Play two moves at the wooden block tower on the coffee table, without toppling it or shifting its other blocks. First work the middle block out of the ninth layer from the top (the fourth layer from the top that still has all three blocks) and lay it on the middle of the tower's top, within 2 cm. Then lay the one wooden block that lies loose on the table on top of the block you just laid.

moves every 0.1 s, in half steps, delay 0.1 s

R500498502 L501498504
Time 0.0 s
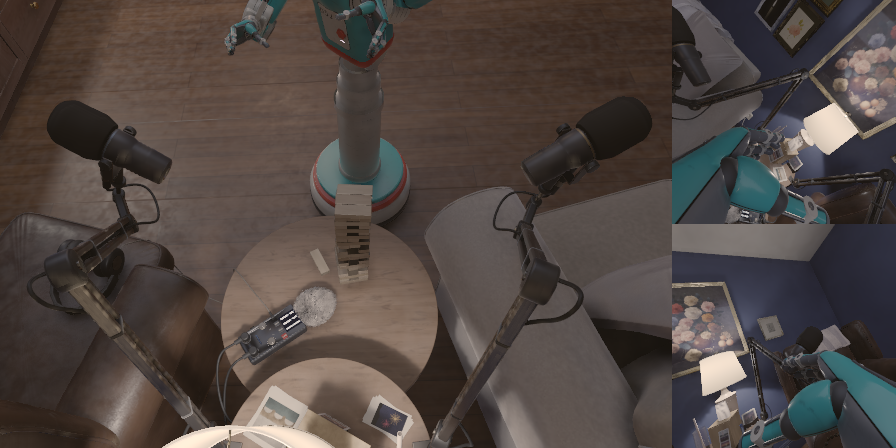C559 R451674468544502410417463459063t510492581i514569582m503570583r492570580l481569568e443718544 L507634421432496427432467565063t510508581i514431582m503430583r492430580l481431568e565637479

R500502502 L499502504
R500512502e513522494 L500512502e498516488
R499524504e520540488 L500524502e498536484
R500536502e518552486 L500534500e498548484
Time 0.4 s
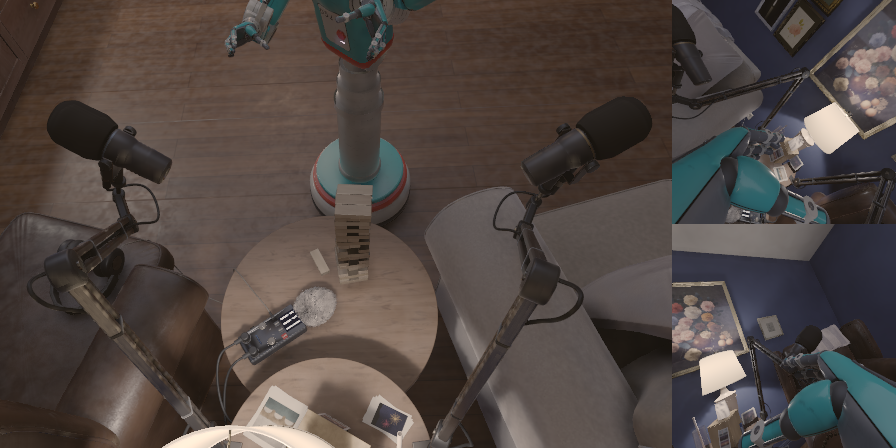C559 R451677468544502410417463459063t510492581i514569582m503570583r492570580l481569568e445722543 L507637421432496427432467565063t510508581i514431582m503430583r492430580l481431568e565641477

R500546502e517556490 L500544502e498552484
R500554502e521560495 L499554504e500556482
R500550502e519556494 L499552504e498554484
R502544502e511550493 L500544502e498550488
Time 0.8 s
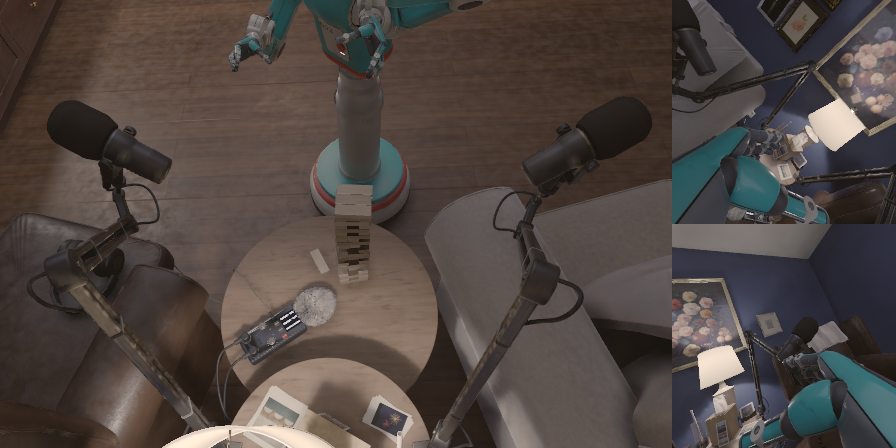C559 R450688467544502410417463459063t510492581i514569582m503570583r492570580l481569568e449734542 L507648421432496427432467565063t510508581i514431582m503430583r492430580l481431568e566653474

R501540504500500498500e507548493 L500540502e497548490
R499538504e505546491 L501536504500500498500e497546492
R500538502e507546491 L501538504e497546492
R500538502e505546491 L500536502e497546492
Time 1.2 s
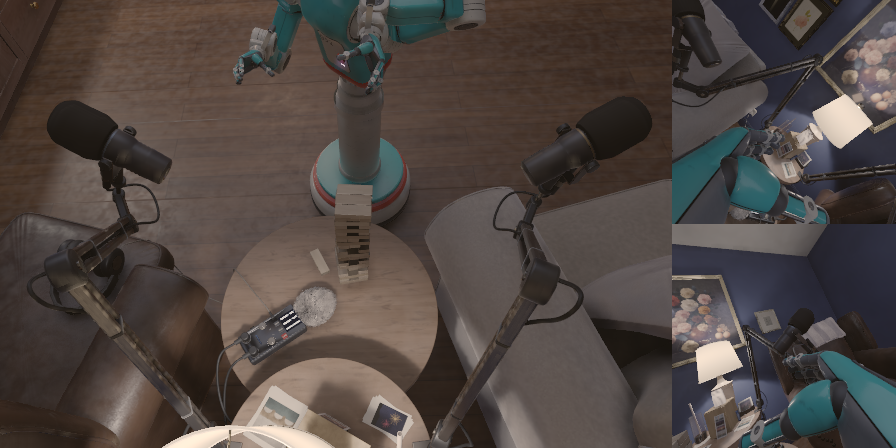C559 R450697467544502410416464459063t510492581i514569582m503570583r492570580l481569568e451744540 L507657421432497427431467565063t510508581i514431582m503430583r492430580l481431568e566664473

R500540502e505546491 L500538502e495548491
R500540502e505548491 L501540504e497548492
R501542504e509548491 L501542504e497550490
R501540504e512548487 L502540502e497550490
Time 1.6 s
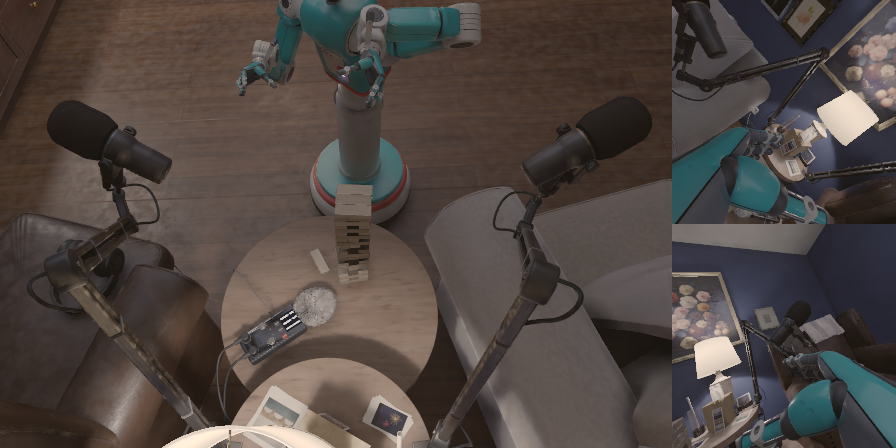C559 R450706467544502410416464459063t510492581i514569582m503570583r492570580l481569568e453755539 L507666421432497427431467565063t510508581i514431582m503430583r492430580l481431568e566675471

R500540502e522550483 L502540502e497550490
R498542500500500500500e520548482 L501538504e497548492
R496548498502500498500e509546491 L501538504e497550492
R494548497e501544494 L501536504e495550491
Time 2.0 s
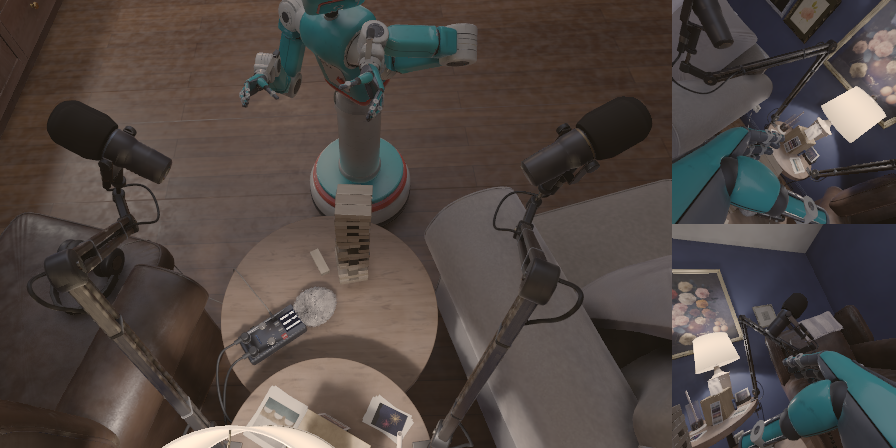C559 R450716467544502410416465458063t510492581i514569582m503570583r492570580l481569568e456765536 L507675421432497427431467565063t510508581i514431582m503430583r492430580l481431568e565686470

R496538498502500498500e494542485 L501526504500500502500e495544493
R498522500e494526487 L501514504e495530493
R500506502500500498500 L501502506
hold
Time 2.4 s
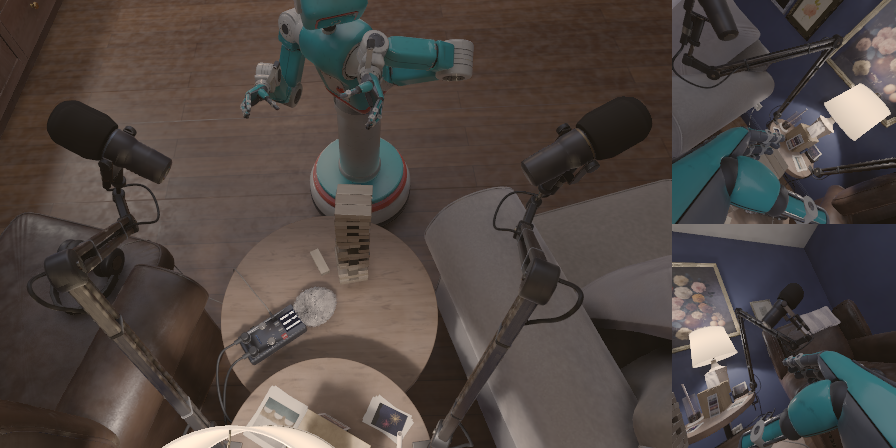C559 R449721466544503410416466458063t510492581i514569582m503570583r492570580l481569568e456771534 L507678421432497427432467565063t510508581i514431582m503430583r492430580l481431568e565692469

hold
hold
hold
L501502496499504504500
L501502490503508508500
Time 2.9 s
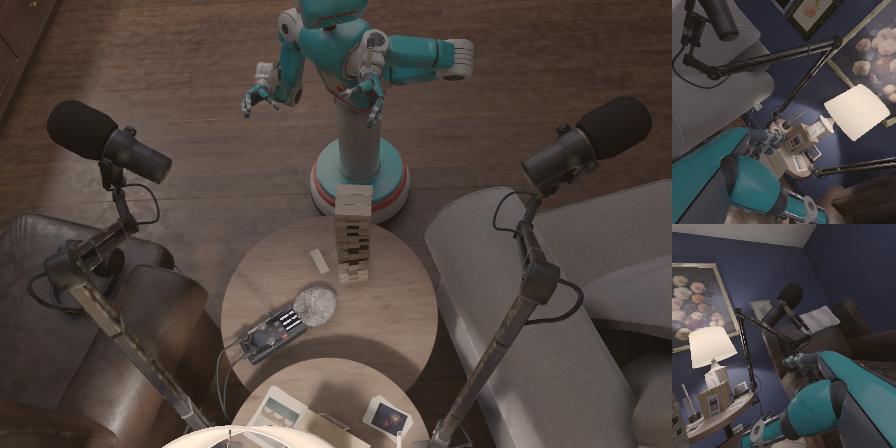C559 R449721466544503410416467458063t510492581i514569582m503570583r492570580l481569568e456771534 L507678421432496427432467565063t510508581i514431582m503430583r492430580l481431568e565693469

R500500502 L501504480506514515500
L498506471509520521500
L496506467511524526500
L496504469511526526500
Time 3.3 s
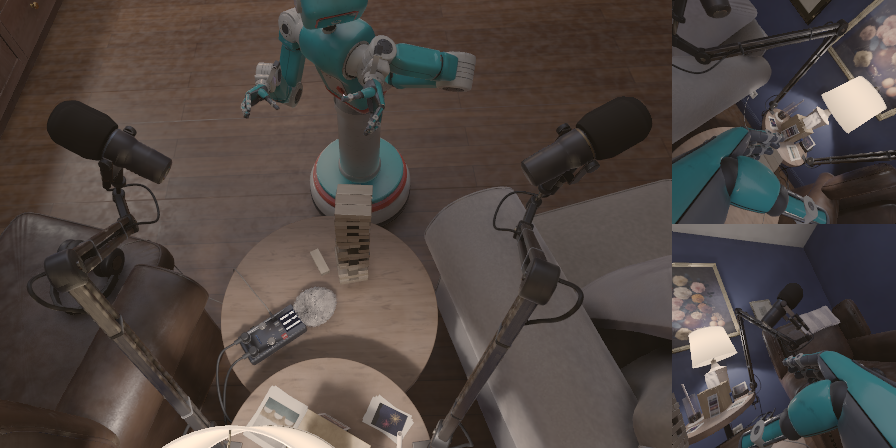C559 R449721466544503410416467458063t510492581i514569582m503570583r492570580l481569568e456771534 L507679416424491435445455570063t510508581i514431582m503430583r492430580l481431568e566701463

L496502471511526526500
L496502471511524528500
L497502473511524528500
L499502476511524528500
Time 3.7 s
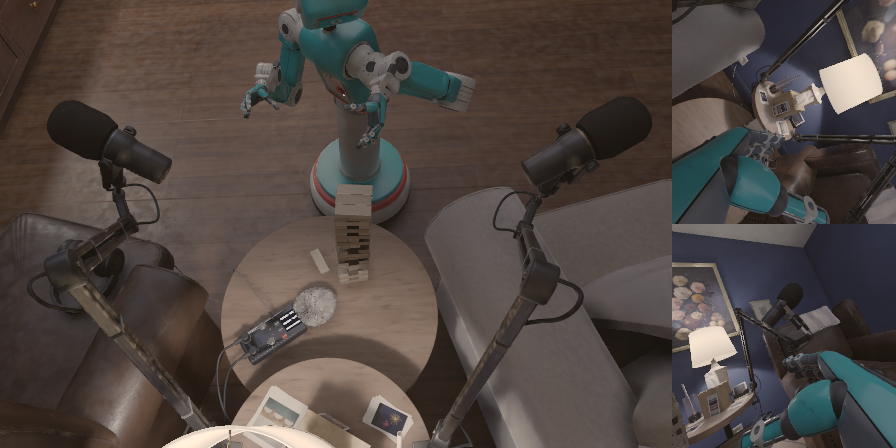C559 R449721466544503410416467458063t510492581i514569582m503570583r492570580l481569568e456771535 L506680410416480449469440574063t510508581i514431582m503430583r492430580l481431568e566708459

L503502478511524528500
L503504480510522530500
L504506484512522530500
L504508488512520530500
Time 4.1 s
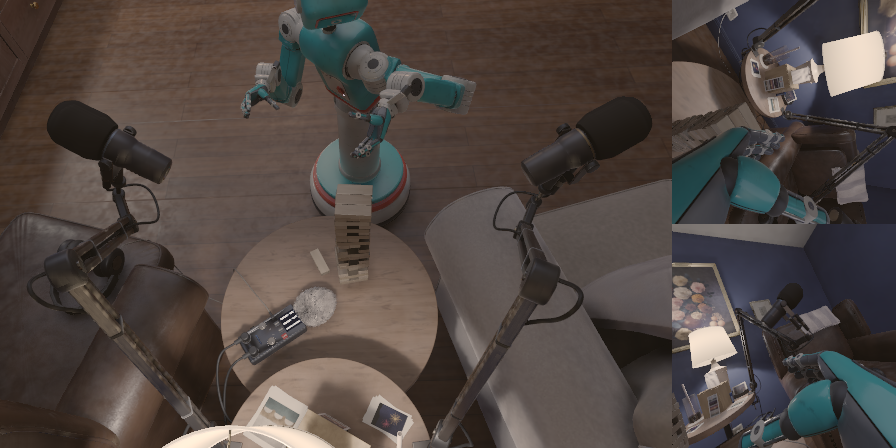C559 R449721466544503410416467458063t510492581i514569582m503570583r492570580l481569568e456771535 L506680405415465462496431572063t510508581i514431582m503430583r492430580l481431568e567710461

L505510493510518532500
L507510495510516534500
L510512501510514536500
L509514507512512536500
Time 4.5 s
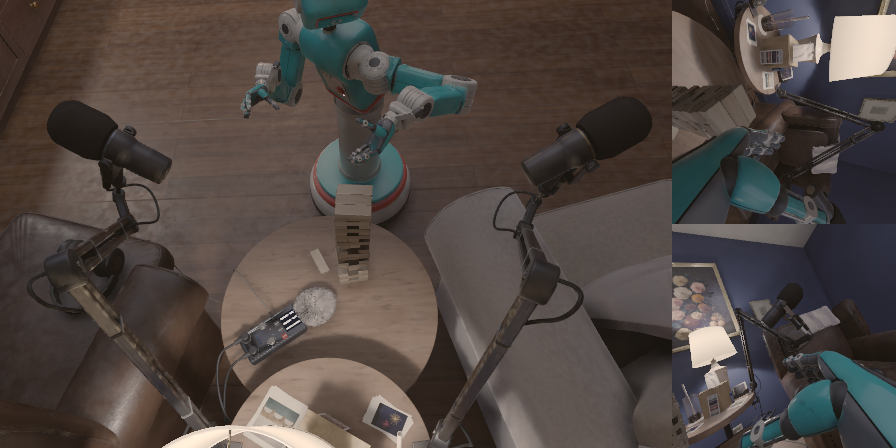C559 R449721466544503410416467458063t510492581i514569582m503570583r492570580l481569568e456771535 L507682403421447469523427565063t510508581i514431582m503430583r492430580l481431568e569712463

L508516515512508536500
L506518519512506536500
L499518522512504536500
L491520521510502536500
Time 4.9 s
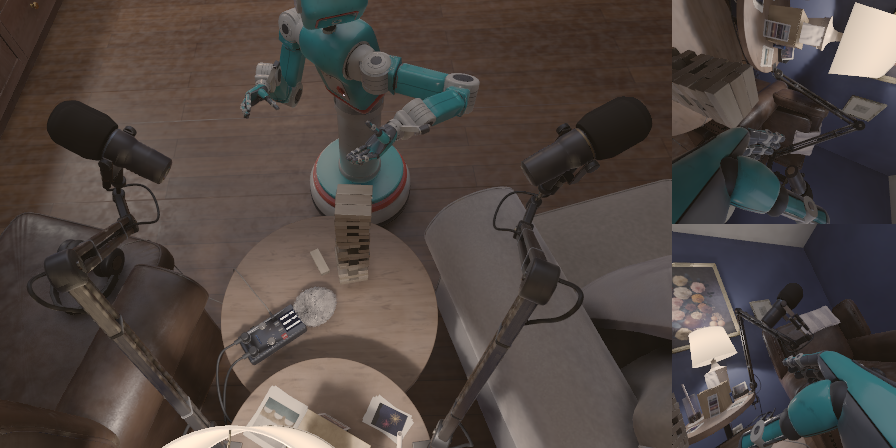C559 R449721466544503410416467458063t510492581i514569582m503570583r492570580l481569568e456771535 L509686406436430468546432557063t510508581i514431582m503430583r492430580l481431568e572715467

L480522516508500535500
L471520508507500537500
L463520505507500539500
L459518505507498539500
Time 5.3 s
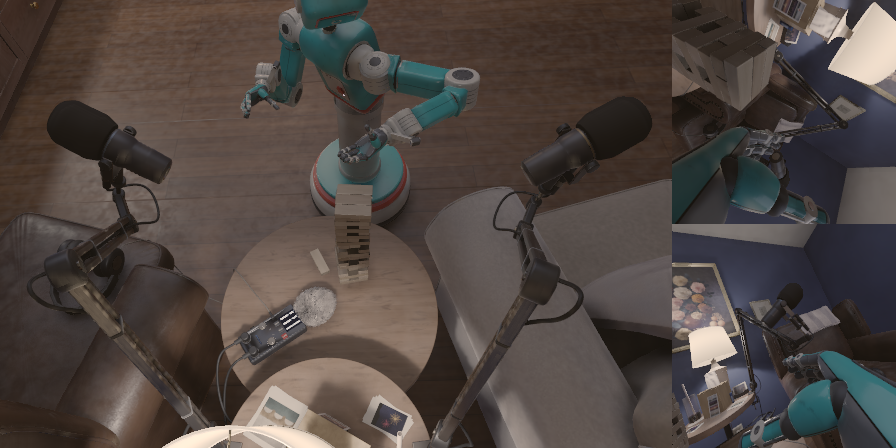C559 R449721466544503410416467458063t510492581i514569582m503570583r492570580l481569568e456771535 L505690408456418463563443553063t510508581i514431582m503430583r492430580l481431568e570712465

L455518506509496537500
L455520508512494536500
L455526508512492536500
L455532506514490536500
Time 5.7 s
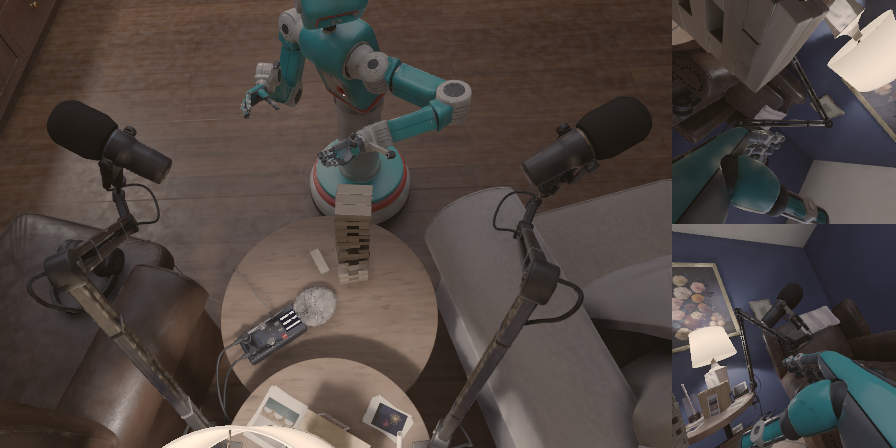C559 R449721466544503410416467458063t510492581i514569582m503570583r492570580l481569568e456771535 L496695408481412456575458551063t510508581i514431582m503430583r492430580l481431568e562716453

L458536499514488534500
L463534491514484532500
L464532485514484532500
L464528483514484532500
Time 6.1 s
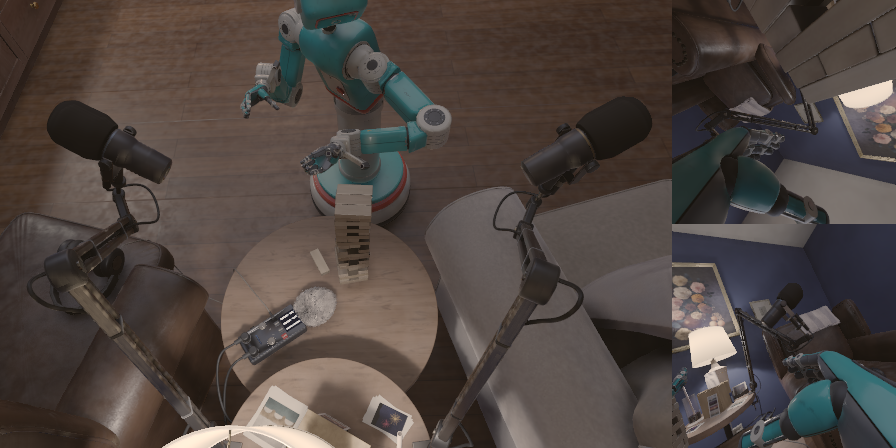C559 R449721466544503410416467458063t510492581i514569582m503570583r492570580l481569568e456771535 L488703406508416446579472555063t510508581i514431582m503430583r492430580l481431568e548725443

L464526483514482532500
L464528483514482530500
L466532482514482530500
L472536480514482530500
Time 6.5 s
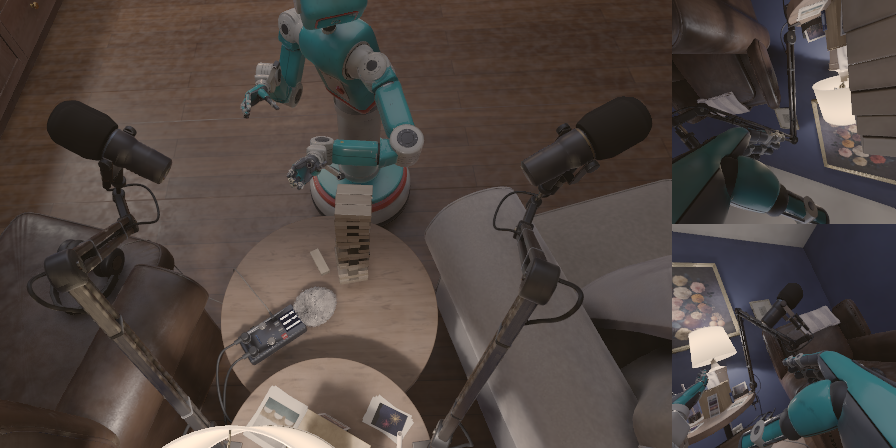C559 R449721466544503410416467458063t510492581i514569582m503570583r492570580l481569568e456771534 L480709402534427441576484563063t510508581i514431582m503430583r492430580l481431568e531733439

L481538475514480530500
L487540472516480530500
L492542469516482530500
L496544469514482530500
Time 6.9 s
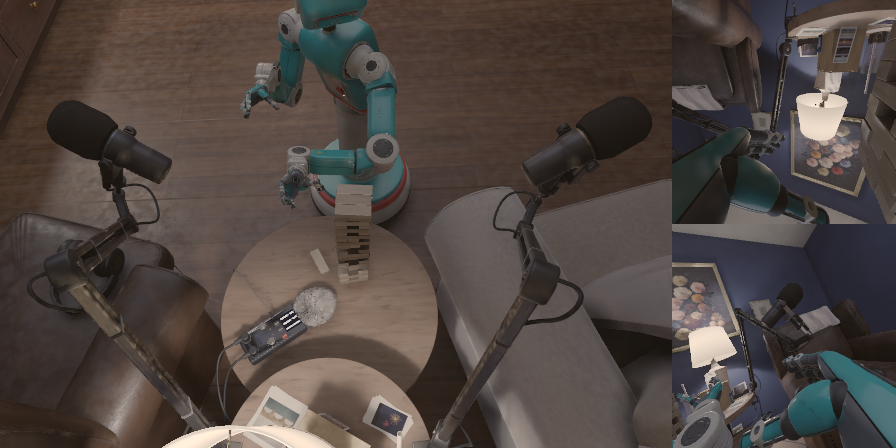C559 R449721466544503410416467458063t510492581i514569582m503570583r492570580l481569568e456771534 L477719396557444440569493572063t510508581i514431582m503430583r492430580l481431568e519738441

L500544470514482530500
L502542470516484530500
L504542472516484530500
L504542472516482530500
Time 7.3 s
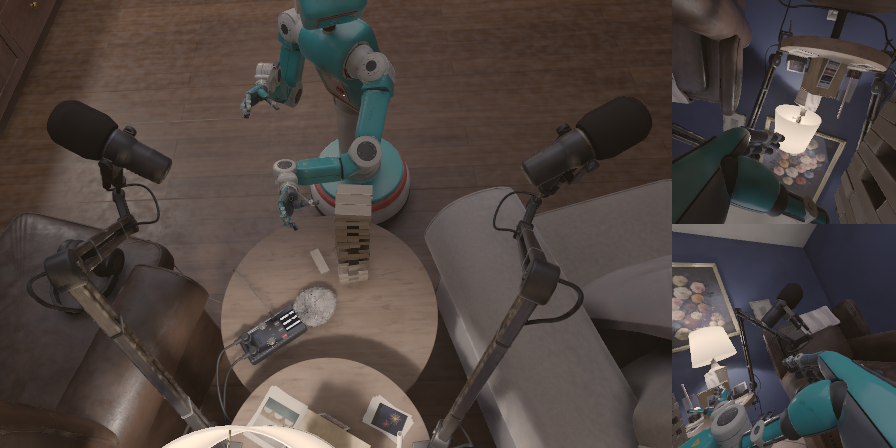C559 R449721466544503410416467458063t510492581i514569582m503570583r492570580l481569568e456771534 L477729389575466444560498580063t510508581i514431582m503430583r492430580l481431568e509740443

L507540475516482530500
L511538477515484528500
L517534480513486524500
L520528484512488520500
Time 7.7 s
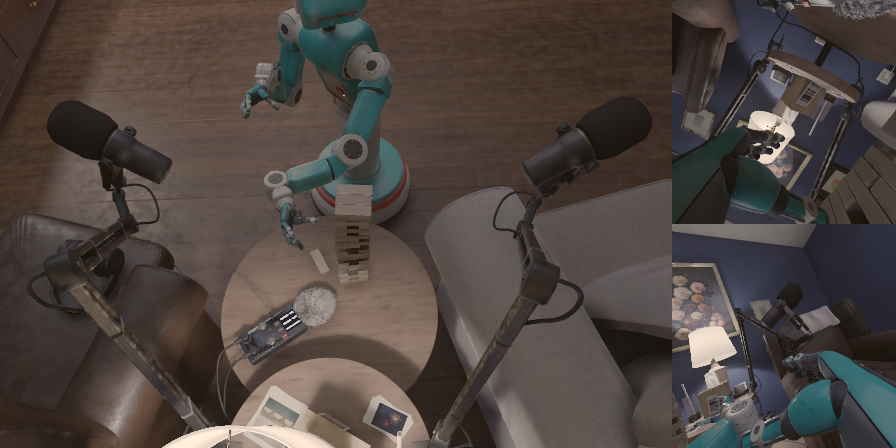C559 R449721466544503410416467458063t510492581i514569582m503570583r492570580l481569568e456771534 L479739383587489451549501587063t510508581i514431582m503430583r492430580l481431568e501738446

L517518490506492513500
L513510496503496508500
L508504499501498504500
hold
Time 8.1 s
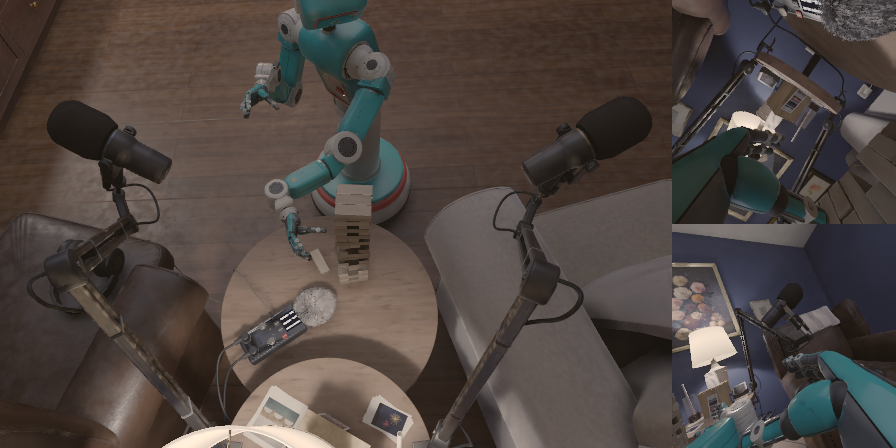C559 R449721466544503410416467458063t510492581i514569582m503570583r492570580l481569568e456771534 L482743380590499456544501590063t510508581i514431582m503430583r492430580l481431568e499737446

hold
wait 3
L505498505
L509498505
L516498504502500500500
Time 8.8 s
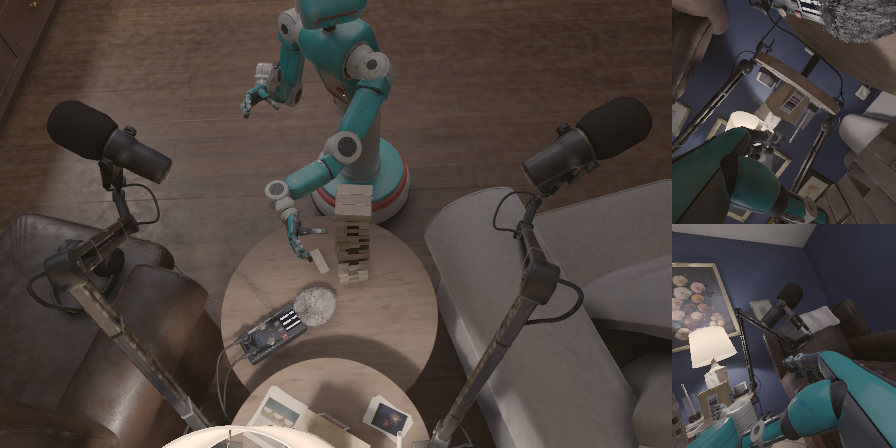C559 R449721466544503410416467458063t510492581i514569582m503570583r492570580l481569568e456771534 L482743380590499456544501590063t510508581i514431582m503430583r492430580l481431568e500738446

L520498505
L520496505
L520496505
L518496504
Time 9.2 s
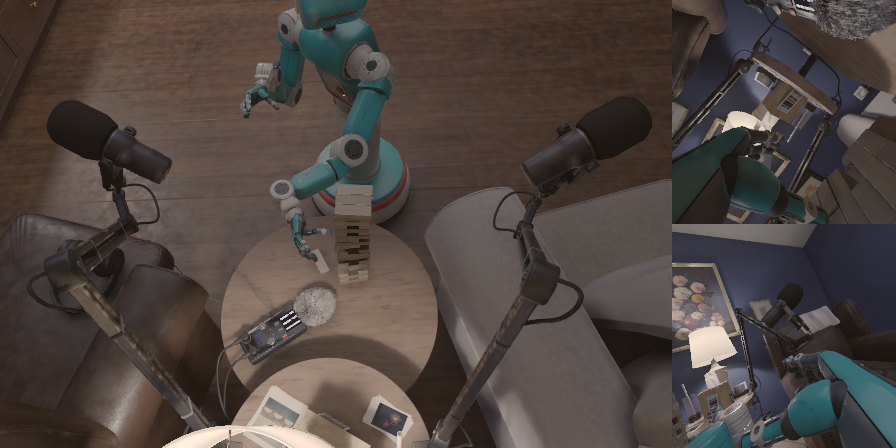C559 R449721466544503410416467458063t510492581i514569582m503570583r492570580l481569568e456771534 L486743380590500456544500590063t510508581i514431582m503430583r492430580l481431568e505739444

L516498504
L514498504
L512498504
L510498503
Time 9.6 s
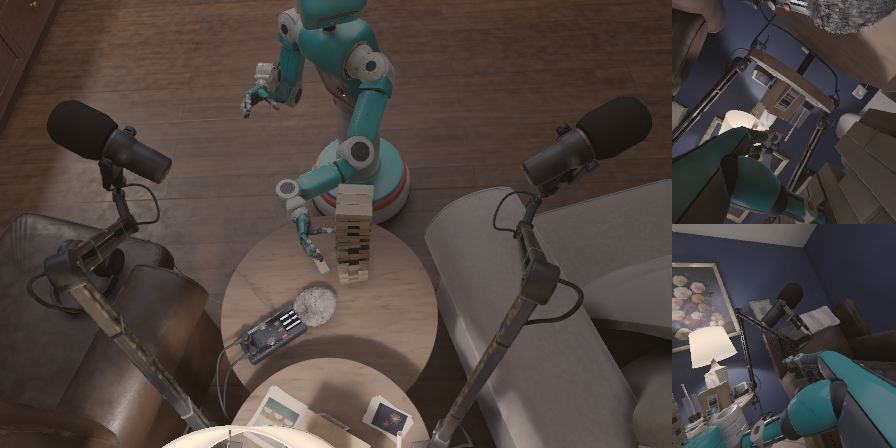C559 R449721466544503410416467458063t510492581i514569582m503570583r492570580l481569568e456771534 L489743380590500456544500590063t510508581i514431582m503430583r492430580l481431568e508740444

hold
L503498504
hold
hold
hold
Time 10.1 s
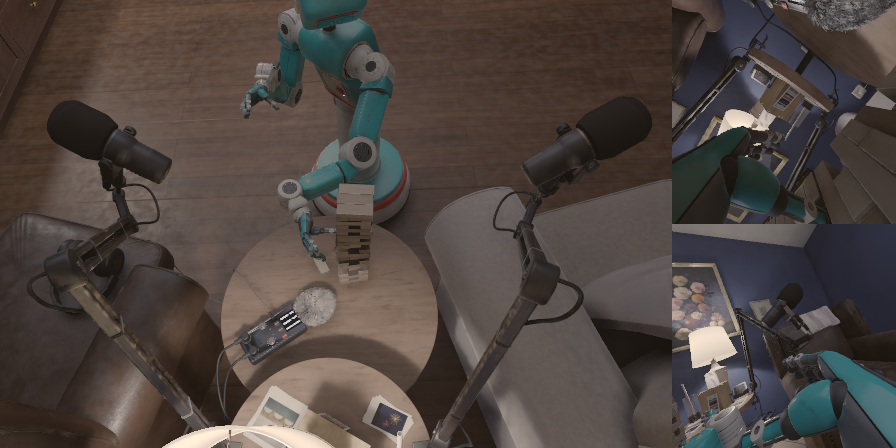C559 R449721466544503410416467458063t510492581i514569582m503570583r492570580l481569568e456771534 L489743380590500456544500590063t510508581i514431582m503430583r492430580l481431568e508741444

hold
L503496504t501500500
L503494506
hold
Lt500501500
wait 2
L505498505
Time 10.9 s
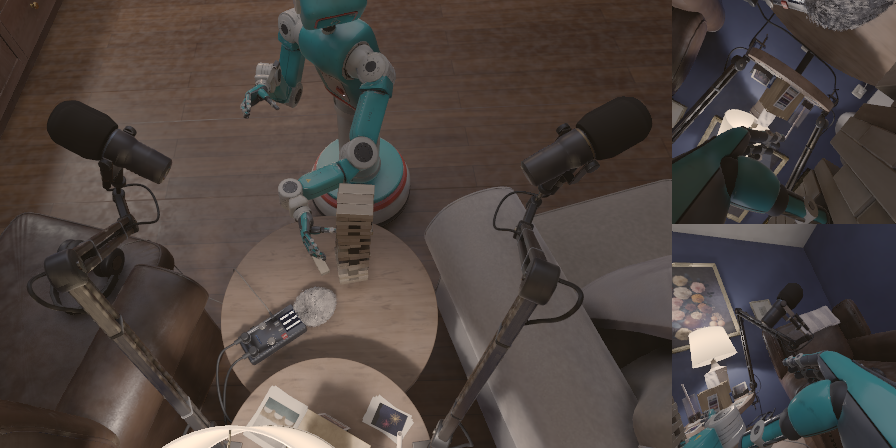C559 R449721466544503410416467458063t510492581i514569582m503570583r492570580l481569568e456771534 L490743380590500456544500590063t510508581i514431582m503430583r492430580l481431568e509741444

L508498503
L510498503
L512498504t500501500
L514498504
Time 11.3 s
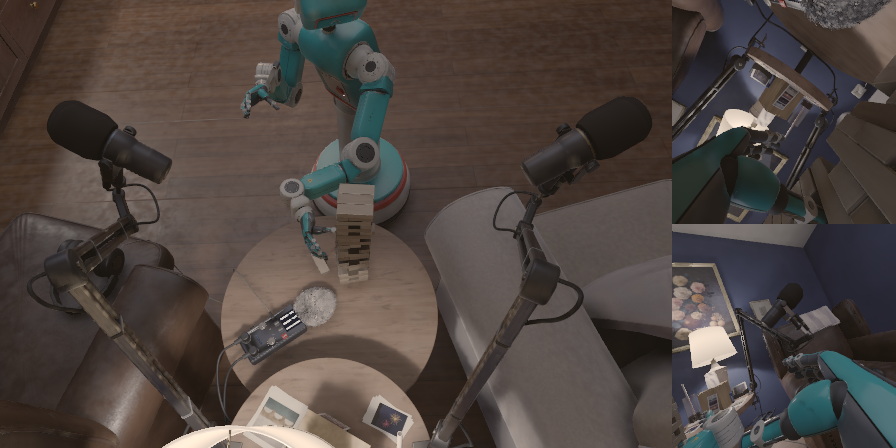C559 R449721466544503410416467458063t510492581i514569582m503570583r492570580l481569568e456771534 L491743380590500456544500590063t510508581i514431582m503430583r492430580l481431568e511741443

L516498504
L516498502
L516498502
L516498504t499501500
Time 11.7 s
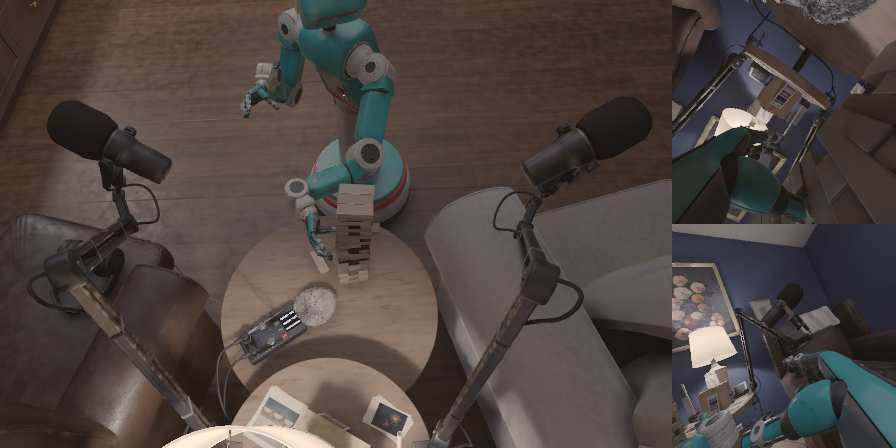C559 R449721466544503410416467458063t510492581i514569582m503570583r492570580l481569568e456771534 L494743380590500456544500590063t510508581i514431582m503430583r492430580l481431568e514742443

L514498504
L514498504
L514498504
L512498504
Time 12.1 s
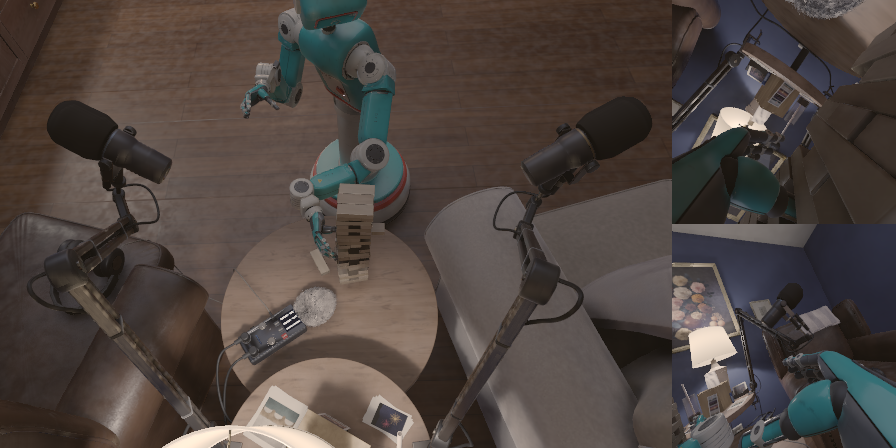C559 R449721466544503410416467458063t510492581i514569582m503570583r492570580l481569568e456771534 L497743381590500456544500590063t509508581i514431582m503430583r492430580l481431568e517742443

L508498503t501500500
hold
Lt501499500
L502498502
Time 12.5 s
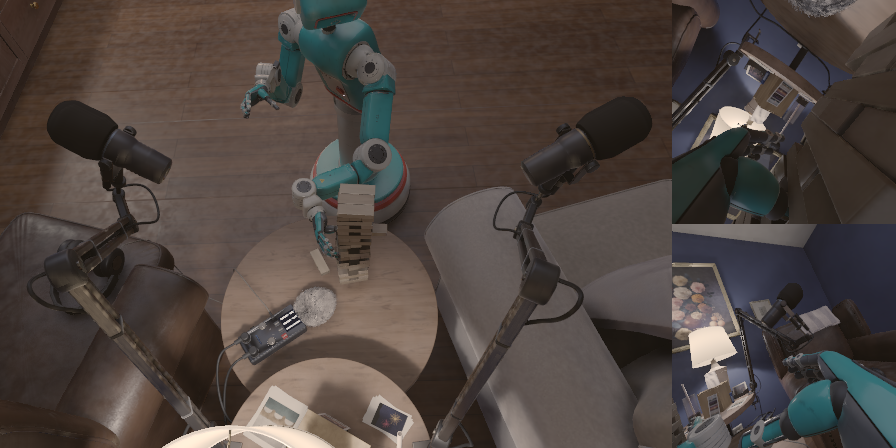C559 R449721466544503410416467458063t510492581i514569582m503570583r492570580l481569568e456771534 L498743381590500456544500590063t509508581i514431582m503430583r492430580l481431568e517742443

hold
Lt501500500
hold
L498498504t502499500
L494498503
L488498502498502502500
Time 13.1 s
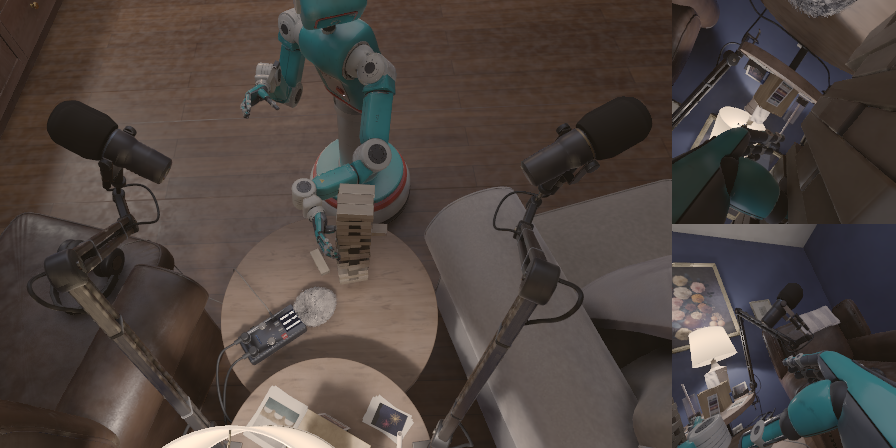C559 R449721466544503410416467458063t510492581i514569582m503570583r492570580l481569568e456771534 L497743380590500456544500590063t510507581i514431582m503430583r492430580l481431568e517742443

L481496504t501499500
L473498505t501499501
L467498504500500500500t500498501
L461498505t500498501
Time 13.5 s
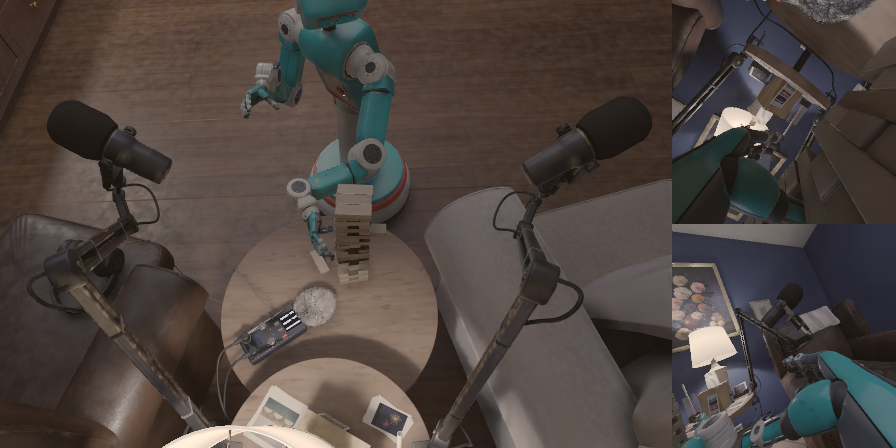C559 R449721466544503410416467458063t510492581i514569582m503570583r492570580l481569568e456771534 L493743380590500456544501590063t511506581i514431582m503430583r492430580l481431568e511742443

L456502511502500502500t500499500
L457514523503502510500t499502500
L461526537506504519500t499503499
L469538552509506525500e499520510
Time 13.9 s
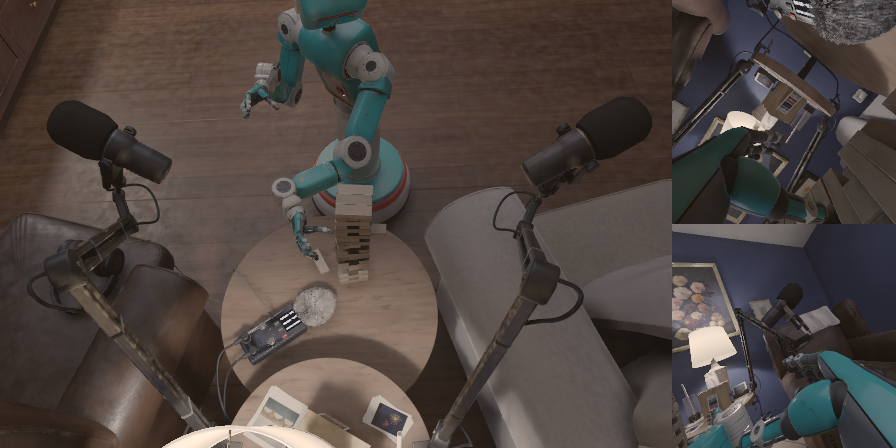C559 R449721466544503410416467458063t510492581i514569582m503570583r492570580l481569568e456771534 L483746383589506455545501589063t511506582i514431582m503430583r492430580l481431568e504742446

L480546562512508532500
L494550566512508534500
L506552565512506536500
L514554562512506536500
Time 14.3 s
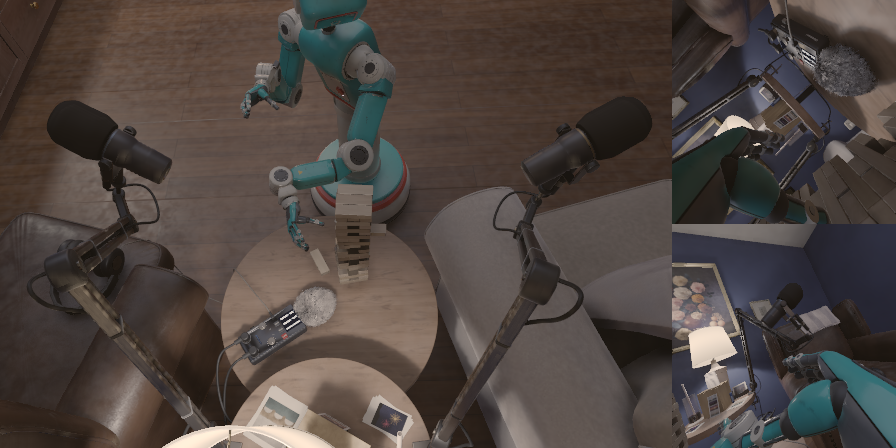C559 R449721466544503410416467458063t510492581i514569582m503570583r492570580l481569568e456771534 L479757396582529451550505587063t510507581i514431582m503430583r492430580l481431568e510750448

L522552561514506534500
L526550562514506534500
L532548563512506534500
L542542562512504534500
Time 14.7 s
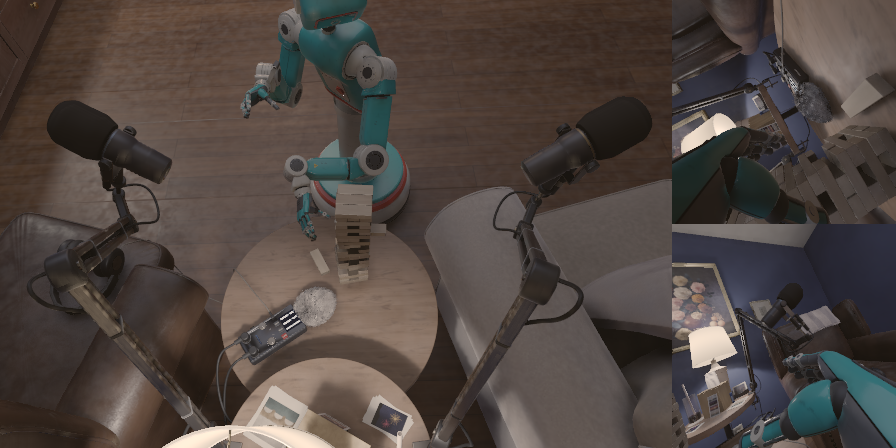C559 R449721466544503410416467458063t510492581i514569582m503570583r492570580l481569568e456771534 L484769409569554452552510585063t510508581i514431582m503430583r492430580l481431568e522758453

L553534555514500534500
L567522541516494532500
L577514528518488531500
L582506519518484531500
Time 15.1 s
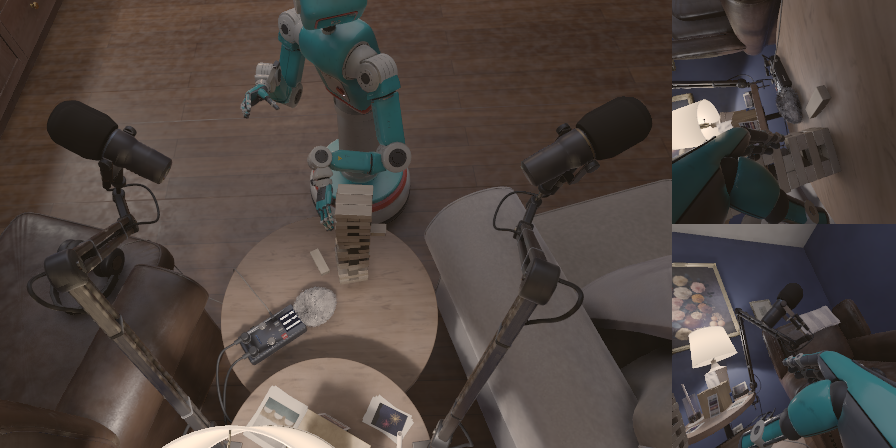C559 R449721466544503410416467458063t510492581i514569582m503570583r492570580l481569568e456771534 L496776419554574460547513587063t510508581i514431582m503430583r492430580l481431568e540759459

L581502510517482528500e581466516
L577496500517482526500e574460518
L572492491517482528500
L567484480514482530500
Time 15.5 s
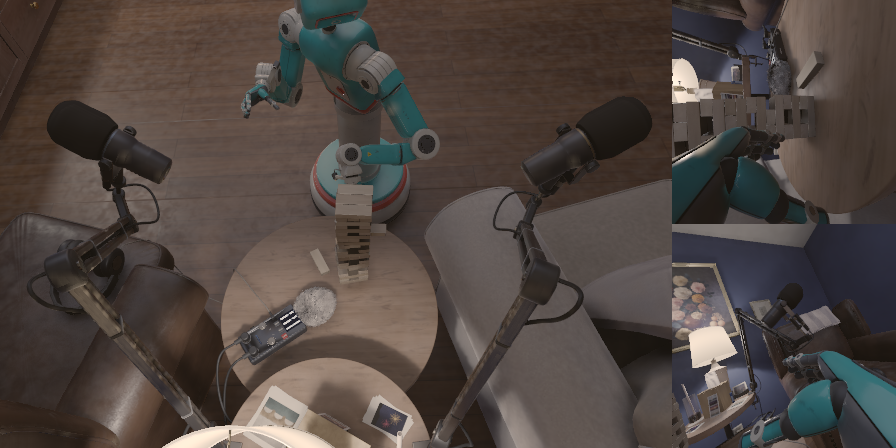C559 R449721466544503410416467458063t510492581i514569582m503570583r492570580l481569568e456771535 L512777420540589476533510594063t510508581i514431582m503430583r492430580l481431568e556752463

L560474469512482530500
L551464460510486532500
L542458455508488533500
L533452450506488535500
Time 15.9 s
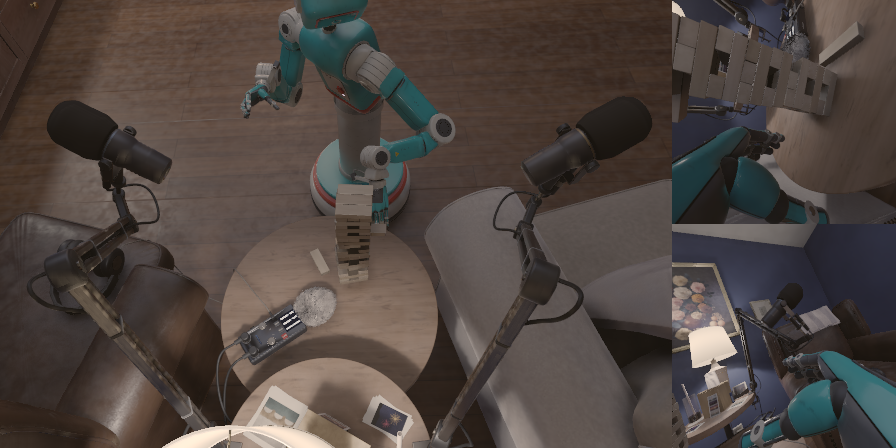C559 R449721466544503410416467458063t510492581i514569582m503570583r492570580l481569568e456771535 L523772413520597489521507598063t510508581i514431582m503430583r492430580l481431568e562749468

L525448449506488535500
L522448452508490535500
L522448456508492535500
L521446460505492537500
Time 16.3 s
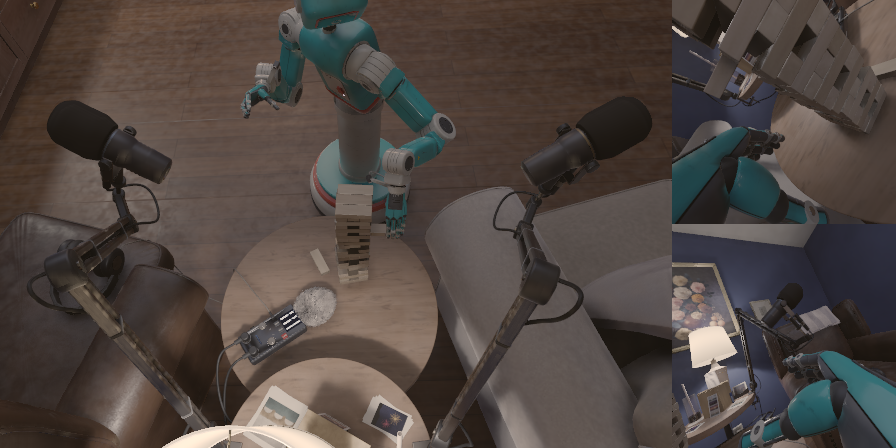C559 R449721466544503410416467458063t510492581i514569582m503570583r492570580l481569568e456771535 L528761403495600495511506599063t510508581i514431582m503430583r492430580l481431568e560747463

L517442464505492537500
L510438469506494535500
L502438472506494535500
L493438477504496533500
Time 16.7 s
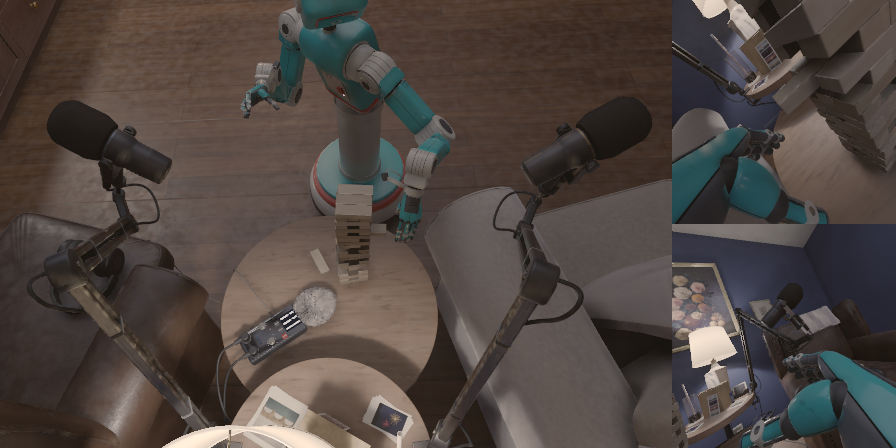C559 R449721466544503410416467458063t510492581i514569582m503570583r492570580l481569568e456771535 L530749395468595498505503600063t510508581i514431582m503430583r492430580l481431568e558742457

L488442482504496531500
L482452486503496525500
L477462489503498521500
L481474493502498512500
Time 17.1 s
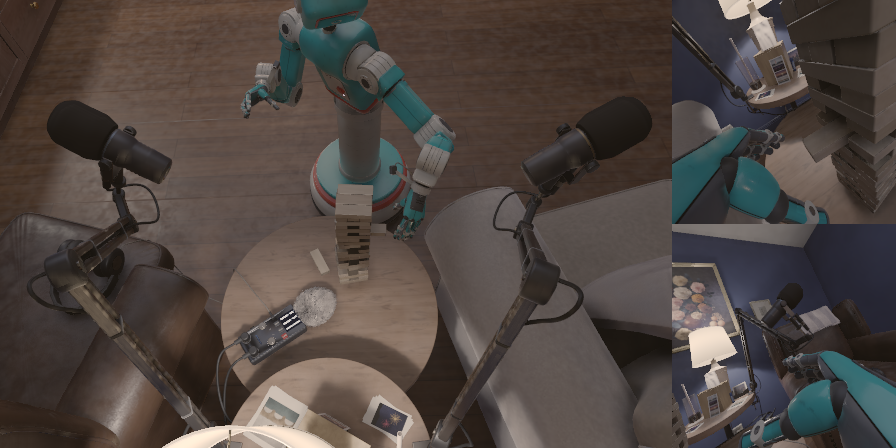C559 R449721466544503410416467458063t510492581i514569582m503570583r492570580l481569568e456771535 L527738390449586500501501600063t510508581i514431582m503430583r492430580l481431568e557735452

L488484496501498506500
L494492501
hold
hold
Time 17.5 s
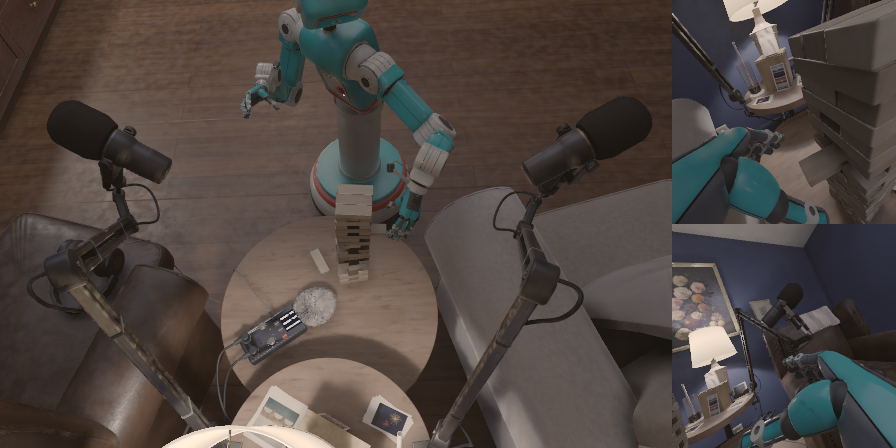C559 R449721466544503410416467458063t510492581i514569582m503570583r492570580l481569568e456771535 L524735389446584500500500600063t510508581i514431582m503430583r492430580l481431568e557733451

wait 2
L500500502
L498500502
hold
L499498504
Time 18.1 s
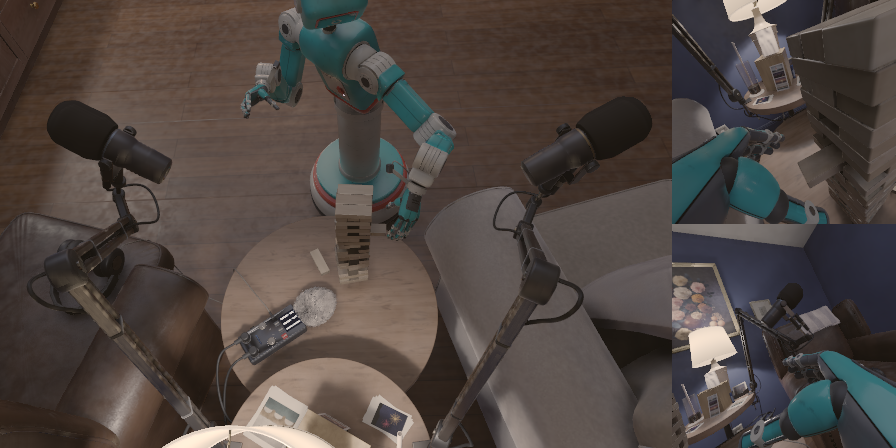C559 R449721466544503410416467458063t510492581i514569582m503570583r492570580l481569568e456771535 L524735389446584500500500600063t510508581i514431582m503430583r492430580l481431568e557733451

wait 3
Li499500500m500506500r500502500
Li498500500m500520496r500516500l501507503
Li497500500m501535483r501536489l503526503
Li497500500m501534469r501539473l505541489
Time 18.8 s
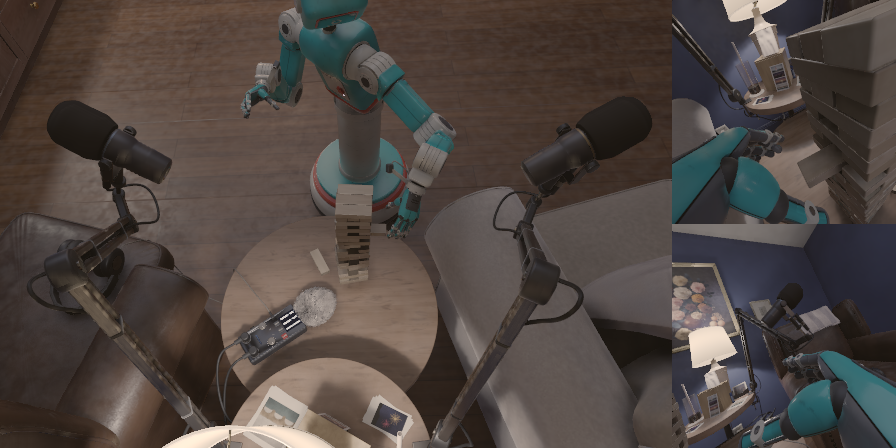C559 R449721466544503410416467458063t510492581i514569582m503570583r492570580l481569568e456771535 L524735389446584500500500600057t510508581i512431582m504451578r492447580l483440571e557733451

Lm500521472r501527464l503535472
Ll502517470
Lm501502495r500501488l500503483
Lm500500497r500500497l500499493
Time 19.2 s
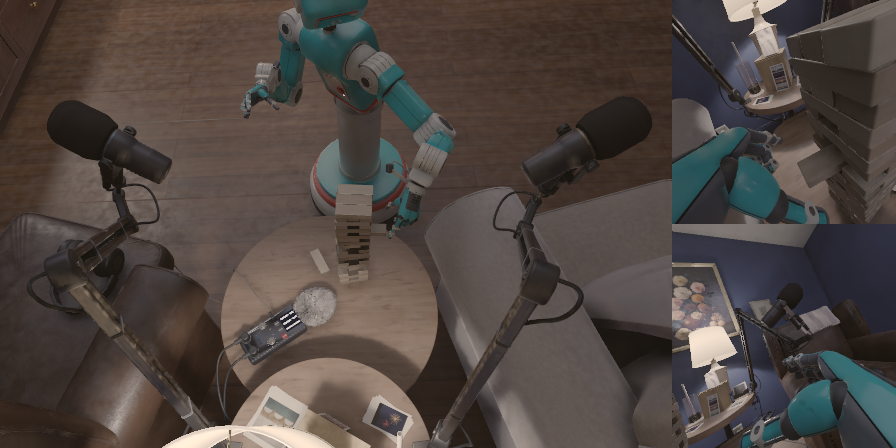C559 R449721466544503410416467458063t510492581i514569582m503570583r492570580l481569568e456771535 L524735389446584500500500600047t510508581i510431582m504471551r493474544l486474542e557733451

Lt500491501i500506501m500500498
L498502504500502502500t500484501i500512501
L496506501t500485501i500513501
L492512501498502500500t500496500i500504500
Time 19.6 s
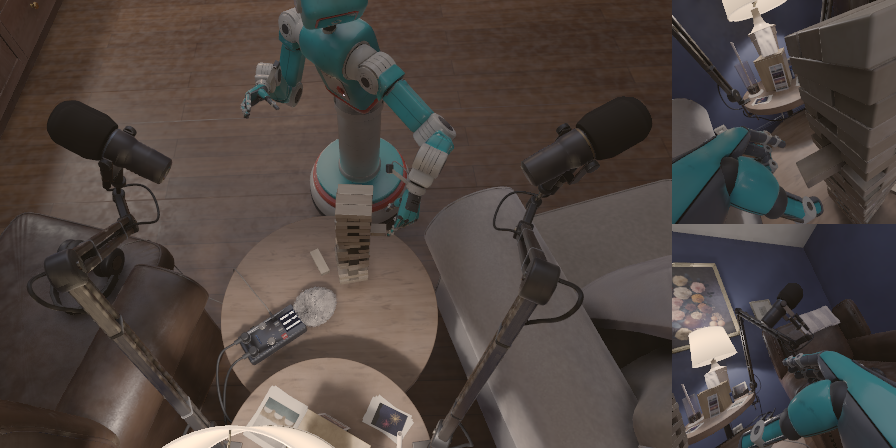C559 R449721466544503410416467458063t510492581i514569582m503570583r492570580l481569568e456771535 L523736389445583501501500600029t510495582i510442583m504471549r493474544l486474540e556734451

L490516501498504500500t500495500i500506500m500500499r500500499l500500499
L488520500t500499500i500503500m501500500r501500500
L486520500500504500500t500498500
L488516500t500499500i500503500m500500501
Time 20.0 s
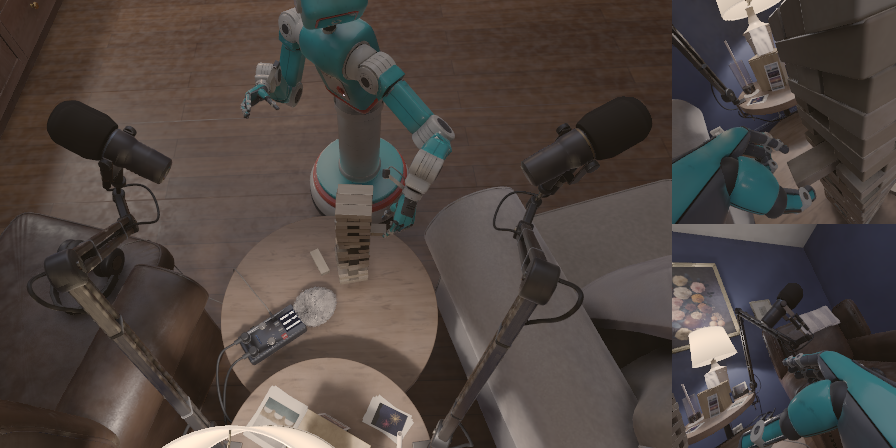C559 R449721466544503410416467458063t510492581i514569582m503570583r492570580l481569568e456771535 L521740388445584502504500600023t510492582i510446583m505471549r494474544l486474539e556736451

L492512503t500492499i500509499m500500499r500500499
L496508503t500497500i500503500m499500500r499500500
L498504504t500501500i500498500
Lm500500501
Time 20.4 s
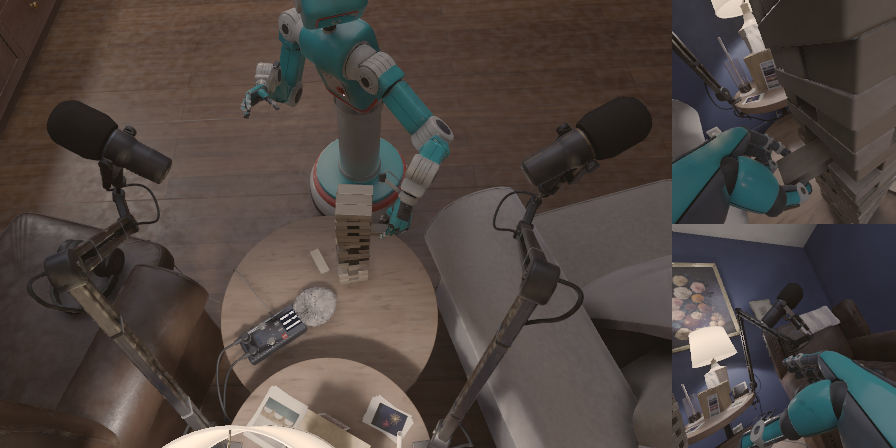C559 R449721466544503410416467458063t510492581i514569582m503570583r492570580l481569568e456771535 L519742388445584502504500600018t510488582i510450583m504471549r493474543l486474539e555736451

hold
Lt500495500i500506500
Li500505500
Li500506500
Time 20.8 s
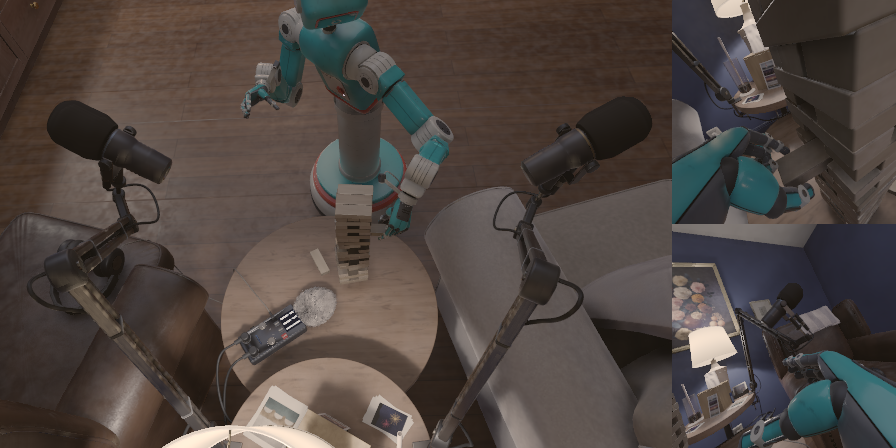C559 R449721466544503410416467458063t510492581i514569582m503570583r492570580l481569568e456771535 L519742388445584502504500600016t510487582i510452583m504471549r493474544l485474539e555737451

Lt500495500i500506500
Li500506500
Lt500497499i500504499
Lt501492498i501509497m500500499r500500499
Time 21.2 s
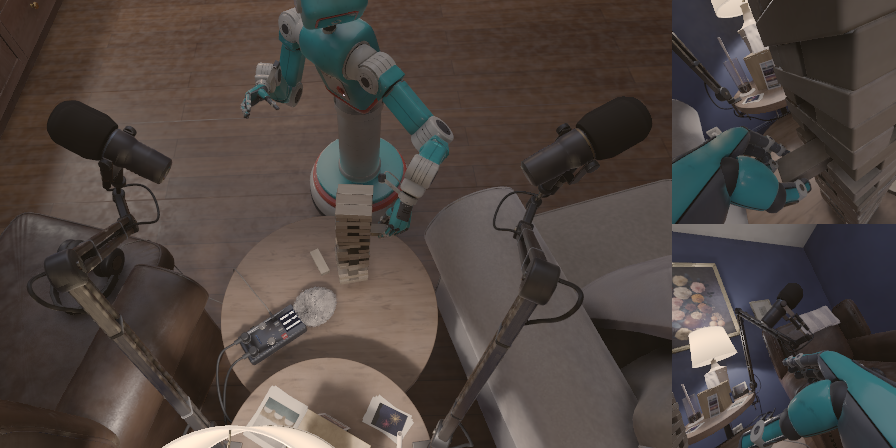C559 R449721466544503410416467458063t510492581i514569582m503570583r492570580l481569568e456771535 L519742388445584502504500600013t510486582i510454584m504471549r493474544l485474539e555736451

Lt501486496i502513495m500500498r501500498l501500498
Lt501484496i502514495
Li502514496m500500498r500500498
Lm500500498r500500498l500500498
Lm500500498
Lm500500498r500500498
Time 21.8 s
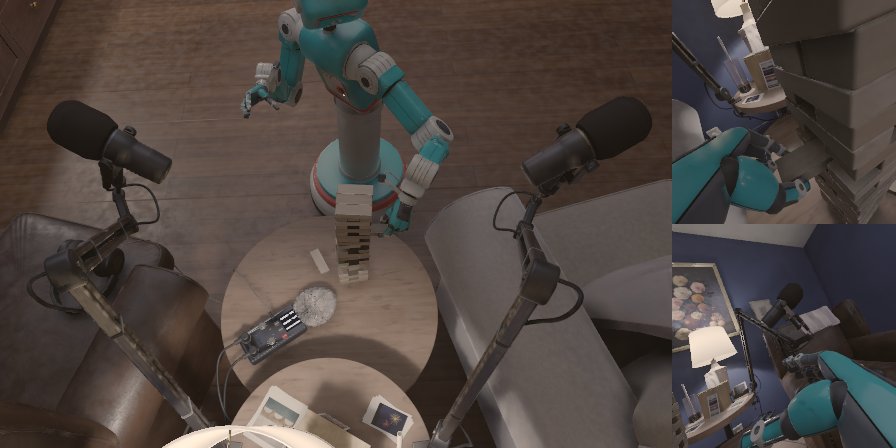C559 R449721466544503410416467458063t510492581i514569582m503570583r492570580l481569568e456771535 L519742388445584502504500600012t510485582i510455583m504471545r494474540l486474536e555737451

hold
Lm500500498r500500498l500500498
hold
L502500502
L504500502500500502500m500500498r500499499l500499500
L508500503
L507500505
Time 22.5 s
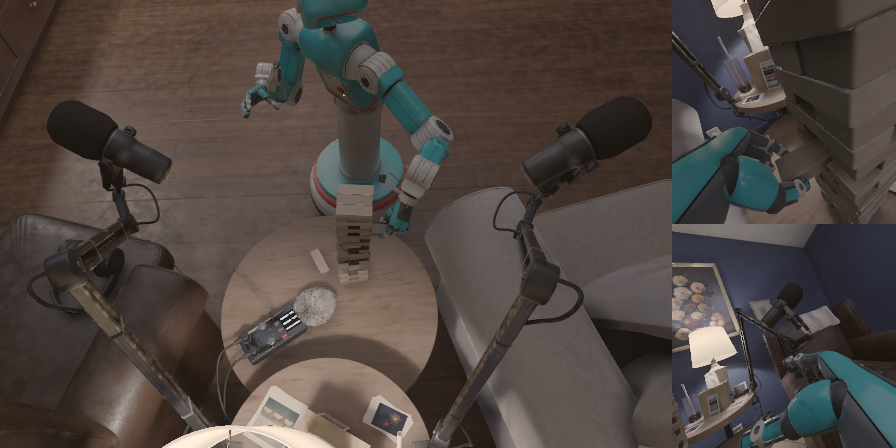C559 R449721466544503410416467458063t510492581i514569582m503570583r492570580l481569568e456771535 L520742388444583502504500600012t510485582i510455583m504471543r494473538l486474534e555737452

L507498505
L508498503
L506498503
L504498502
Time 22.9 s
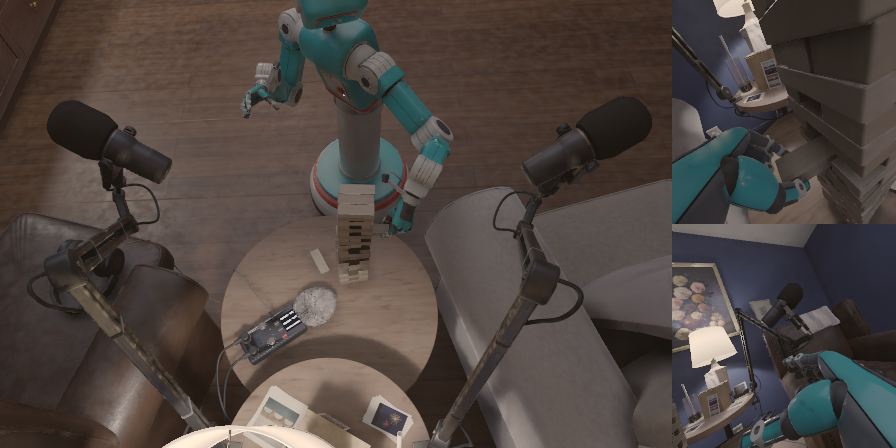C559 R449721466544503410416467458063t510492581i514569582m503570583r492570580l481569568e456771535 L521743388444583502504500600012t510485582i510455583m504471542r494473538l486473534e556737452

hold
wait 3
L501498504
L503498504
L508498503500500502500
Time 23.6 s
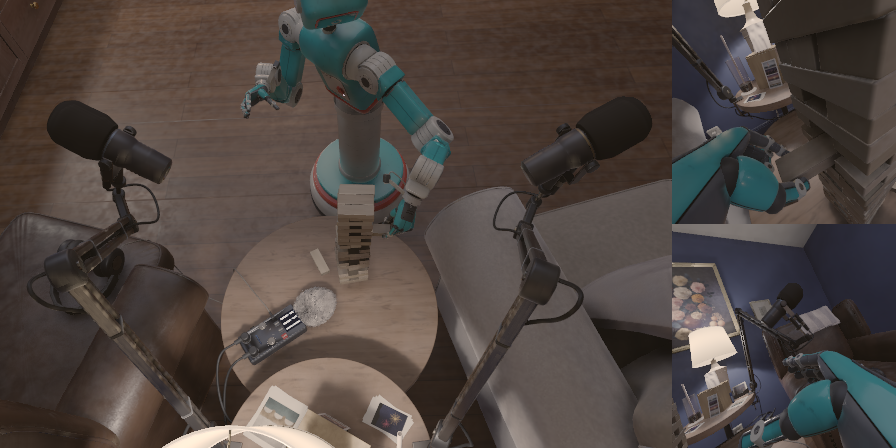C559 R449721466544503410416467458063t510492581i514569582m503570583r492570580l481569568e456771535 L522743388444583502504500600012t510485582i510455583m504471542r494473538l486473534e556737452

L510498503
L516498504
L520498505
L526498503
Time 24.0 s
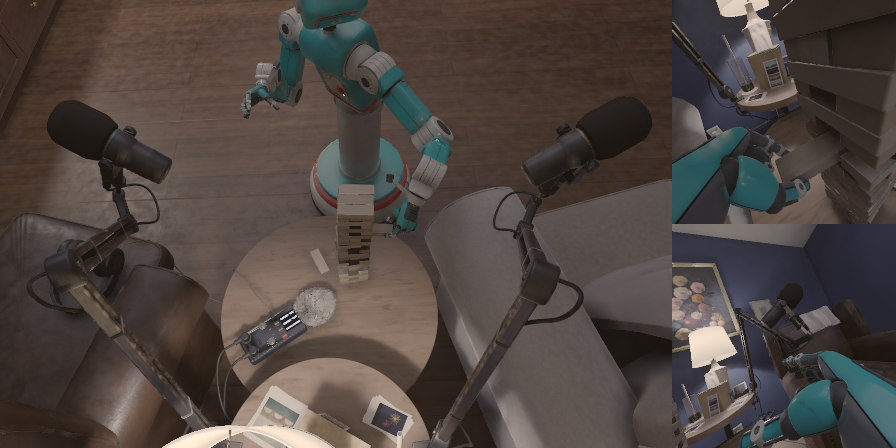C559 R449721466544503410416467458063t510492581i514569582m503570583r492570580l481569568e456771535 L524743388444583502504500600012t510485582i510455583m504471542r494473538l486473534e556738452

L530500502
L534500498
L535500494498496500500
L533500478494490501500
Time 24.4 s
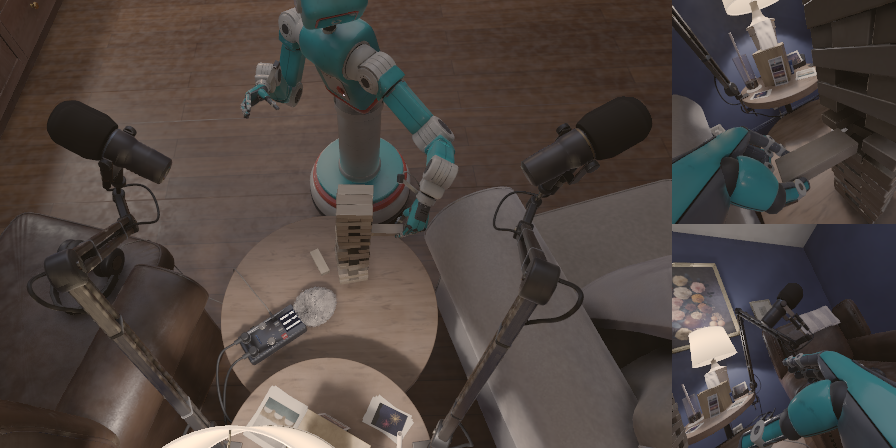C559 R449721466544503410416467458063t510492581i514569582m503570583r492570580l481569568e456771535 L531743387444583502504500600012t510485582i510455583m504471542r494473538l486473534e557737453

L525498461489484505500
L507492444485480506500
L488482438483478508500
L475462444483480508500
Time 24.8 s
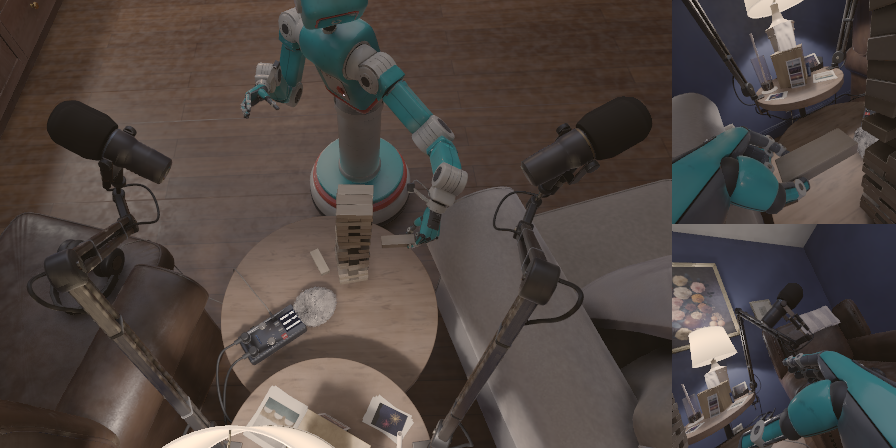C559 R449721466544503410416467458063t510492581i514569582m503570583r492570580l481569568e456771535 L534742377441580488492508599012t510485582i510455583m504471542r494473538l486473534e554733449

L469442458485484508500
L471422474487490506500
L477406487490494503500
L484396500492496501500
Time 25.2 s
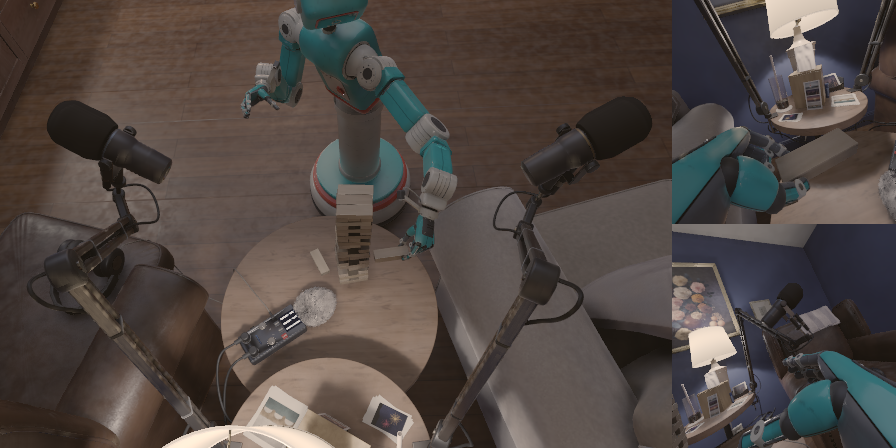C559 R449721466544503410416467458063t510492581i514569582m503570583r492570580l481569568e456771535 L528729368439575474481518597012t510485582i510455583m504471542r494473538l486473534e548725444

L489392511492498501500
L488400527496504499500
L484412544500510498500
L473434557509518495500
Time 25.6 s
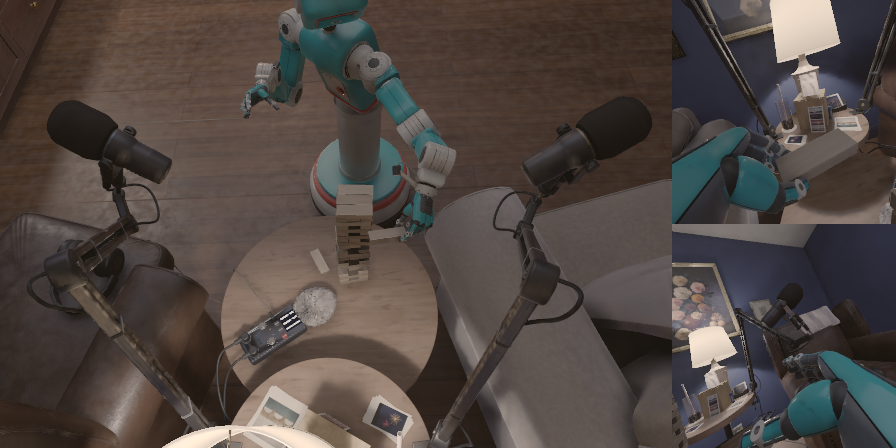C559 R449721466544503410416467458063t510492581i514569582m503570583r492570580l481569568e456771535 L526708371440575472482521596012t510485582i510455583m504471542r494473538l486473534e543716441

L460458563515522492500
L450478562519524490500
L451490554519524490500
L458500541517520492500
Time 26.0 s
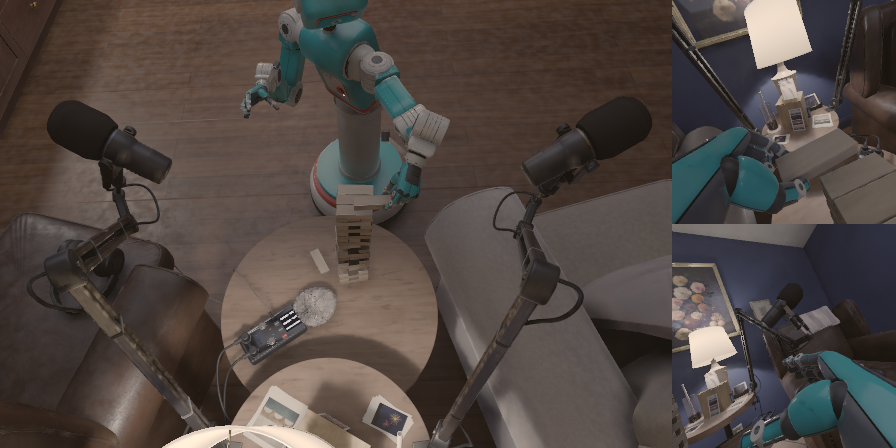C559 R449721466544503410416467458063t510492581i514569582m503570583r492570580l481569568e456771535 L517700383442581491498510599012t510485582i510455583m504471542r494473538l486473534e540713440

L468506530513514494500
L480506518509508495500
L489504511506506497500
L495502505
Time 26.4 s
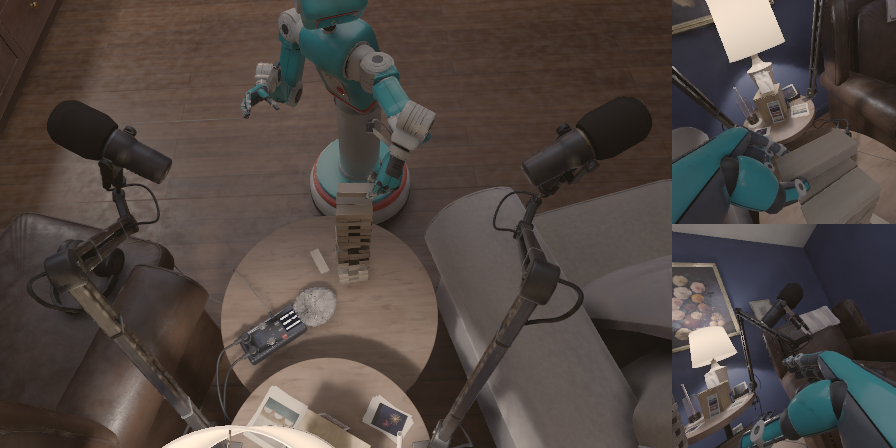C559 R449721466544503410416467458063t510492581i514569582m503570583r492570580l481569568e456771535 L511702388445584503508501600012t510485582i510455583m504471542r494473538l486473534e538712439

hold
hold
L499502504
L501508504500498502500
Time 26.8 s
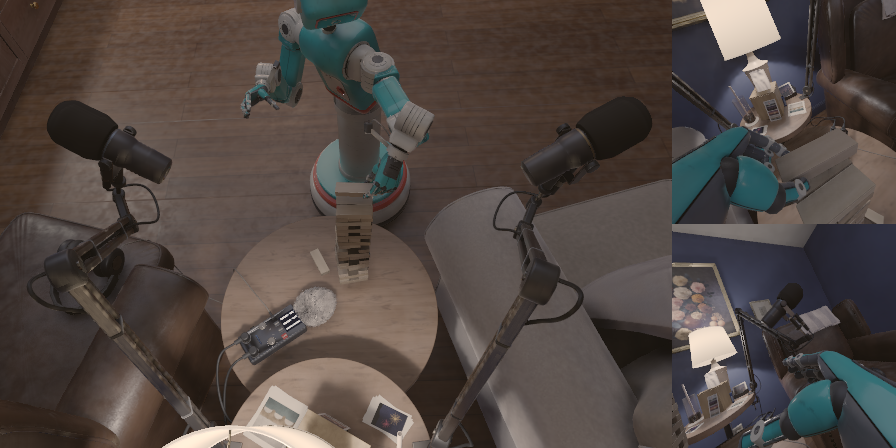C559 R449721466544503410416467458063t510492581i514569582m503570583r492570580l481569568e456771535 L511702388445584505509500600012t510485582i510455583m504471542r494473538l486473534e538713439

L501514504499498506500
L501518504501498508500
L501520504501496508500
L499520504499498506500
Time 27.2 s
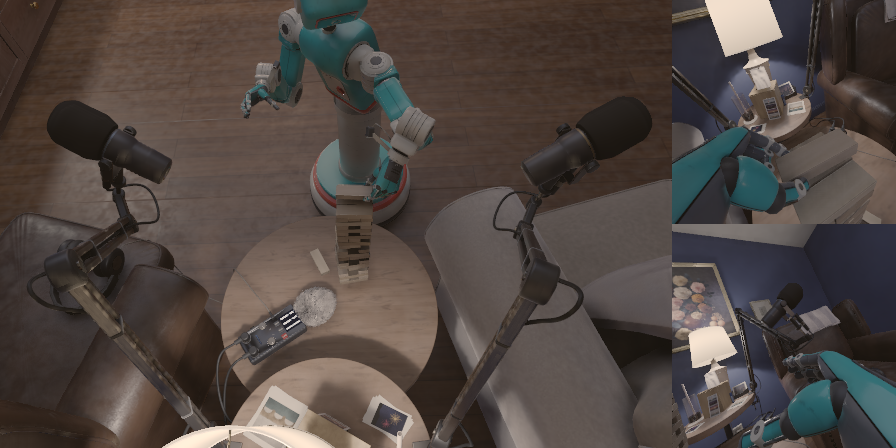C559 R449721466544503410416467458063t510492581i514569582m503570583r492570580l481569568e456771535 L511706389441581504506500600012t510485582i510455583m504471542r494473538l486473534e541717440

L499514504499498504500
L499510504
hold
L501502504t502489497i501511497m500499500r500499500l500500499
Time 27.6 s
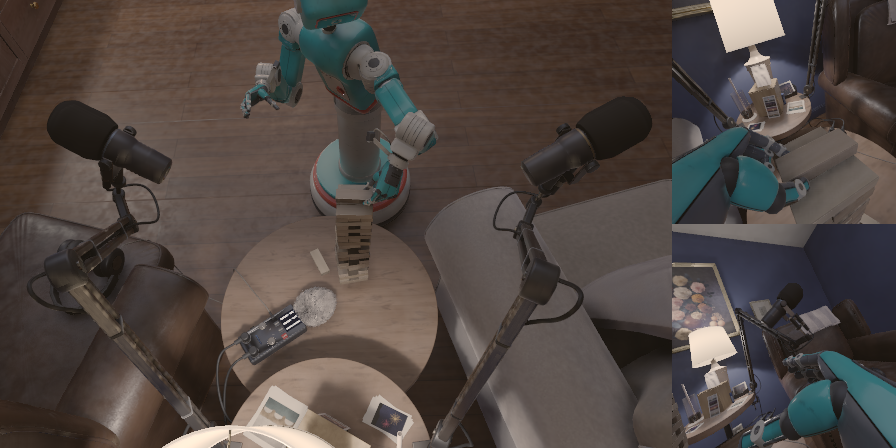C559 R449721466544503410416467458063t510492581i514569582m503570583r492570580l481569568e456771535 L511709389440580503506500600012t510485582i510455583m504471542r494473538l486473534e543719441

Lt500496499i500504499r500499500l500500499
Lt500501500i500499500m500501500r500501500l500500501
Lt500503500i501497500m500501500r500501500l500500501
L499500504t500505500i501495500
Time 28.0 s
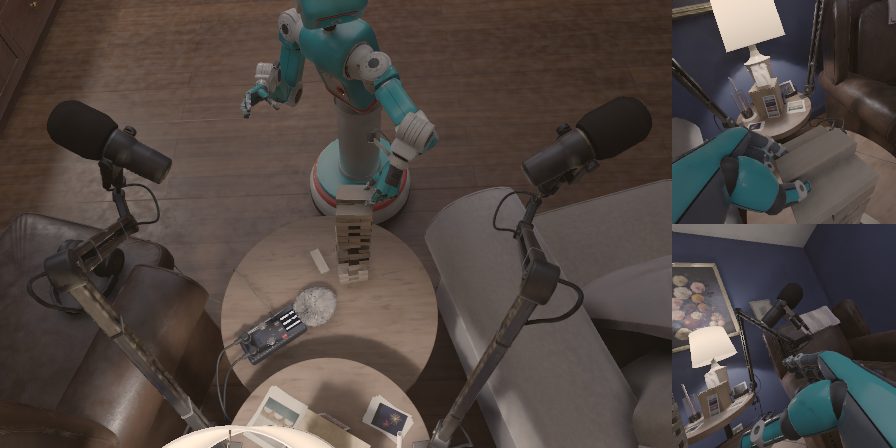C559 R449721466544503410416467458063t510492581i514569582m503570583r492570580l481569568e456771535 L511709389440580503506500600014t510487582i510453583m504472542r494473538l485473534e543720441

Lt500509500i500491500m500500503r500500502l501501502
Lt500506500i500493500m500500505
Lt500503500r500500505l501501502
Lm500500504l500501502
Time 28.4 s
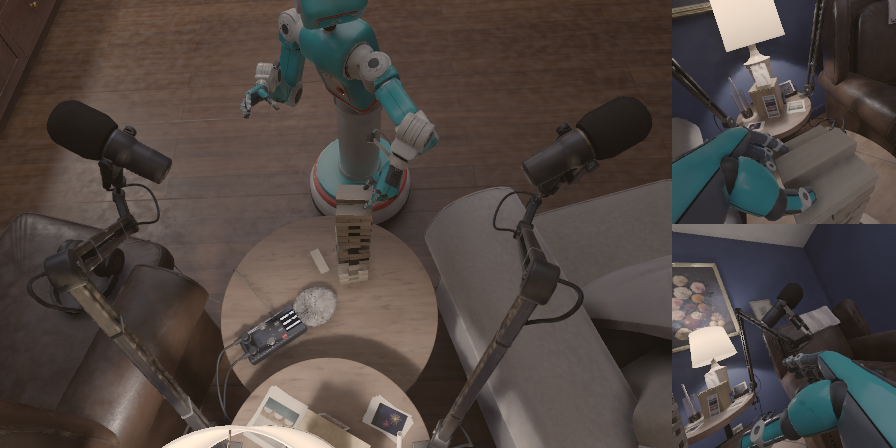C559 R449721466544503410416467458063t510492581i514569582m503570583r492570580l481569568e456771535 L511709389440580503506500600025t510494582i510445583m504472546r494473540l486474536e543720441

Ll500500501
Ll500500501
Lm500499501r500500501l500500501
hold
Ll500500501
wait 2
L504494502
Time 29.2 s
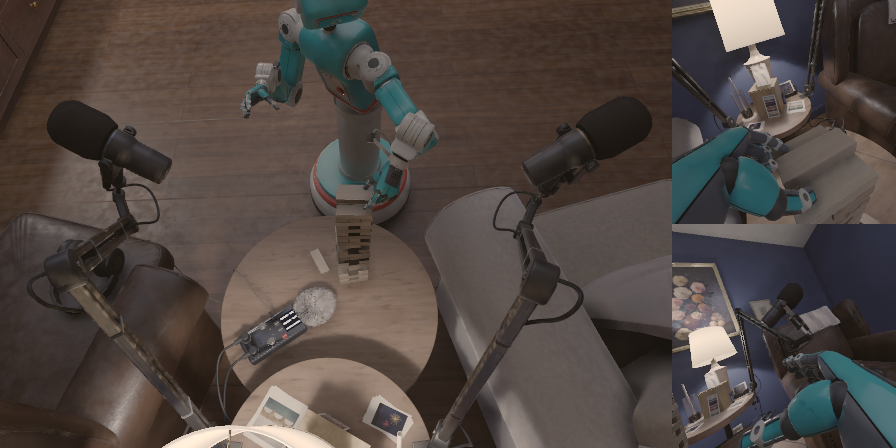C559 R449721466544503410416467458063t510492581i514569582m503570583r492570580l481569568e456771535 L511709389440580503506500600026t510493582i510445583m504471549r494473543l486474539e543720441

L508486503
L512474504
L511464505496502498500
L491458511493506493500
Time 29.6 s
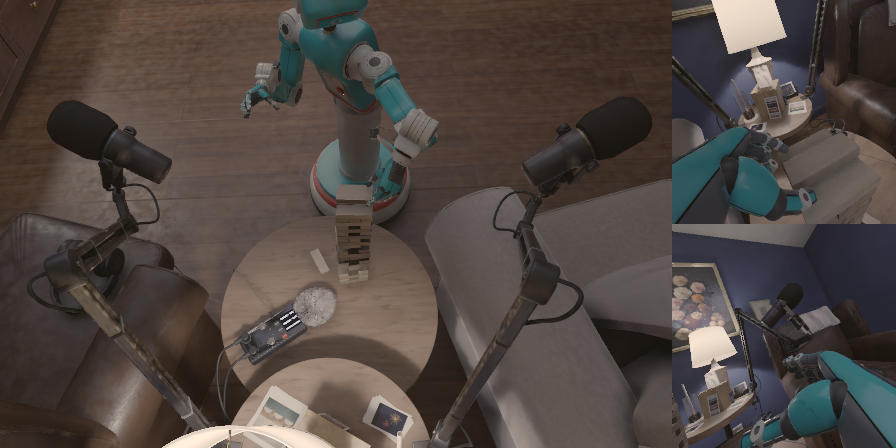C559 R449721466544503410416467458063t510492581i514569582m503570583r492570580l481569568e456771535 L513704389440580503506501600026t510493582i510445583m504471549r494473543l486474539e542716440

L461460517489510489500
L428470525484514482500
L405482532481516477500
L399498535479518475500
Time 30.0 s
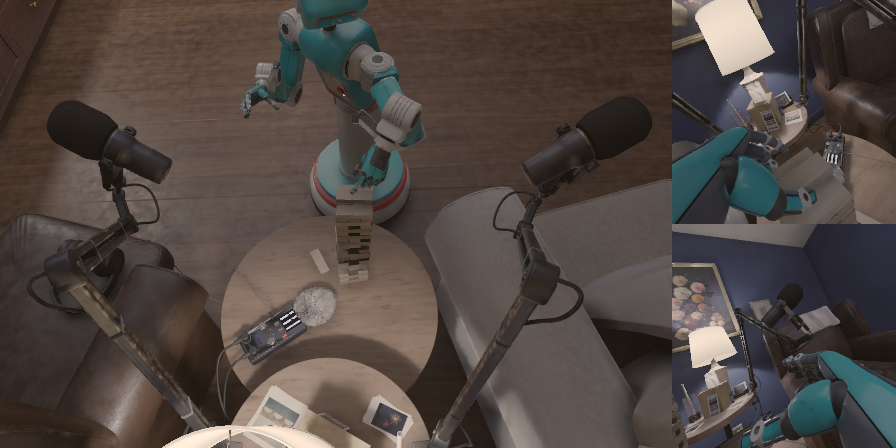C559 R449721466544503410416467458063t510492581i514569582m503570583r492570580l481569568e456771535 L499698393451587499516510598026t510493582i510445583m504471549r494473543l486474539e533713438

L405516534479518475500
L418534530481518473500e472520496
L428550525483518472500
L443562521483518472500
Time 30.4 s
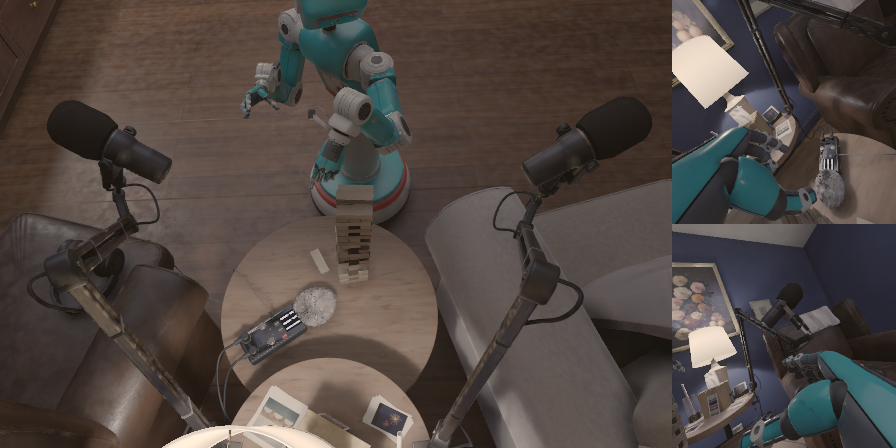C559 R449721466544503410416467458063t510492581i514569582m503570583r492570580l481569568e456771534 L482705399469595492532519593026t510493582i510445583m504471549r494473543l486474539e527716437

L453572520483520472500
L464580515485520472500
L472586511485520472500
L483592506485520472500
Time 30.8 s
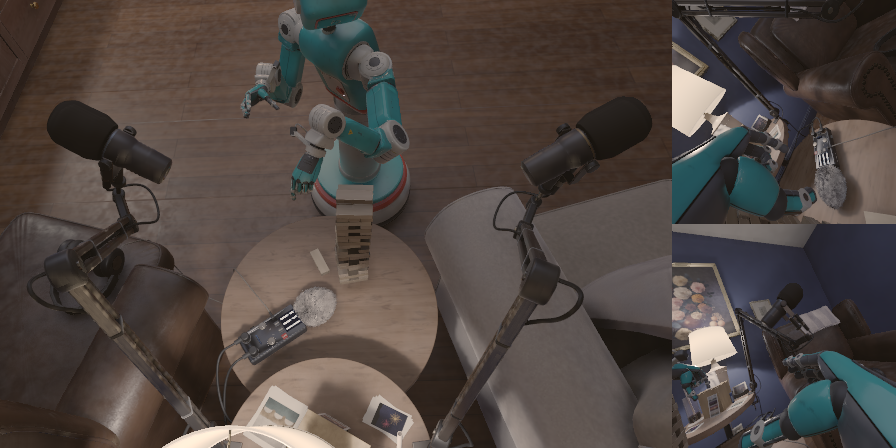C559 R449721466544503410416467458063t510492581i514569582m503570583r492570580l481569568e456771534 L474722401488598484549520585026t510493582i510445583m504471549r494473543l486474539e526724437

L490596503485522472500
L496598499485524474500
L500598500485524474500
L502600500487524474500
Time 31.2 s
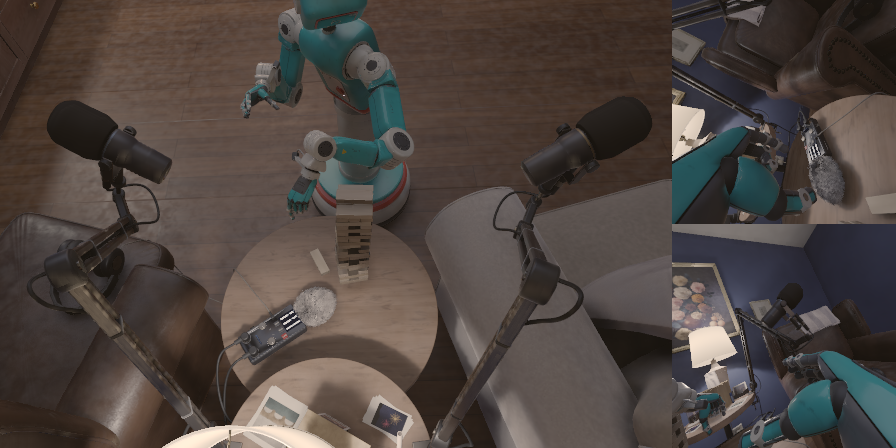C559 R449721466544503410416467458063t510492581i514569582m503570583r492570580l481569568e456771534 L473744401504596474566517573026t510493582i510445583m504471549r494473543l486474539e531732439

L504602502487526474500e515526510
L506602503487526476500e513524510
L510598501487526476500
L510594501489526476500
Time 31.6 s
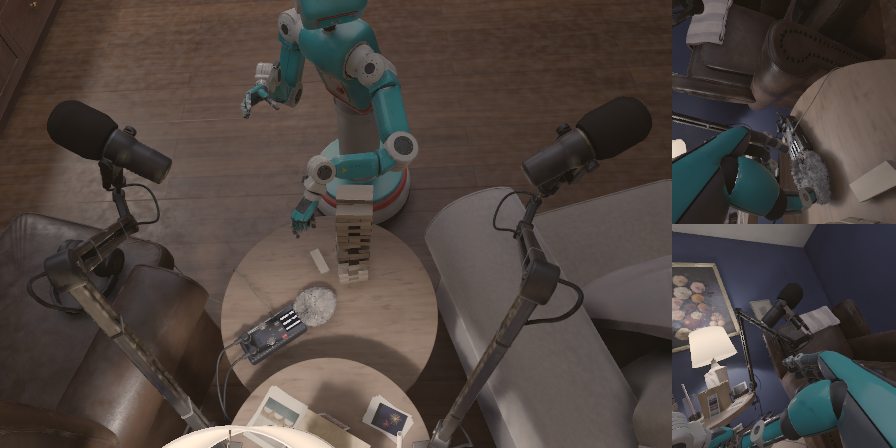C559 R449721466544503410416467458063t510492581i514569582m503570583r492570580l481569568e456771534 L474766400515592463581509557026t510493582i510445583m504471549r494473543l486474539e534738441

L512586502491524479500
L512570502492520483500
L512554502494516487500
L510534501495510493500
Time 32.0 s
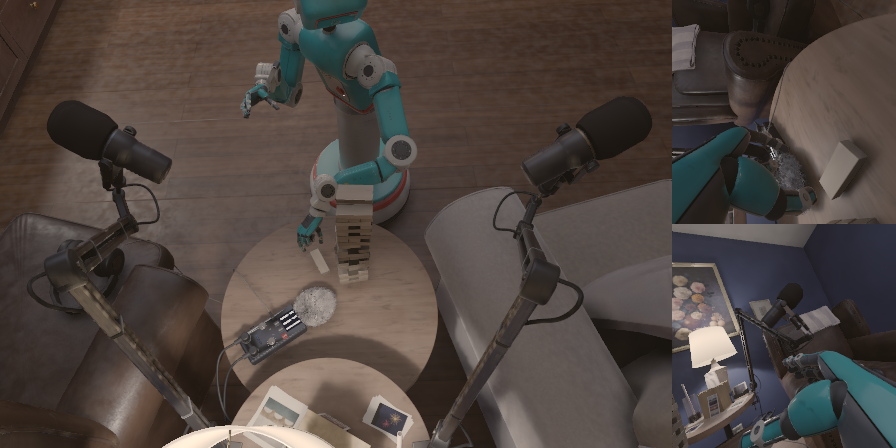C559 R449721466544503410416467458063t510492581i514569582m503570583r492570580l481569568e456771534 L477782400521587455590501543026t510493582i510445583m504471549r494473543l486474539e534742443

L508518503497506496500
L504506502
hold
hold
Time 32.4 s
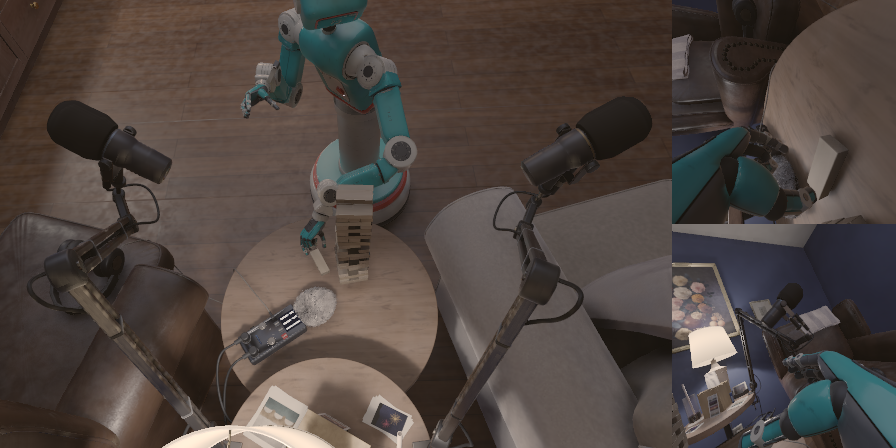C559 R449721466544503410416467458063t510492581i514569582m503570583r492570580l481569568e456771534 L477784400521586453591500541026t510493582i510445583m504471549r494473543l486474539e535743444

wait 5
L502502500
L502508496
L503518494500498500500
L505526493
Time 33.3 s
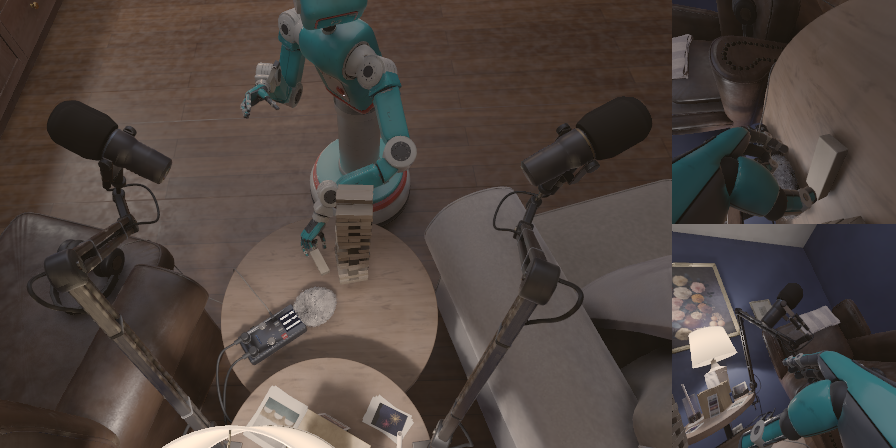C559 R449721466544503410416467458063t510492581i514569582m503570583r492570580l481569568e456771534 L478786399521586453591500541026t510493582i510445583m504471549r494473543l486474539e534744444

L505528491500498500500
L505528493500498500500
L505524495
L504518497
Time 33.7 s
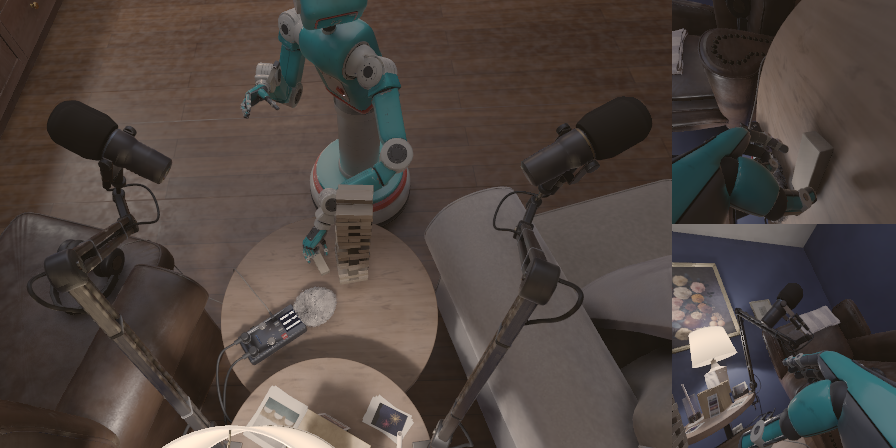C559 R449721466544503410416467458063t510492581i514569582m503570583r492570580l481569568e456771534 L479792397522586454590500543026t510493582i510445583m504471549r494473543l486474539e532746445

L502510500
L502504502
hold
L500498502
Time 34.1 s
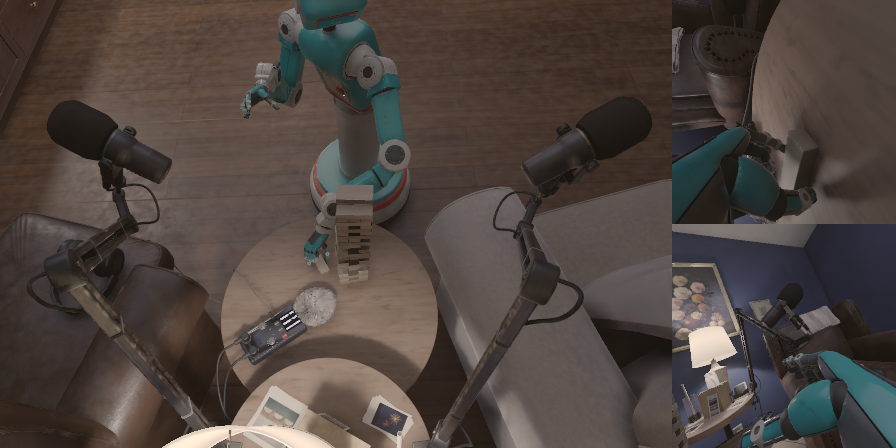C559 R449721466544503410416467458063t510492581i514569582m503570583r492570580l481569568e456771534 L479795396522586454590500543026t510493582i510445583m504471549r494473543l486474539e532747445

Lt500495500i500505500
hold
Lt500495500
Lt500496500i500505500
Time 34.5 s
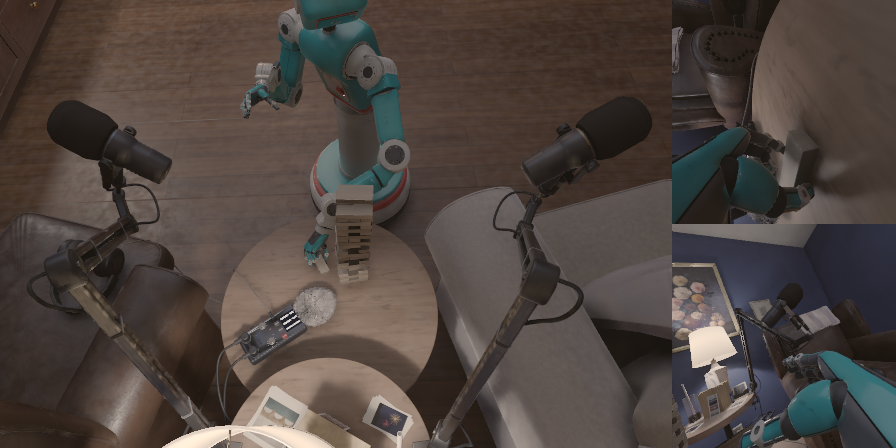C559 R449721466544503410416467458063t510492581i514569582m503570583r492570580l481569568e456771534 L479795396522586454590500543019t510489582i510449583m504471549r494473543l486474539e531747445

Lt500496500i500505500
Lt500496500i500505500
Lt500496500i500506500
Lt500499500i500502500
Lt501493498i501508498
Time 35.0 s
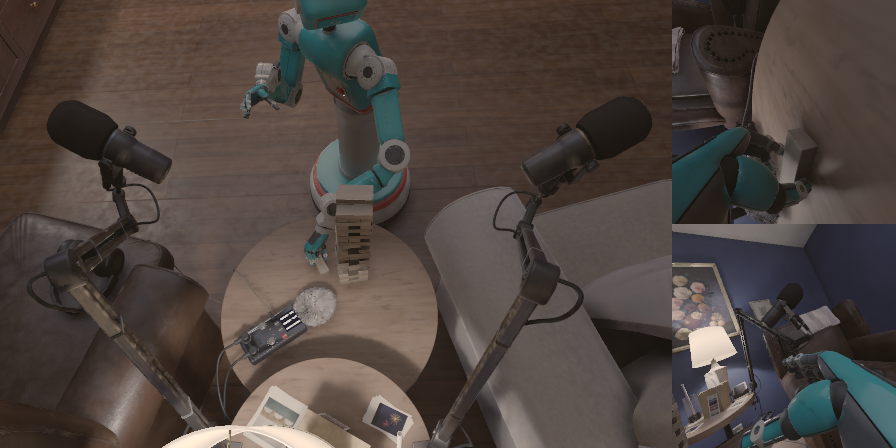C559 R449721466544503410416467458063t510492581i514569582m503570583r492570580l481569568e456771534 L479794396522586454590500543014t510486582i510454583m504471549r494473543l486474539e531747445

Lt501487497i502512496m500500498r500500498l500500499
Lt501485496i502514495l501500498
Lt501485496m500500498
Lt501484496i501514496m500500498r500500498
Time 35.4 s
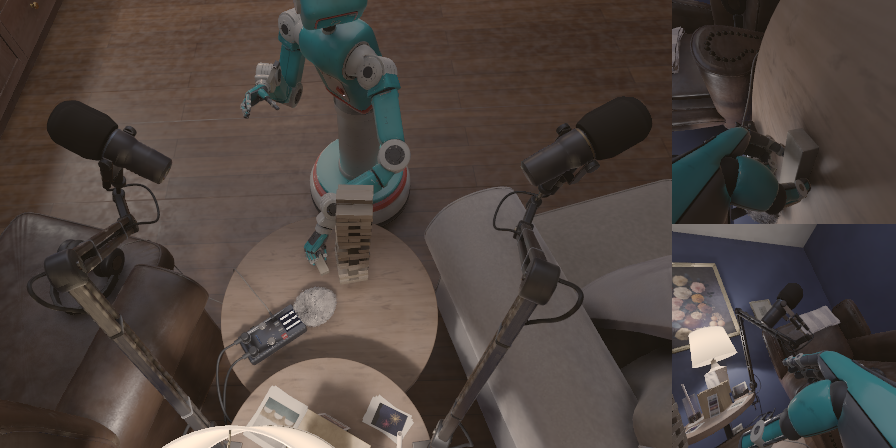C559 R449721466544503410416467458063t510492581i514569582m503570583r492570580l481569568e456771534 L479795396522586454590500543012t510485582i511455583m504471547r494473542l486474537e531747445

Lm500500498l500500498
Lm500500498
Lm500500498r499500498
L499492504
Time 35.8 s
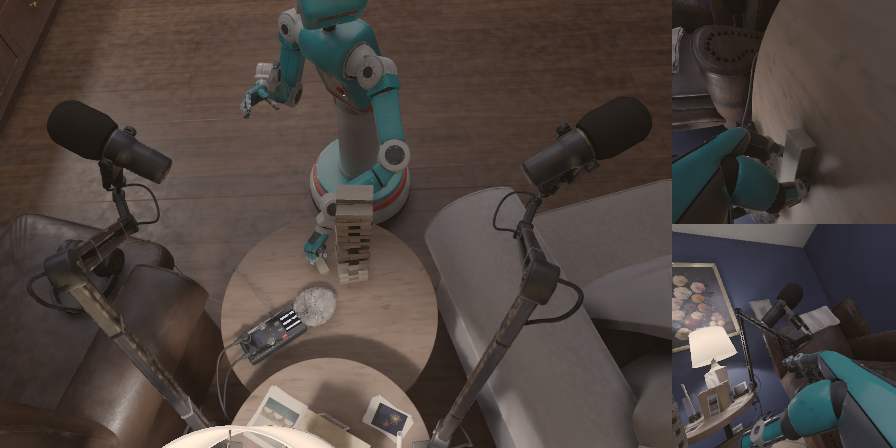C559 R449721466544503410416467458063t510492581i514569582m503570583r492570580l481569568e456771534 L479795396522586454590500543012t510485582i510455583m505471545r494473540l486474535e531747445

L499482506
L495464509500498502500i503515495m500500498r500500498l500499499
L489446511502496502500
L477426507503494504500
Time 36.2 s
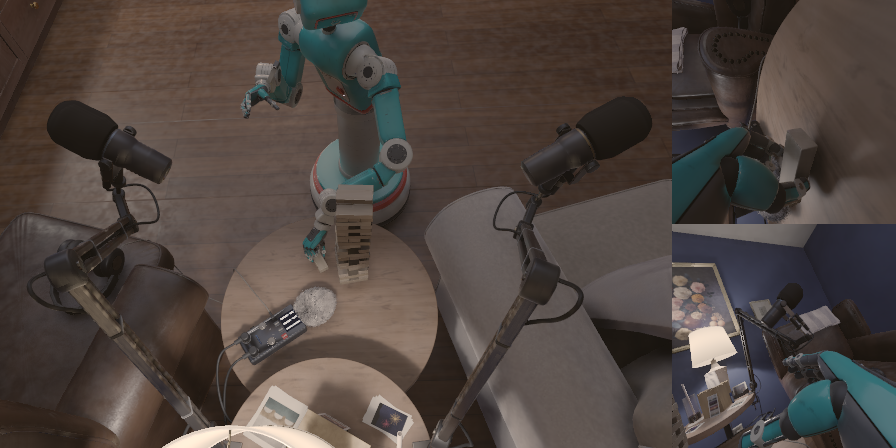C559 R449721466544503410416467458063t510492581i514569582m503570583r492570580l481569568e456771534 L478788397522586454590500544012t510485582i511455583m505471543r493474538l486474534e533745444

L469412502505490505500
L466404502507486505500
L466400502507482505500
L470396500503478504500e456464484
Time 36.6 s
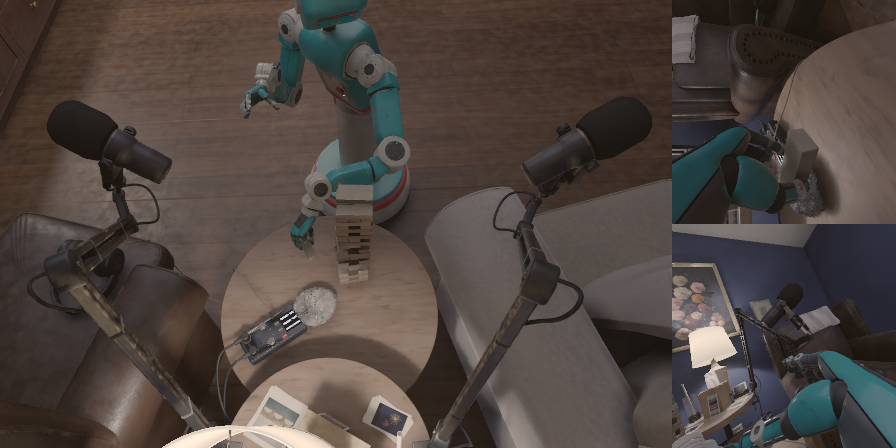C559 R449721466544503410416467458063t510492581i514569582m503570583r492570580l481569568e456771534 L471768397523589461585501553012t510485582i511455583m505471542r493474538l486474534e527739441

L478394499501476504500
L490392497500474502500
L499392496498474502500
L505394495496474501500
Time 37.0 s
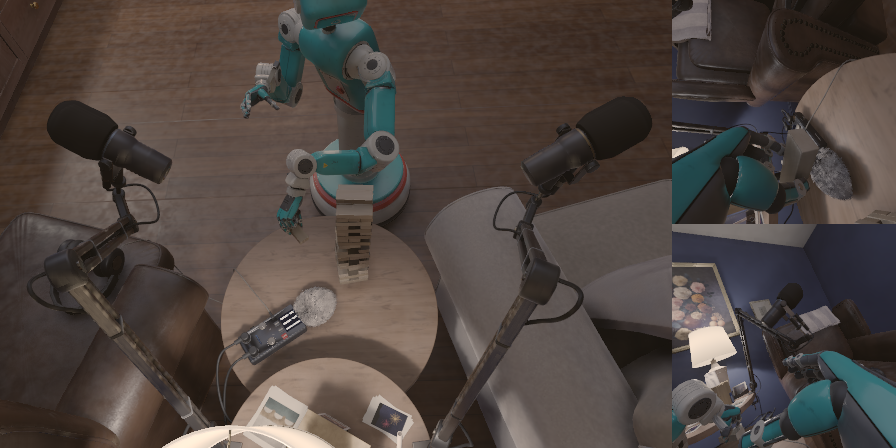C559 R449721466544503410416467458063t510492581i514569582m503570583r492570580l481569568e456771535 L468746396528590466574503567012t510485582i511455583m505471542r493474538l486474534e519730438

L511394491494474501500
L517394490492474501500
L521394493490472501500t503485496m500499499r500499500l500499499
L523396495490472499500
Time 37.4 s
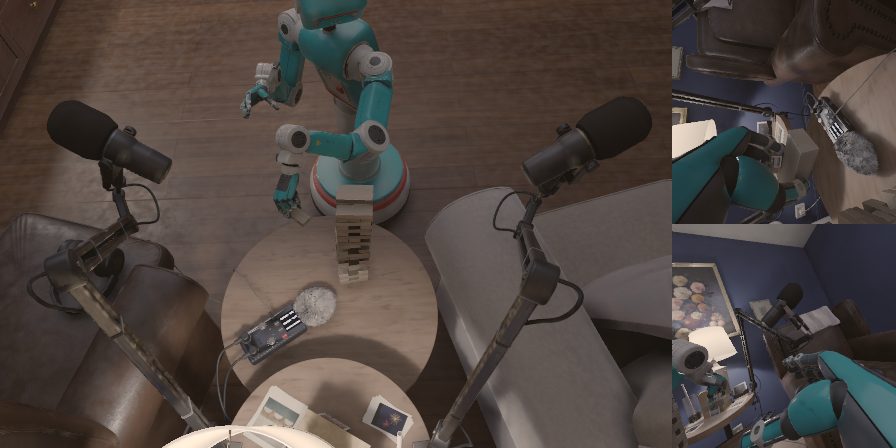C559 R449721466544503410416467458063t510492581i514569582m503570583r492570580l481569568e456771535 L471723394533588467559508580012t510485582i511455583m505471542r493473538l486473534e513719438

L525398495490472499500
L531402494490470497500
L543412491492470497500
L562434488497470496500
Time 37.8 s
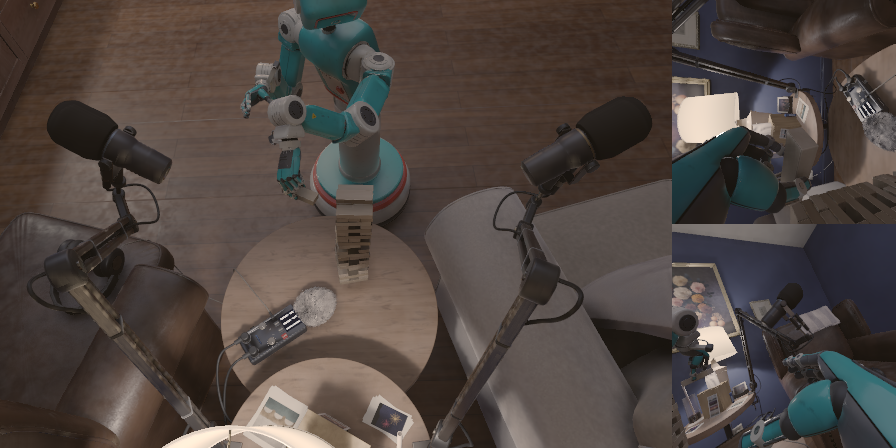C559 R449721466544503410416467458063t510492581i514569582m503570583r492570580l481569568e456771535 L478703392542586470540512591013t511485582i511455583m505470541r493473537l486473533e507705441

L576456486502470496500
L582478486506470497500
L580494492510472497500
L567502499510476497500
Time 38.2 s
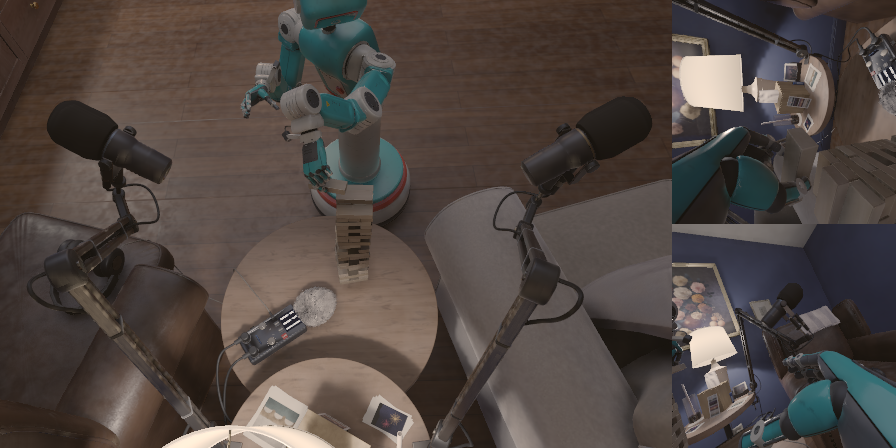C559 R449721466544503410416467458063t510492581i514569582m503570583r492570580l481569568e456771535 L495697389549586484520507598013t511485582i511455583m505470541r493473537l486473533e511700442

L550506506510482497500
L533506508508488499500
L519504507504492499500
L509502505
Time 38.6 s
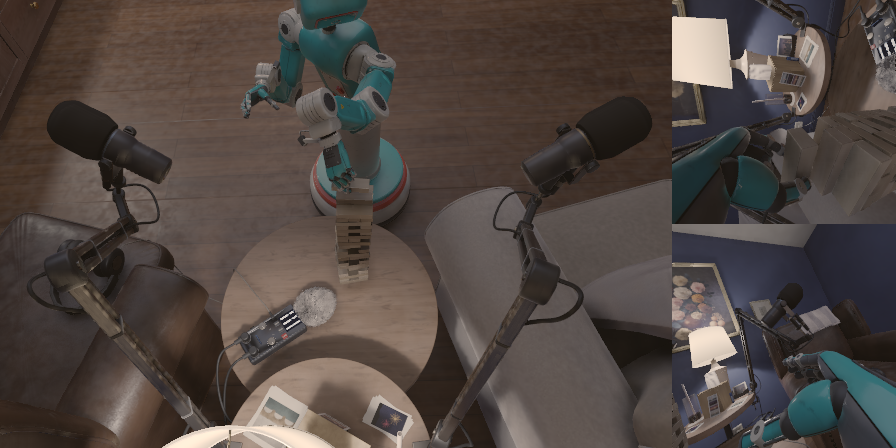C559 R449721466544503410416467458063t510492581i514569582m503570583r492570580l481569568e456771535 L503698390551586494510501600013t511485582i511455583m505470541r493473537l486473533e514700441

hold
L499500504500500500500
hold
hold
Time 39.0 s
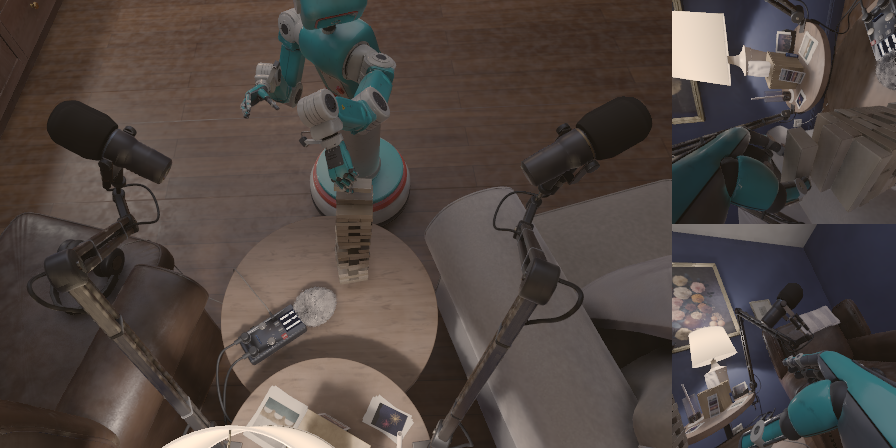C559 R449721466544503410416467458063t510492581i514569582m503570583r492570580l481569568e456771535 L503698389551586495509500600013t511485582i511455583m505470541r493473537l486473533e514700441

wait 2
L501500506
hold
L501500506
hold
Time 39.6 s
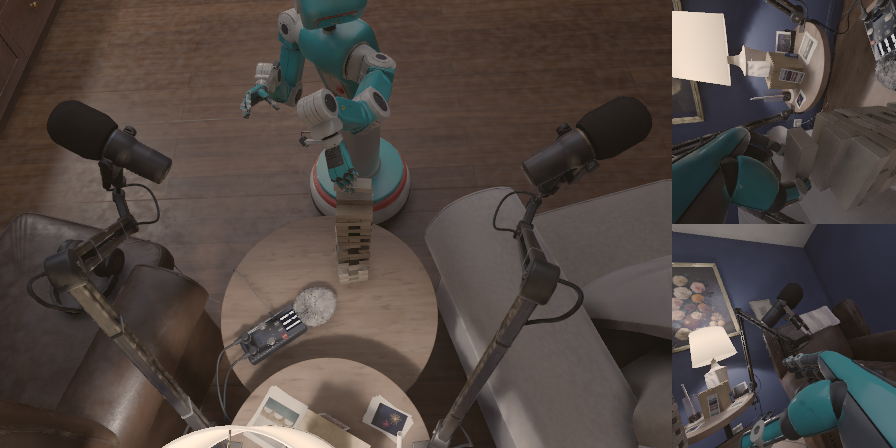C559 R449721466544503410416467458063t510492581i514569582m503570583r492570580l481569568e456771535 L503699390551586495509500600013t511485582i511455583m505470541r493473537l486473533e514700441

hold
L501502504
L501506504
L501512504
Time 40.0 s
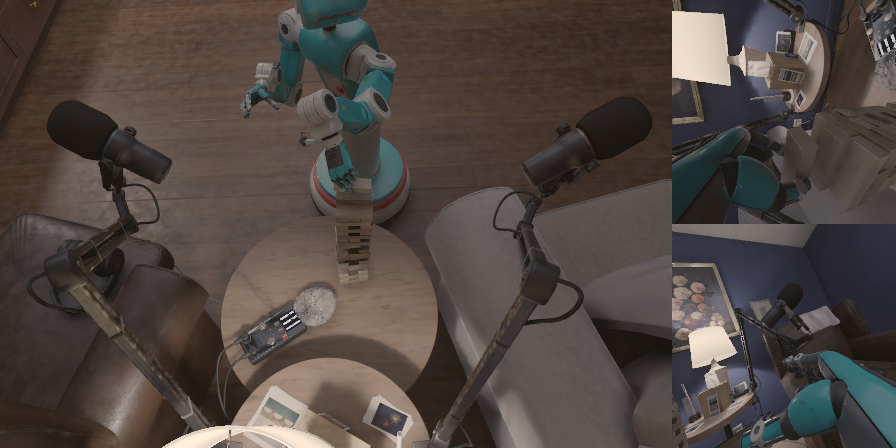C559 R449721466544503410416467458063t510492581i514569582m503570583r492570580l481569568e456771535 L503699390551586495509500600013t511485582i511455583m505470541r493473537l486473533e514701441

L503518504502502500500
L503518504
L502516502
L499512504
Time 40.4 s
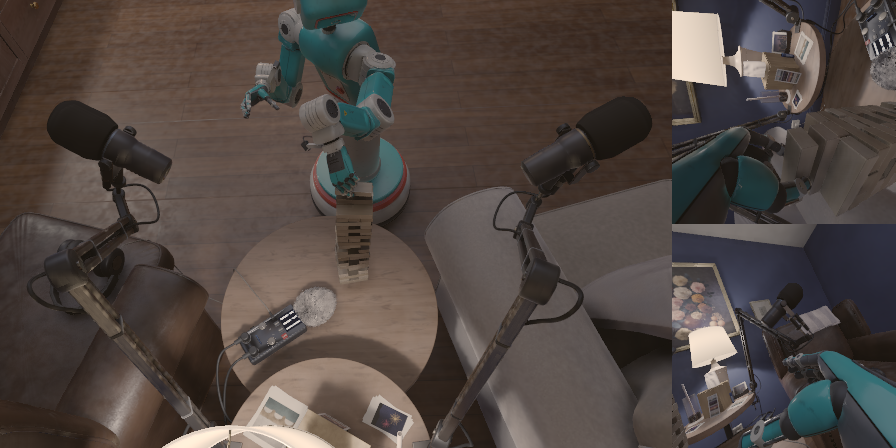C559 R449721466544503410416467458063t510492581i514569582m503570583r492570580l481569568e456771535 L503703390551586495510499599013t511485582i511455583m505470541r493473537l486473533e517704439

L499510504
L501506504500502502500
Lt501488497i501511497
L501500504500500500500t500496499i500504499
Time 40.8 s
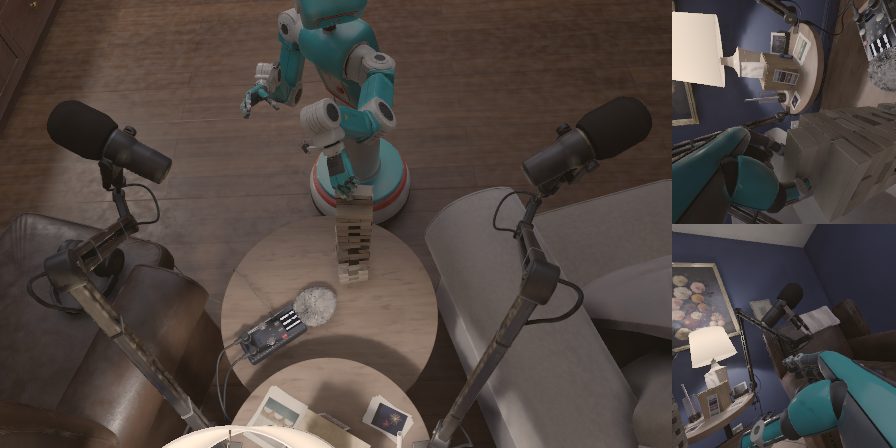C559 R449721466544503410416467458063t510492581i514569582m503570583r492570580l481569568e456771535 L503705390550586495511500599013t511485582i511455583m505470541r493473537l486473533e518706439

Lt500501500i500499500
Lt500503500i500497500
Lt500505500i500495500
Lt500509500i500491500m500501503r500500501l500501502
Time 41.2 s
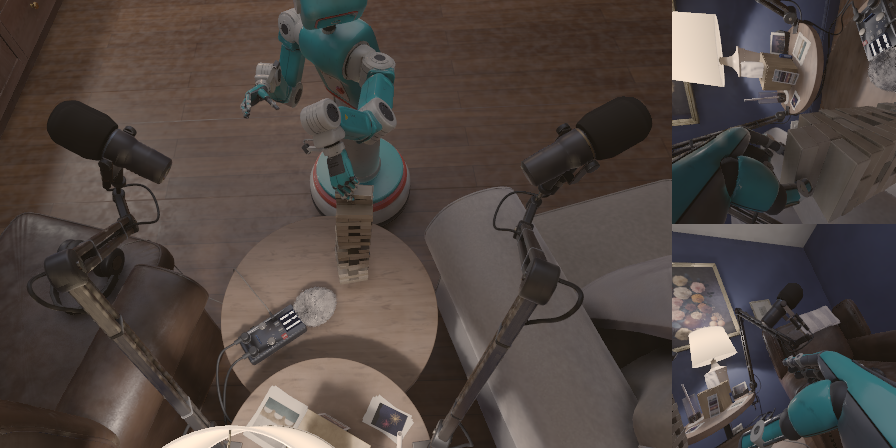C559 R449721466544503410416467458063t510492581i514569582m503570583r492570580l481569568e456771535 L503705390551586495511499599017t511488582i511452583m505470541r493473537l486473533e517706439

Lt499506500i499493500m500500504r500501504
Lm500502505l500501504
Lm500501505l500501502
Ll500500501
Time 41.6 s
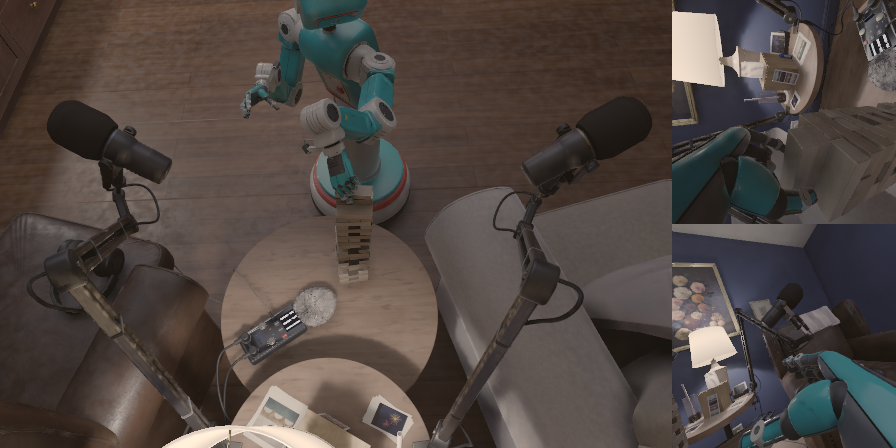C559 R449721466544503410416467458063t510492581i514569582m503570583r492570580l481569568e456771535 L503705390551586495511499599026t510494582i510445583m505472546r494474541l486474537e517706439

Lt500499500r500500502l501500502
Lr500500502
hold
Ll500500501
L498494504498500500500
L495486505496502499500t500507500i500494500
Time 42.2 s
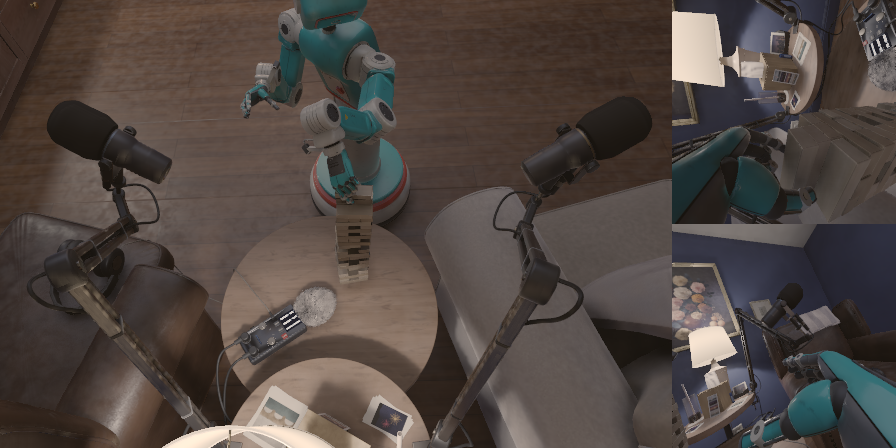C559 R449721466544503410416467458063t510492581i514569582m503570583r492570580l481569568e456771535 L503705390551586495511500599025t510493582i510445583m505472548r494474543l486474539e517705439

L493470507492504499500t500515499i500486499m500500501
L493454507486506498500
L497436508478508497500e498468512
L505424509472510496500e503466510
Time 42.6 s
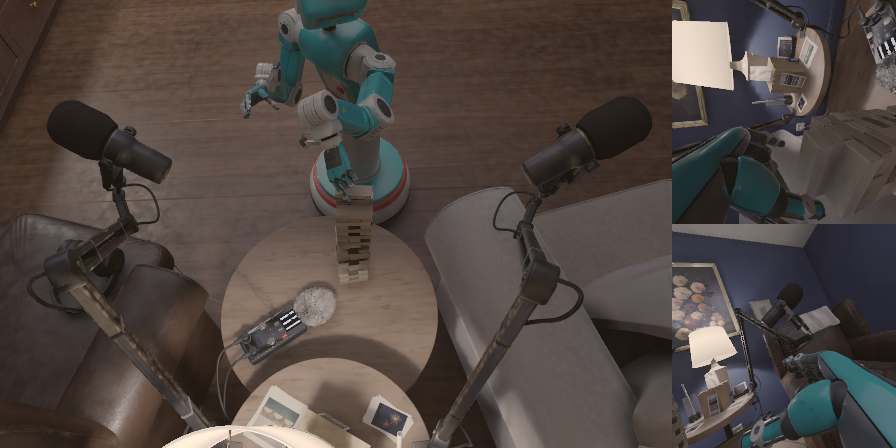C559 R449721466544503410416467458063t510492581i514569582m503570583r492570580l481569568e456771535 L502697390551585487514507599045t510506582i510432582m505472549r494474543l486474539e516701441

L511420507470512498500
L513426508472512496500
L511442507478510497500
L507462505484506498500
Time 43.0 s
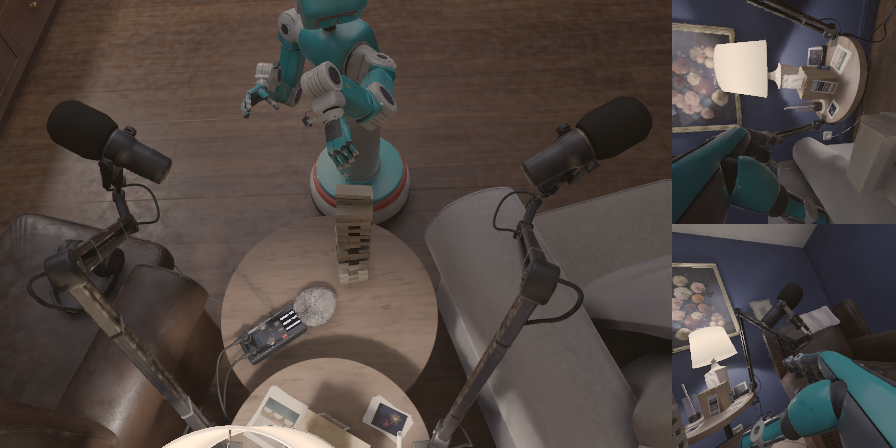C559 R449721466544503410416467458063t510492581i514569582m503570583r492570580l481569568e456771535 L504681391551579466522526594047t510508581i510431582m505472549r494474543l486474539e518696443

L503482504
L501494504
hold
hold
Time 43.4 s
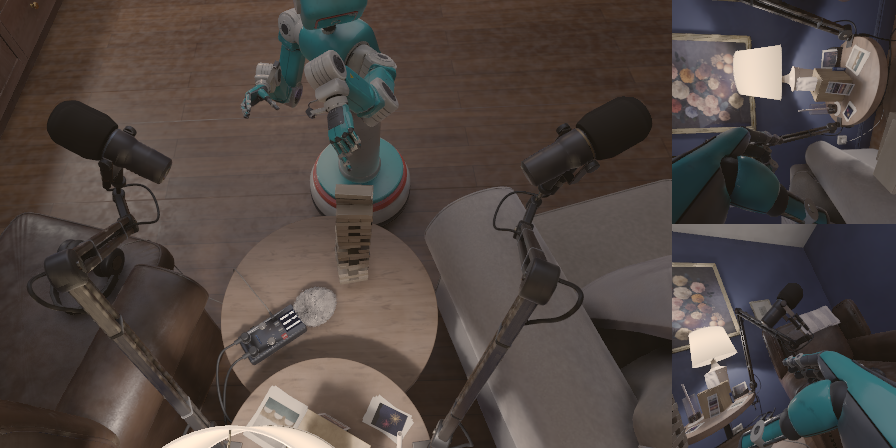C559 R449721466544503410416467458063t510492581i514569582m503570583r492570580l481569568e456771535 L504678391551577461524531592047t510508581i510431582m505472549r494474543l486474539e518695443

hold
hold
hold
hold
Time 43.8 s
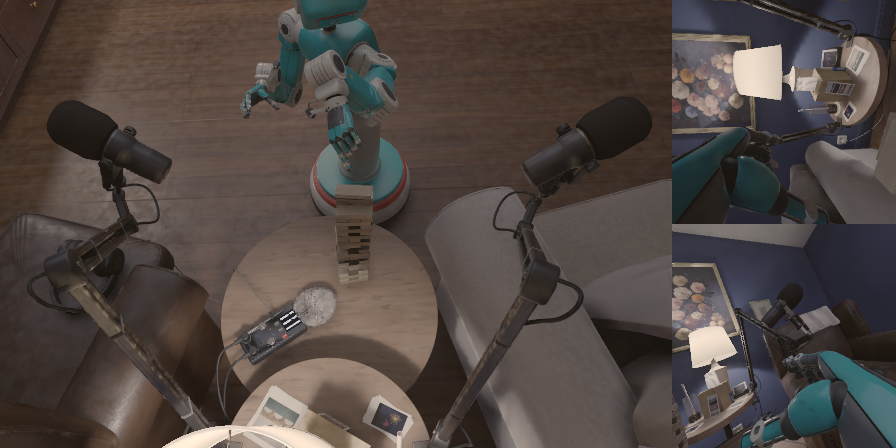C559 R449721466544503410416467458063t510492581i514569582m503570583r492570580l481569568e456771535 L504678391551577461524531592047t510508581i510431582m505472549r494474543l486474539e518695443

hold
hold
hold
hold
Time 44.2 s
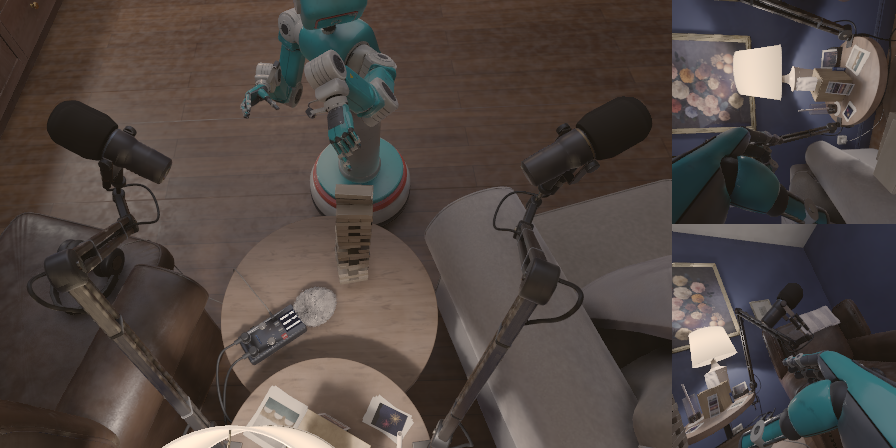C559 R449721466544503410416467458063t510492581i514569582m503570583r492570580l481569568e456771535 L504678391551577461524531592047t510508581i510431582m505472549r494474543l486474539e518695443

done
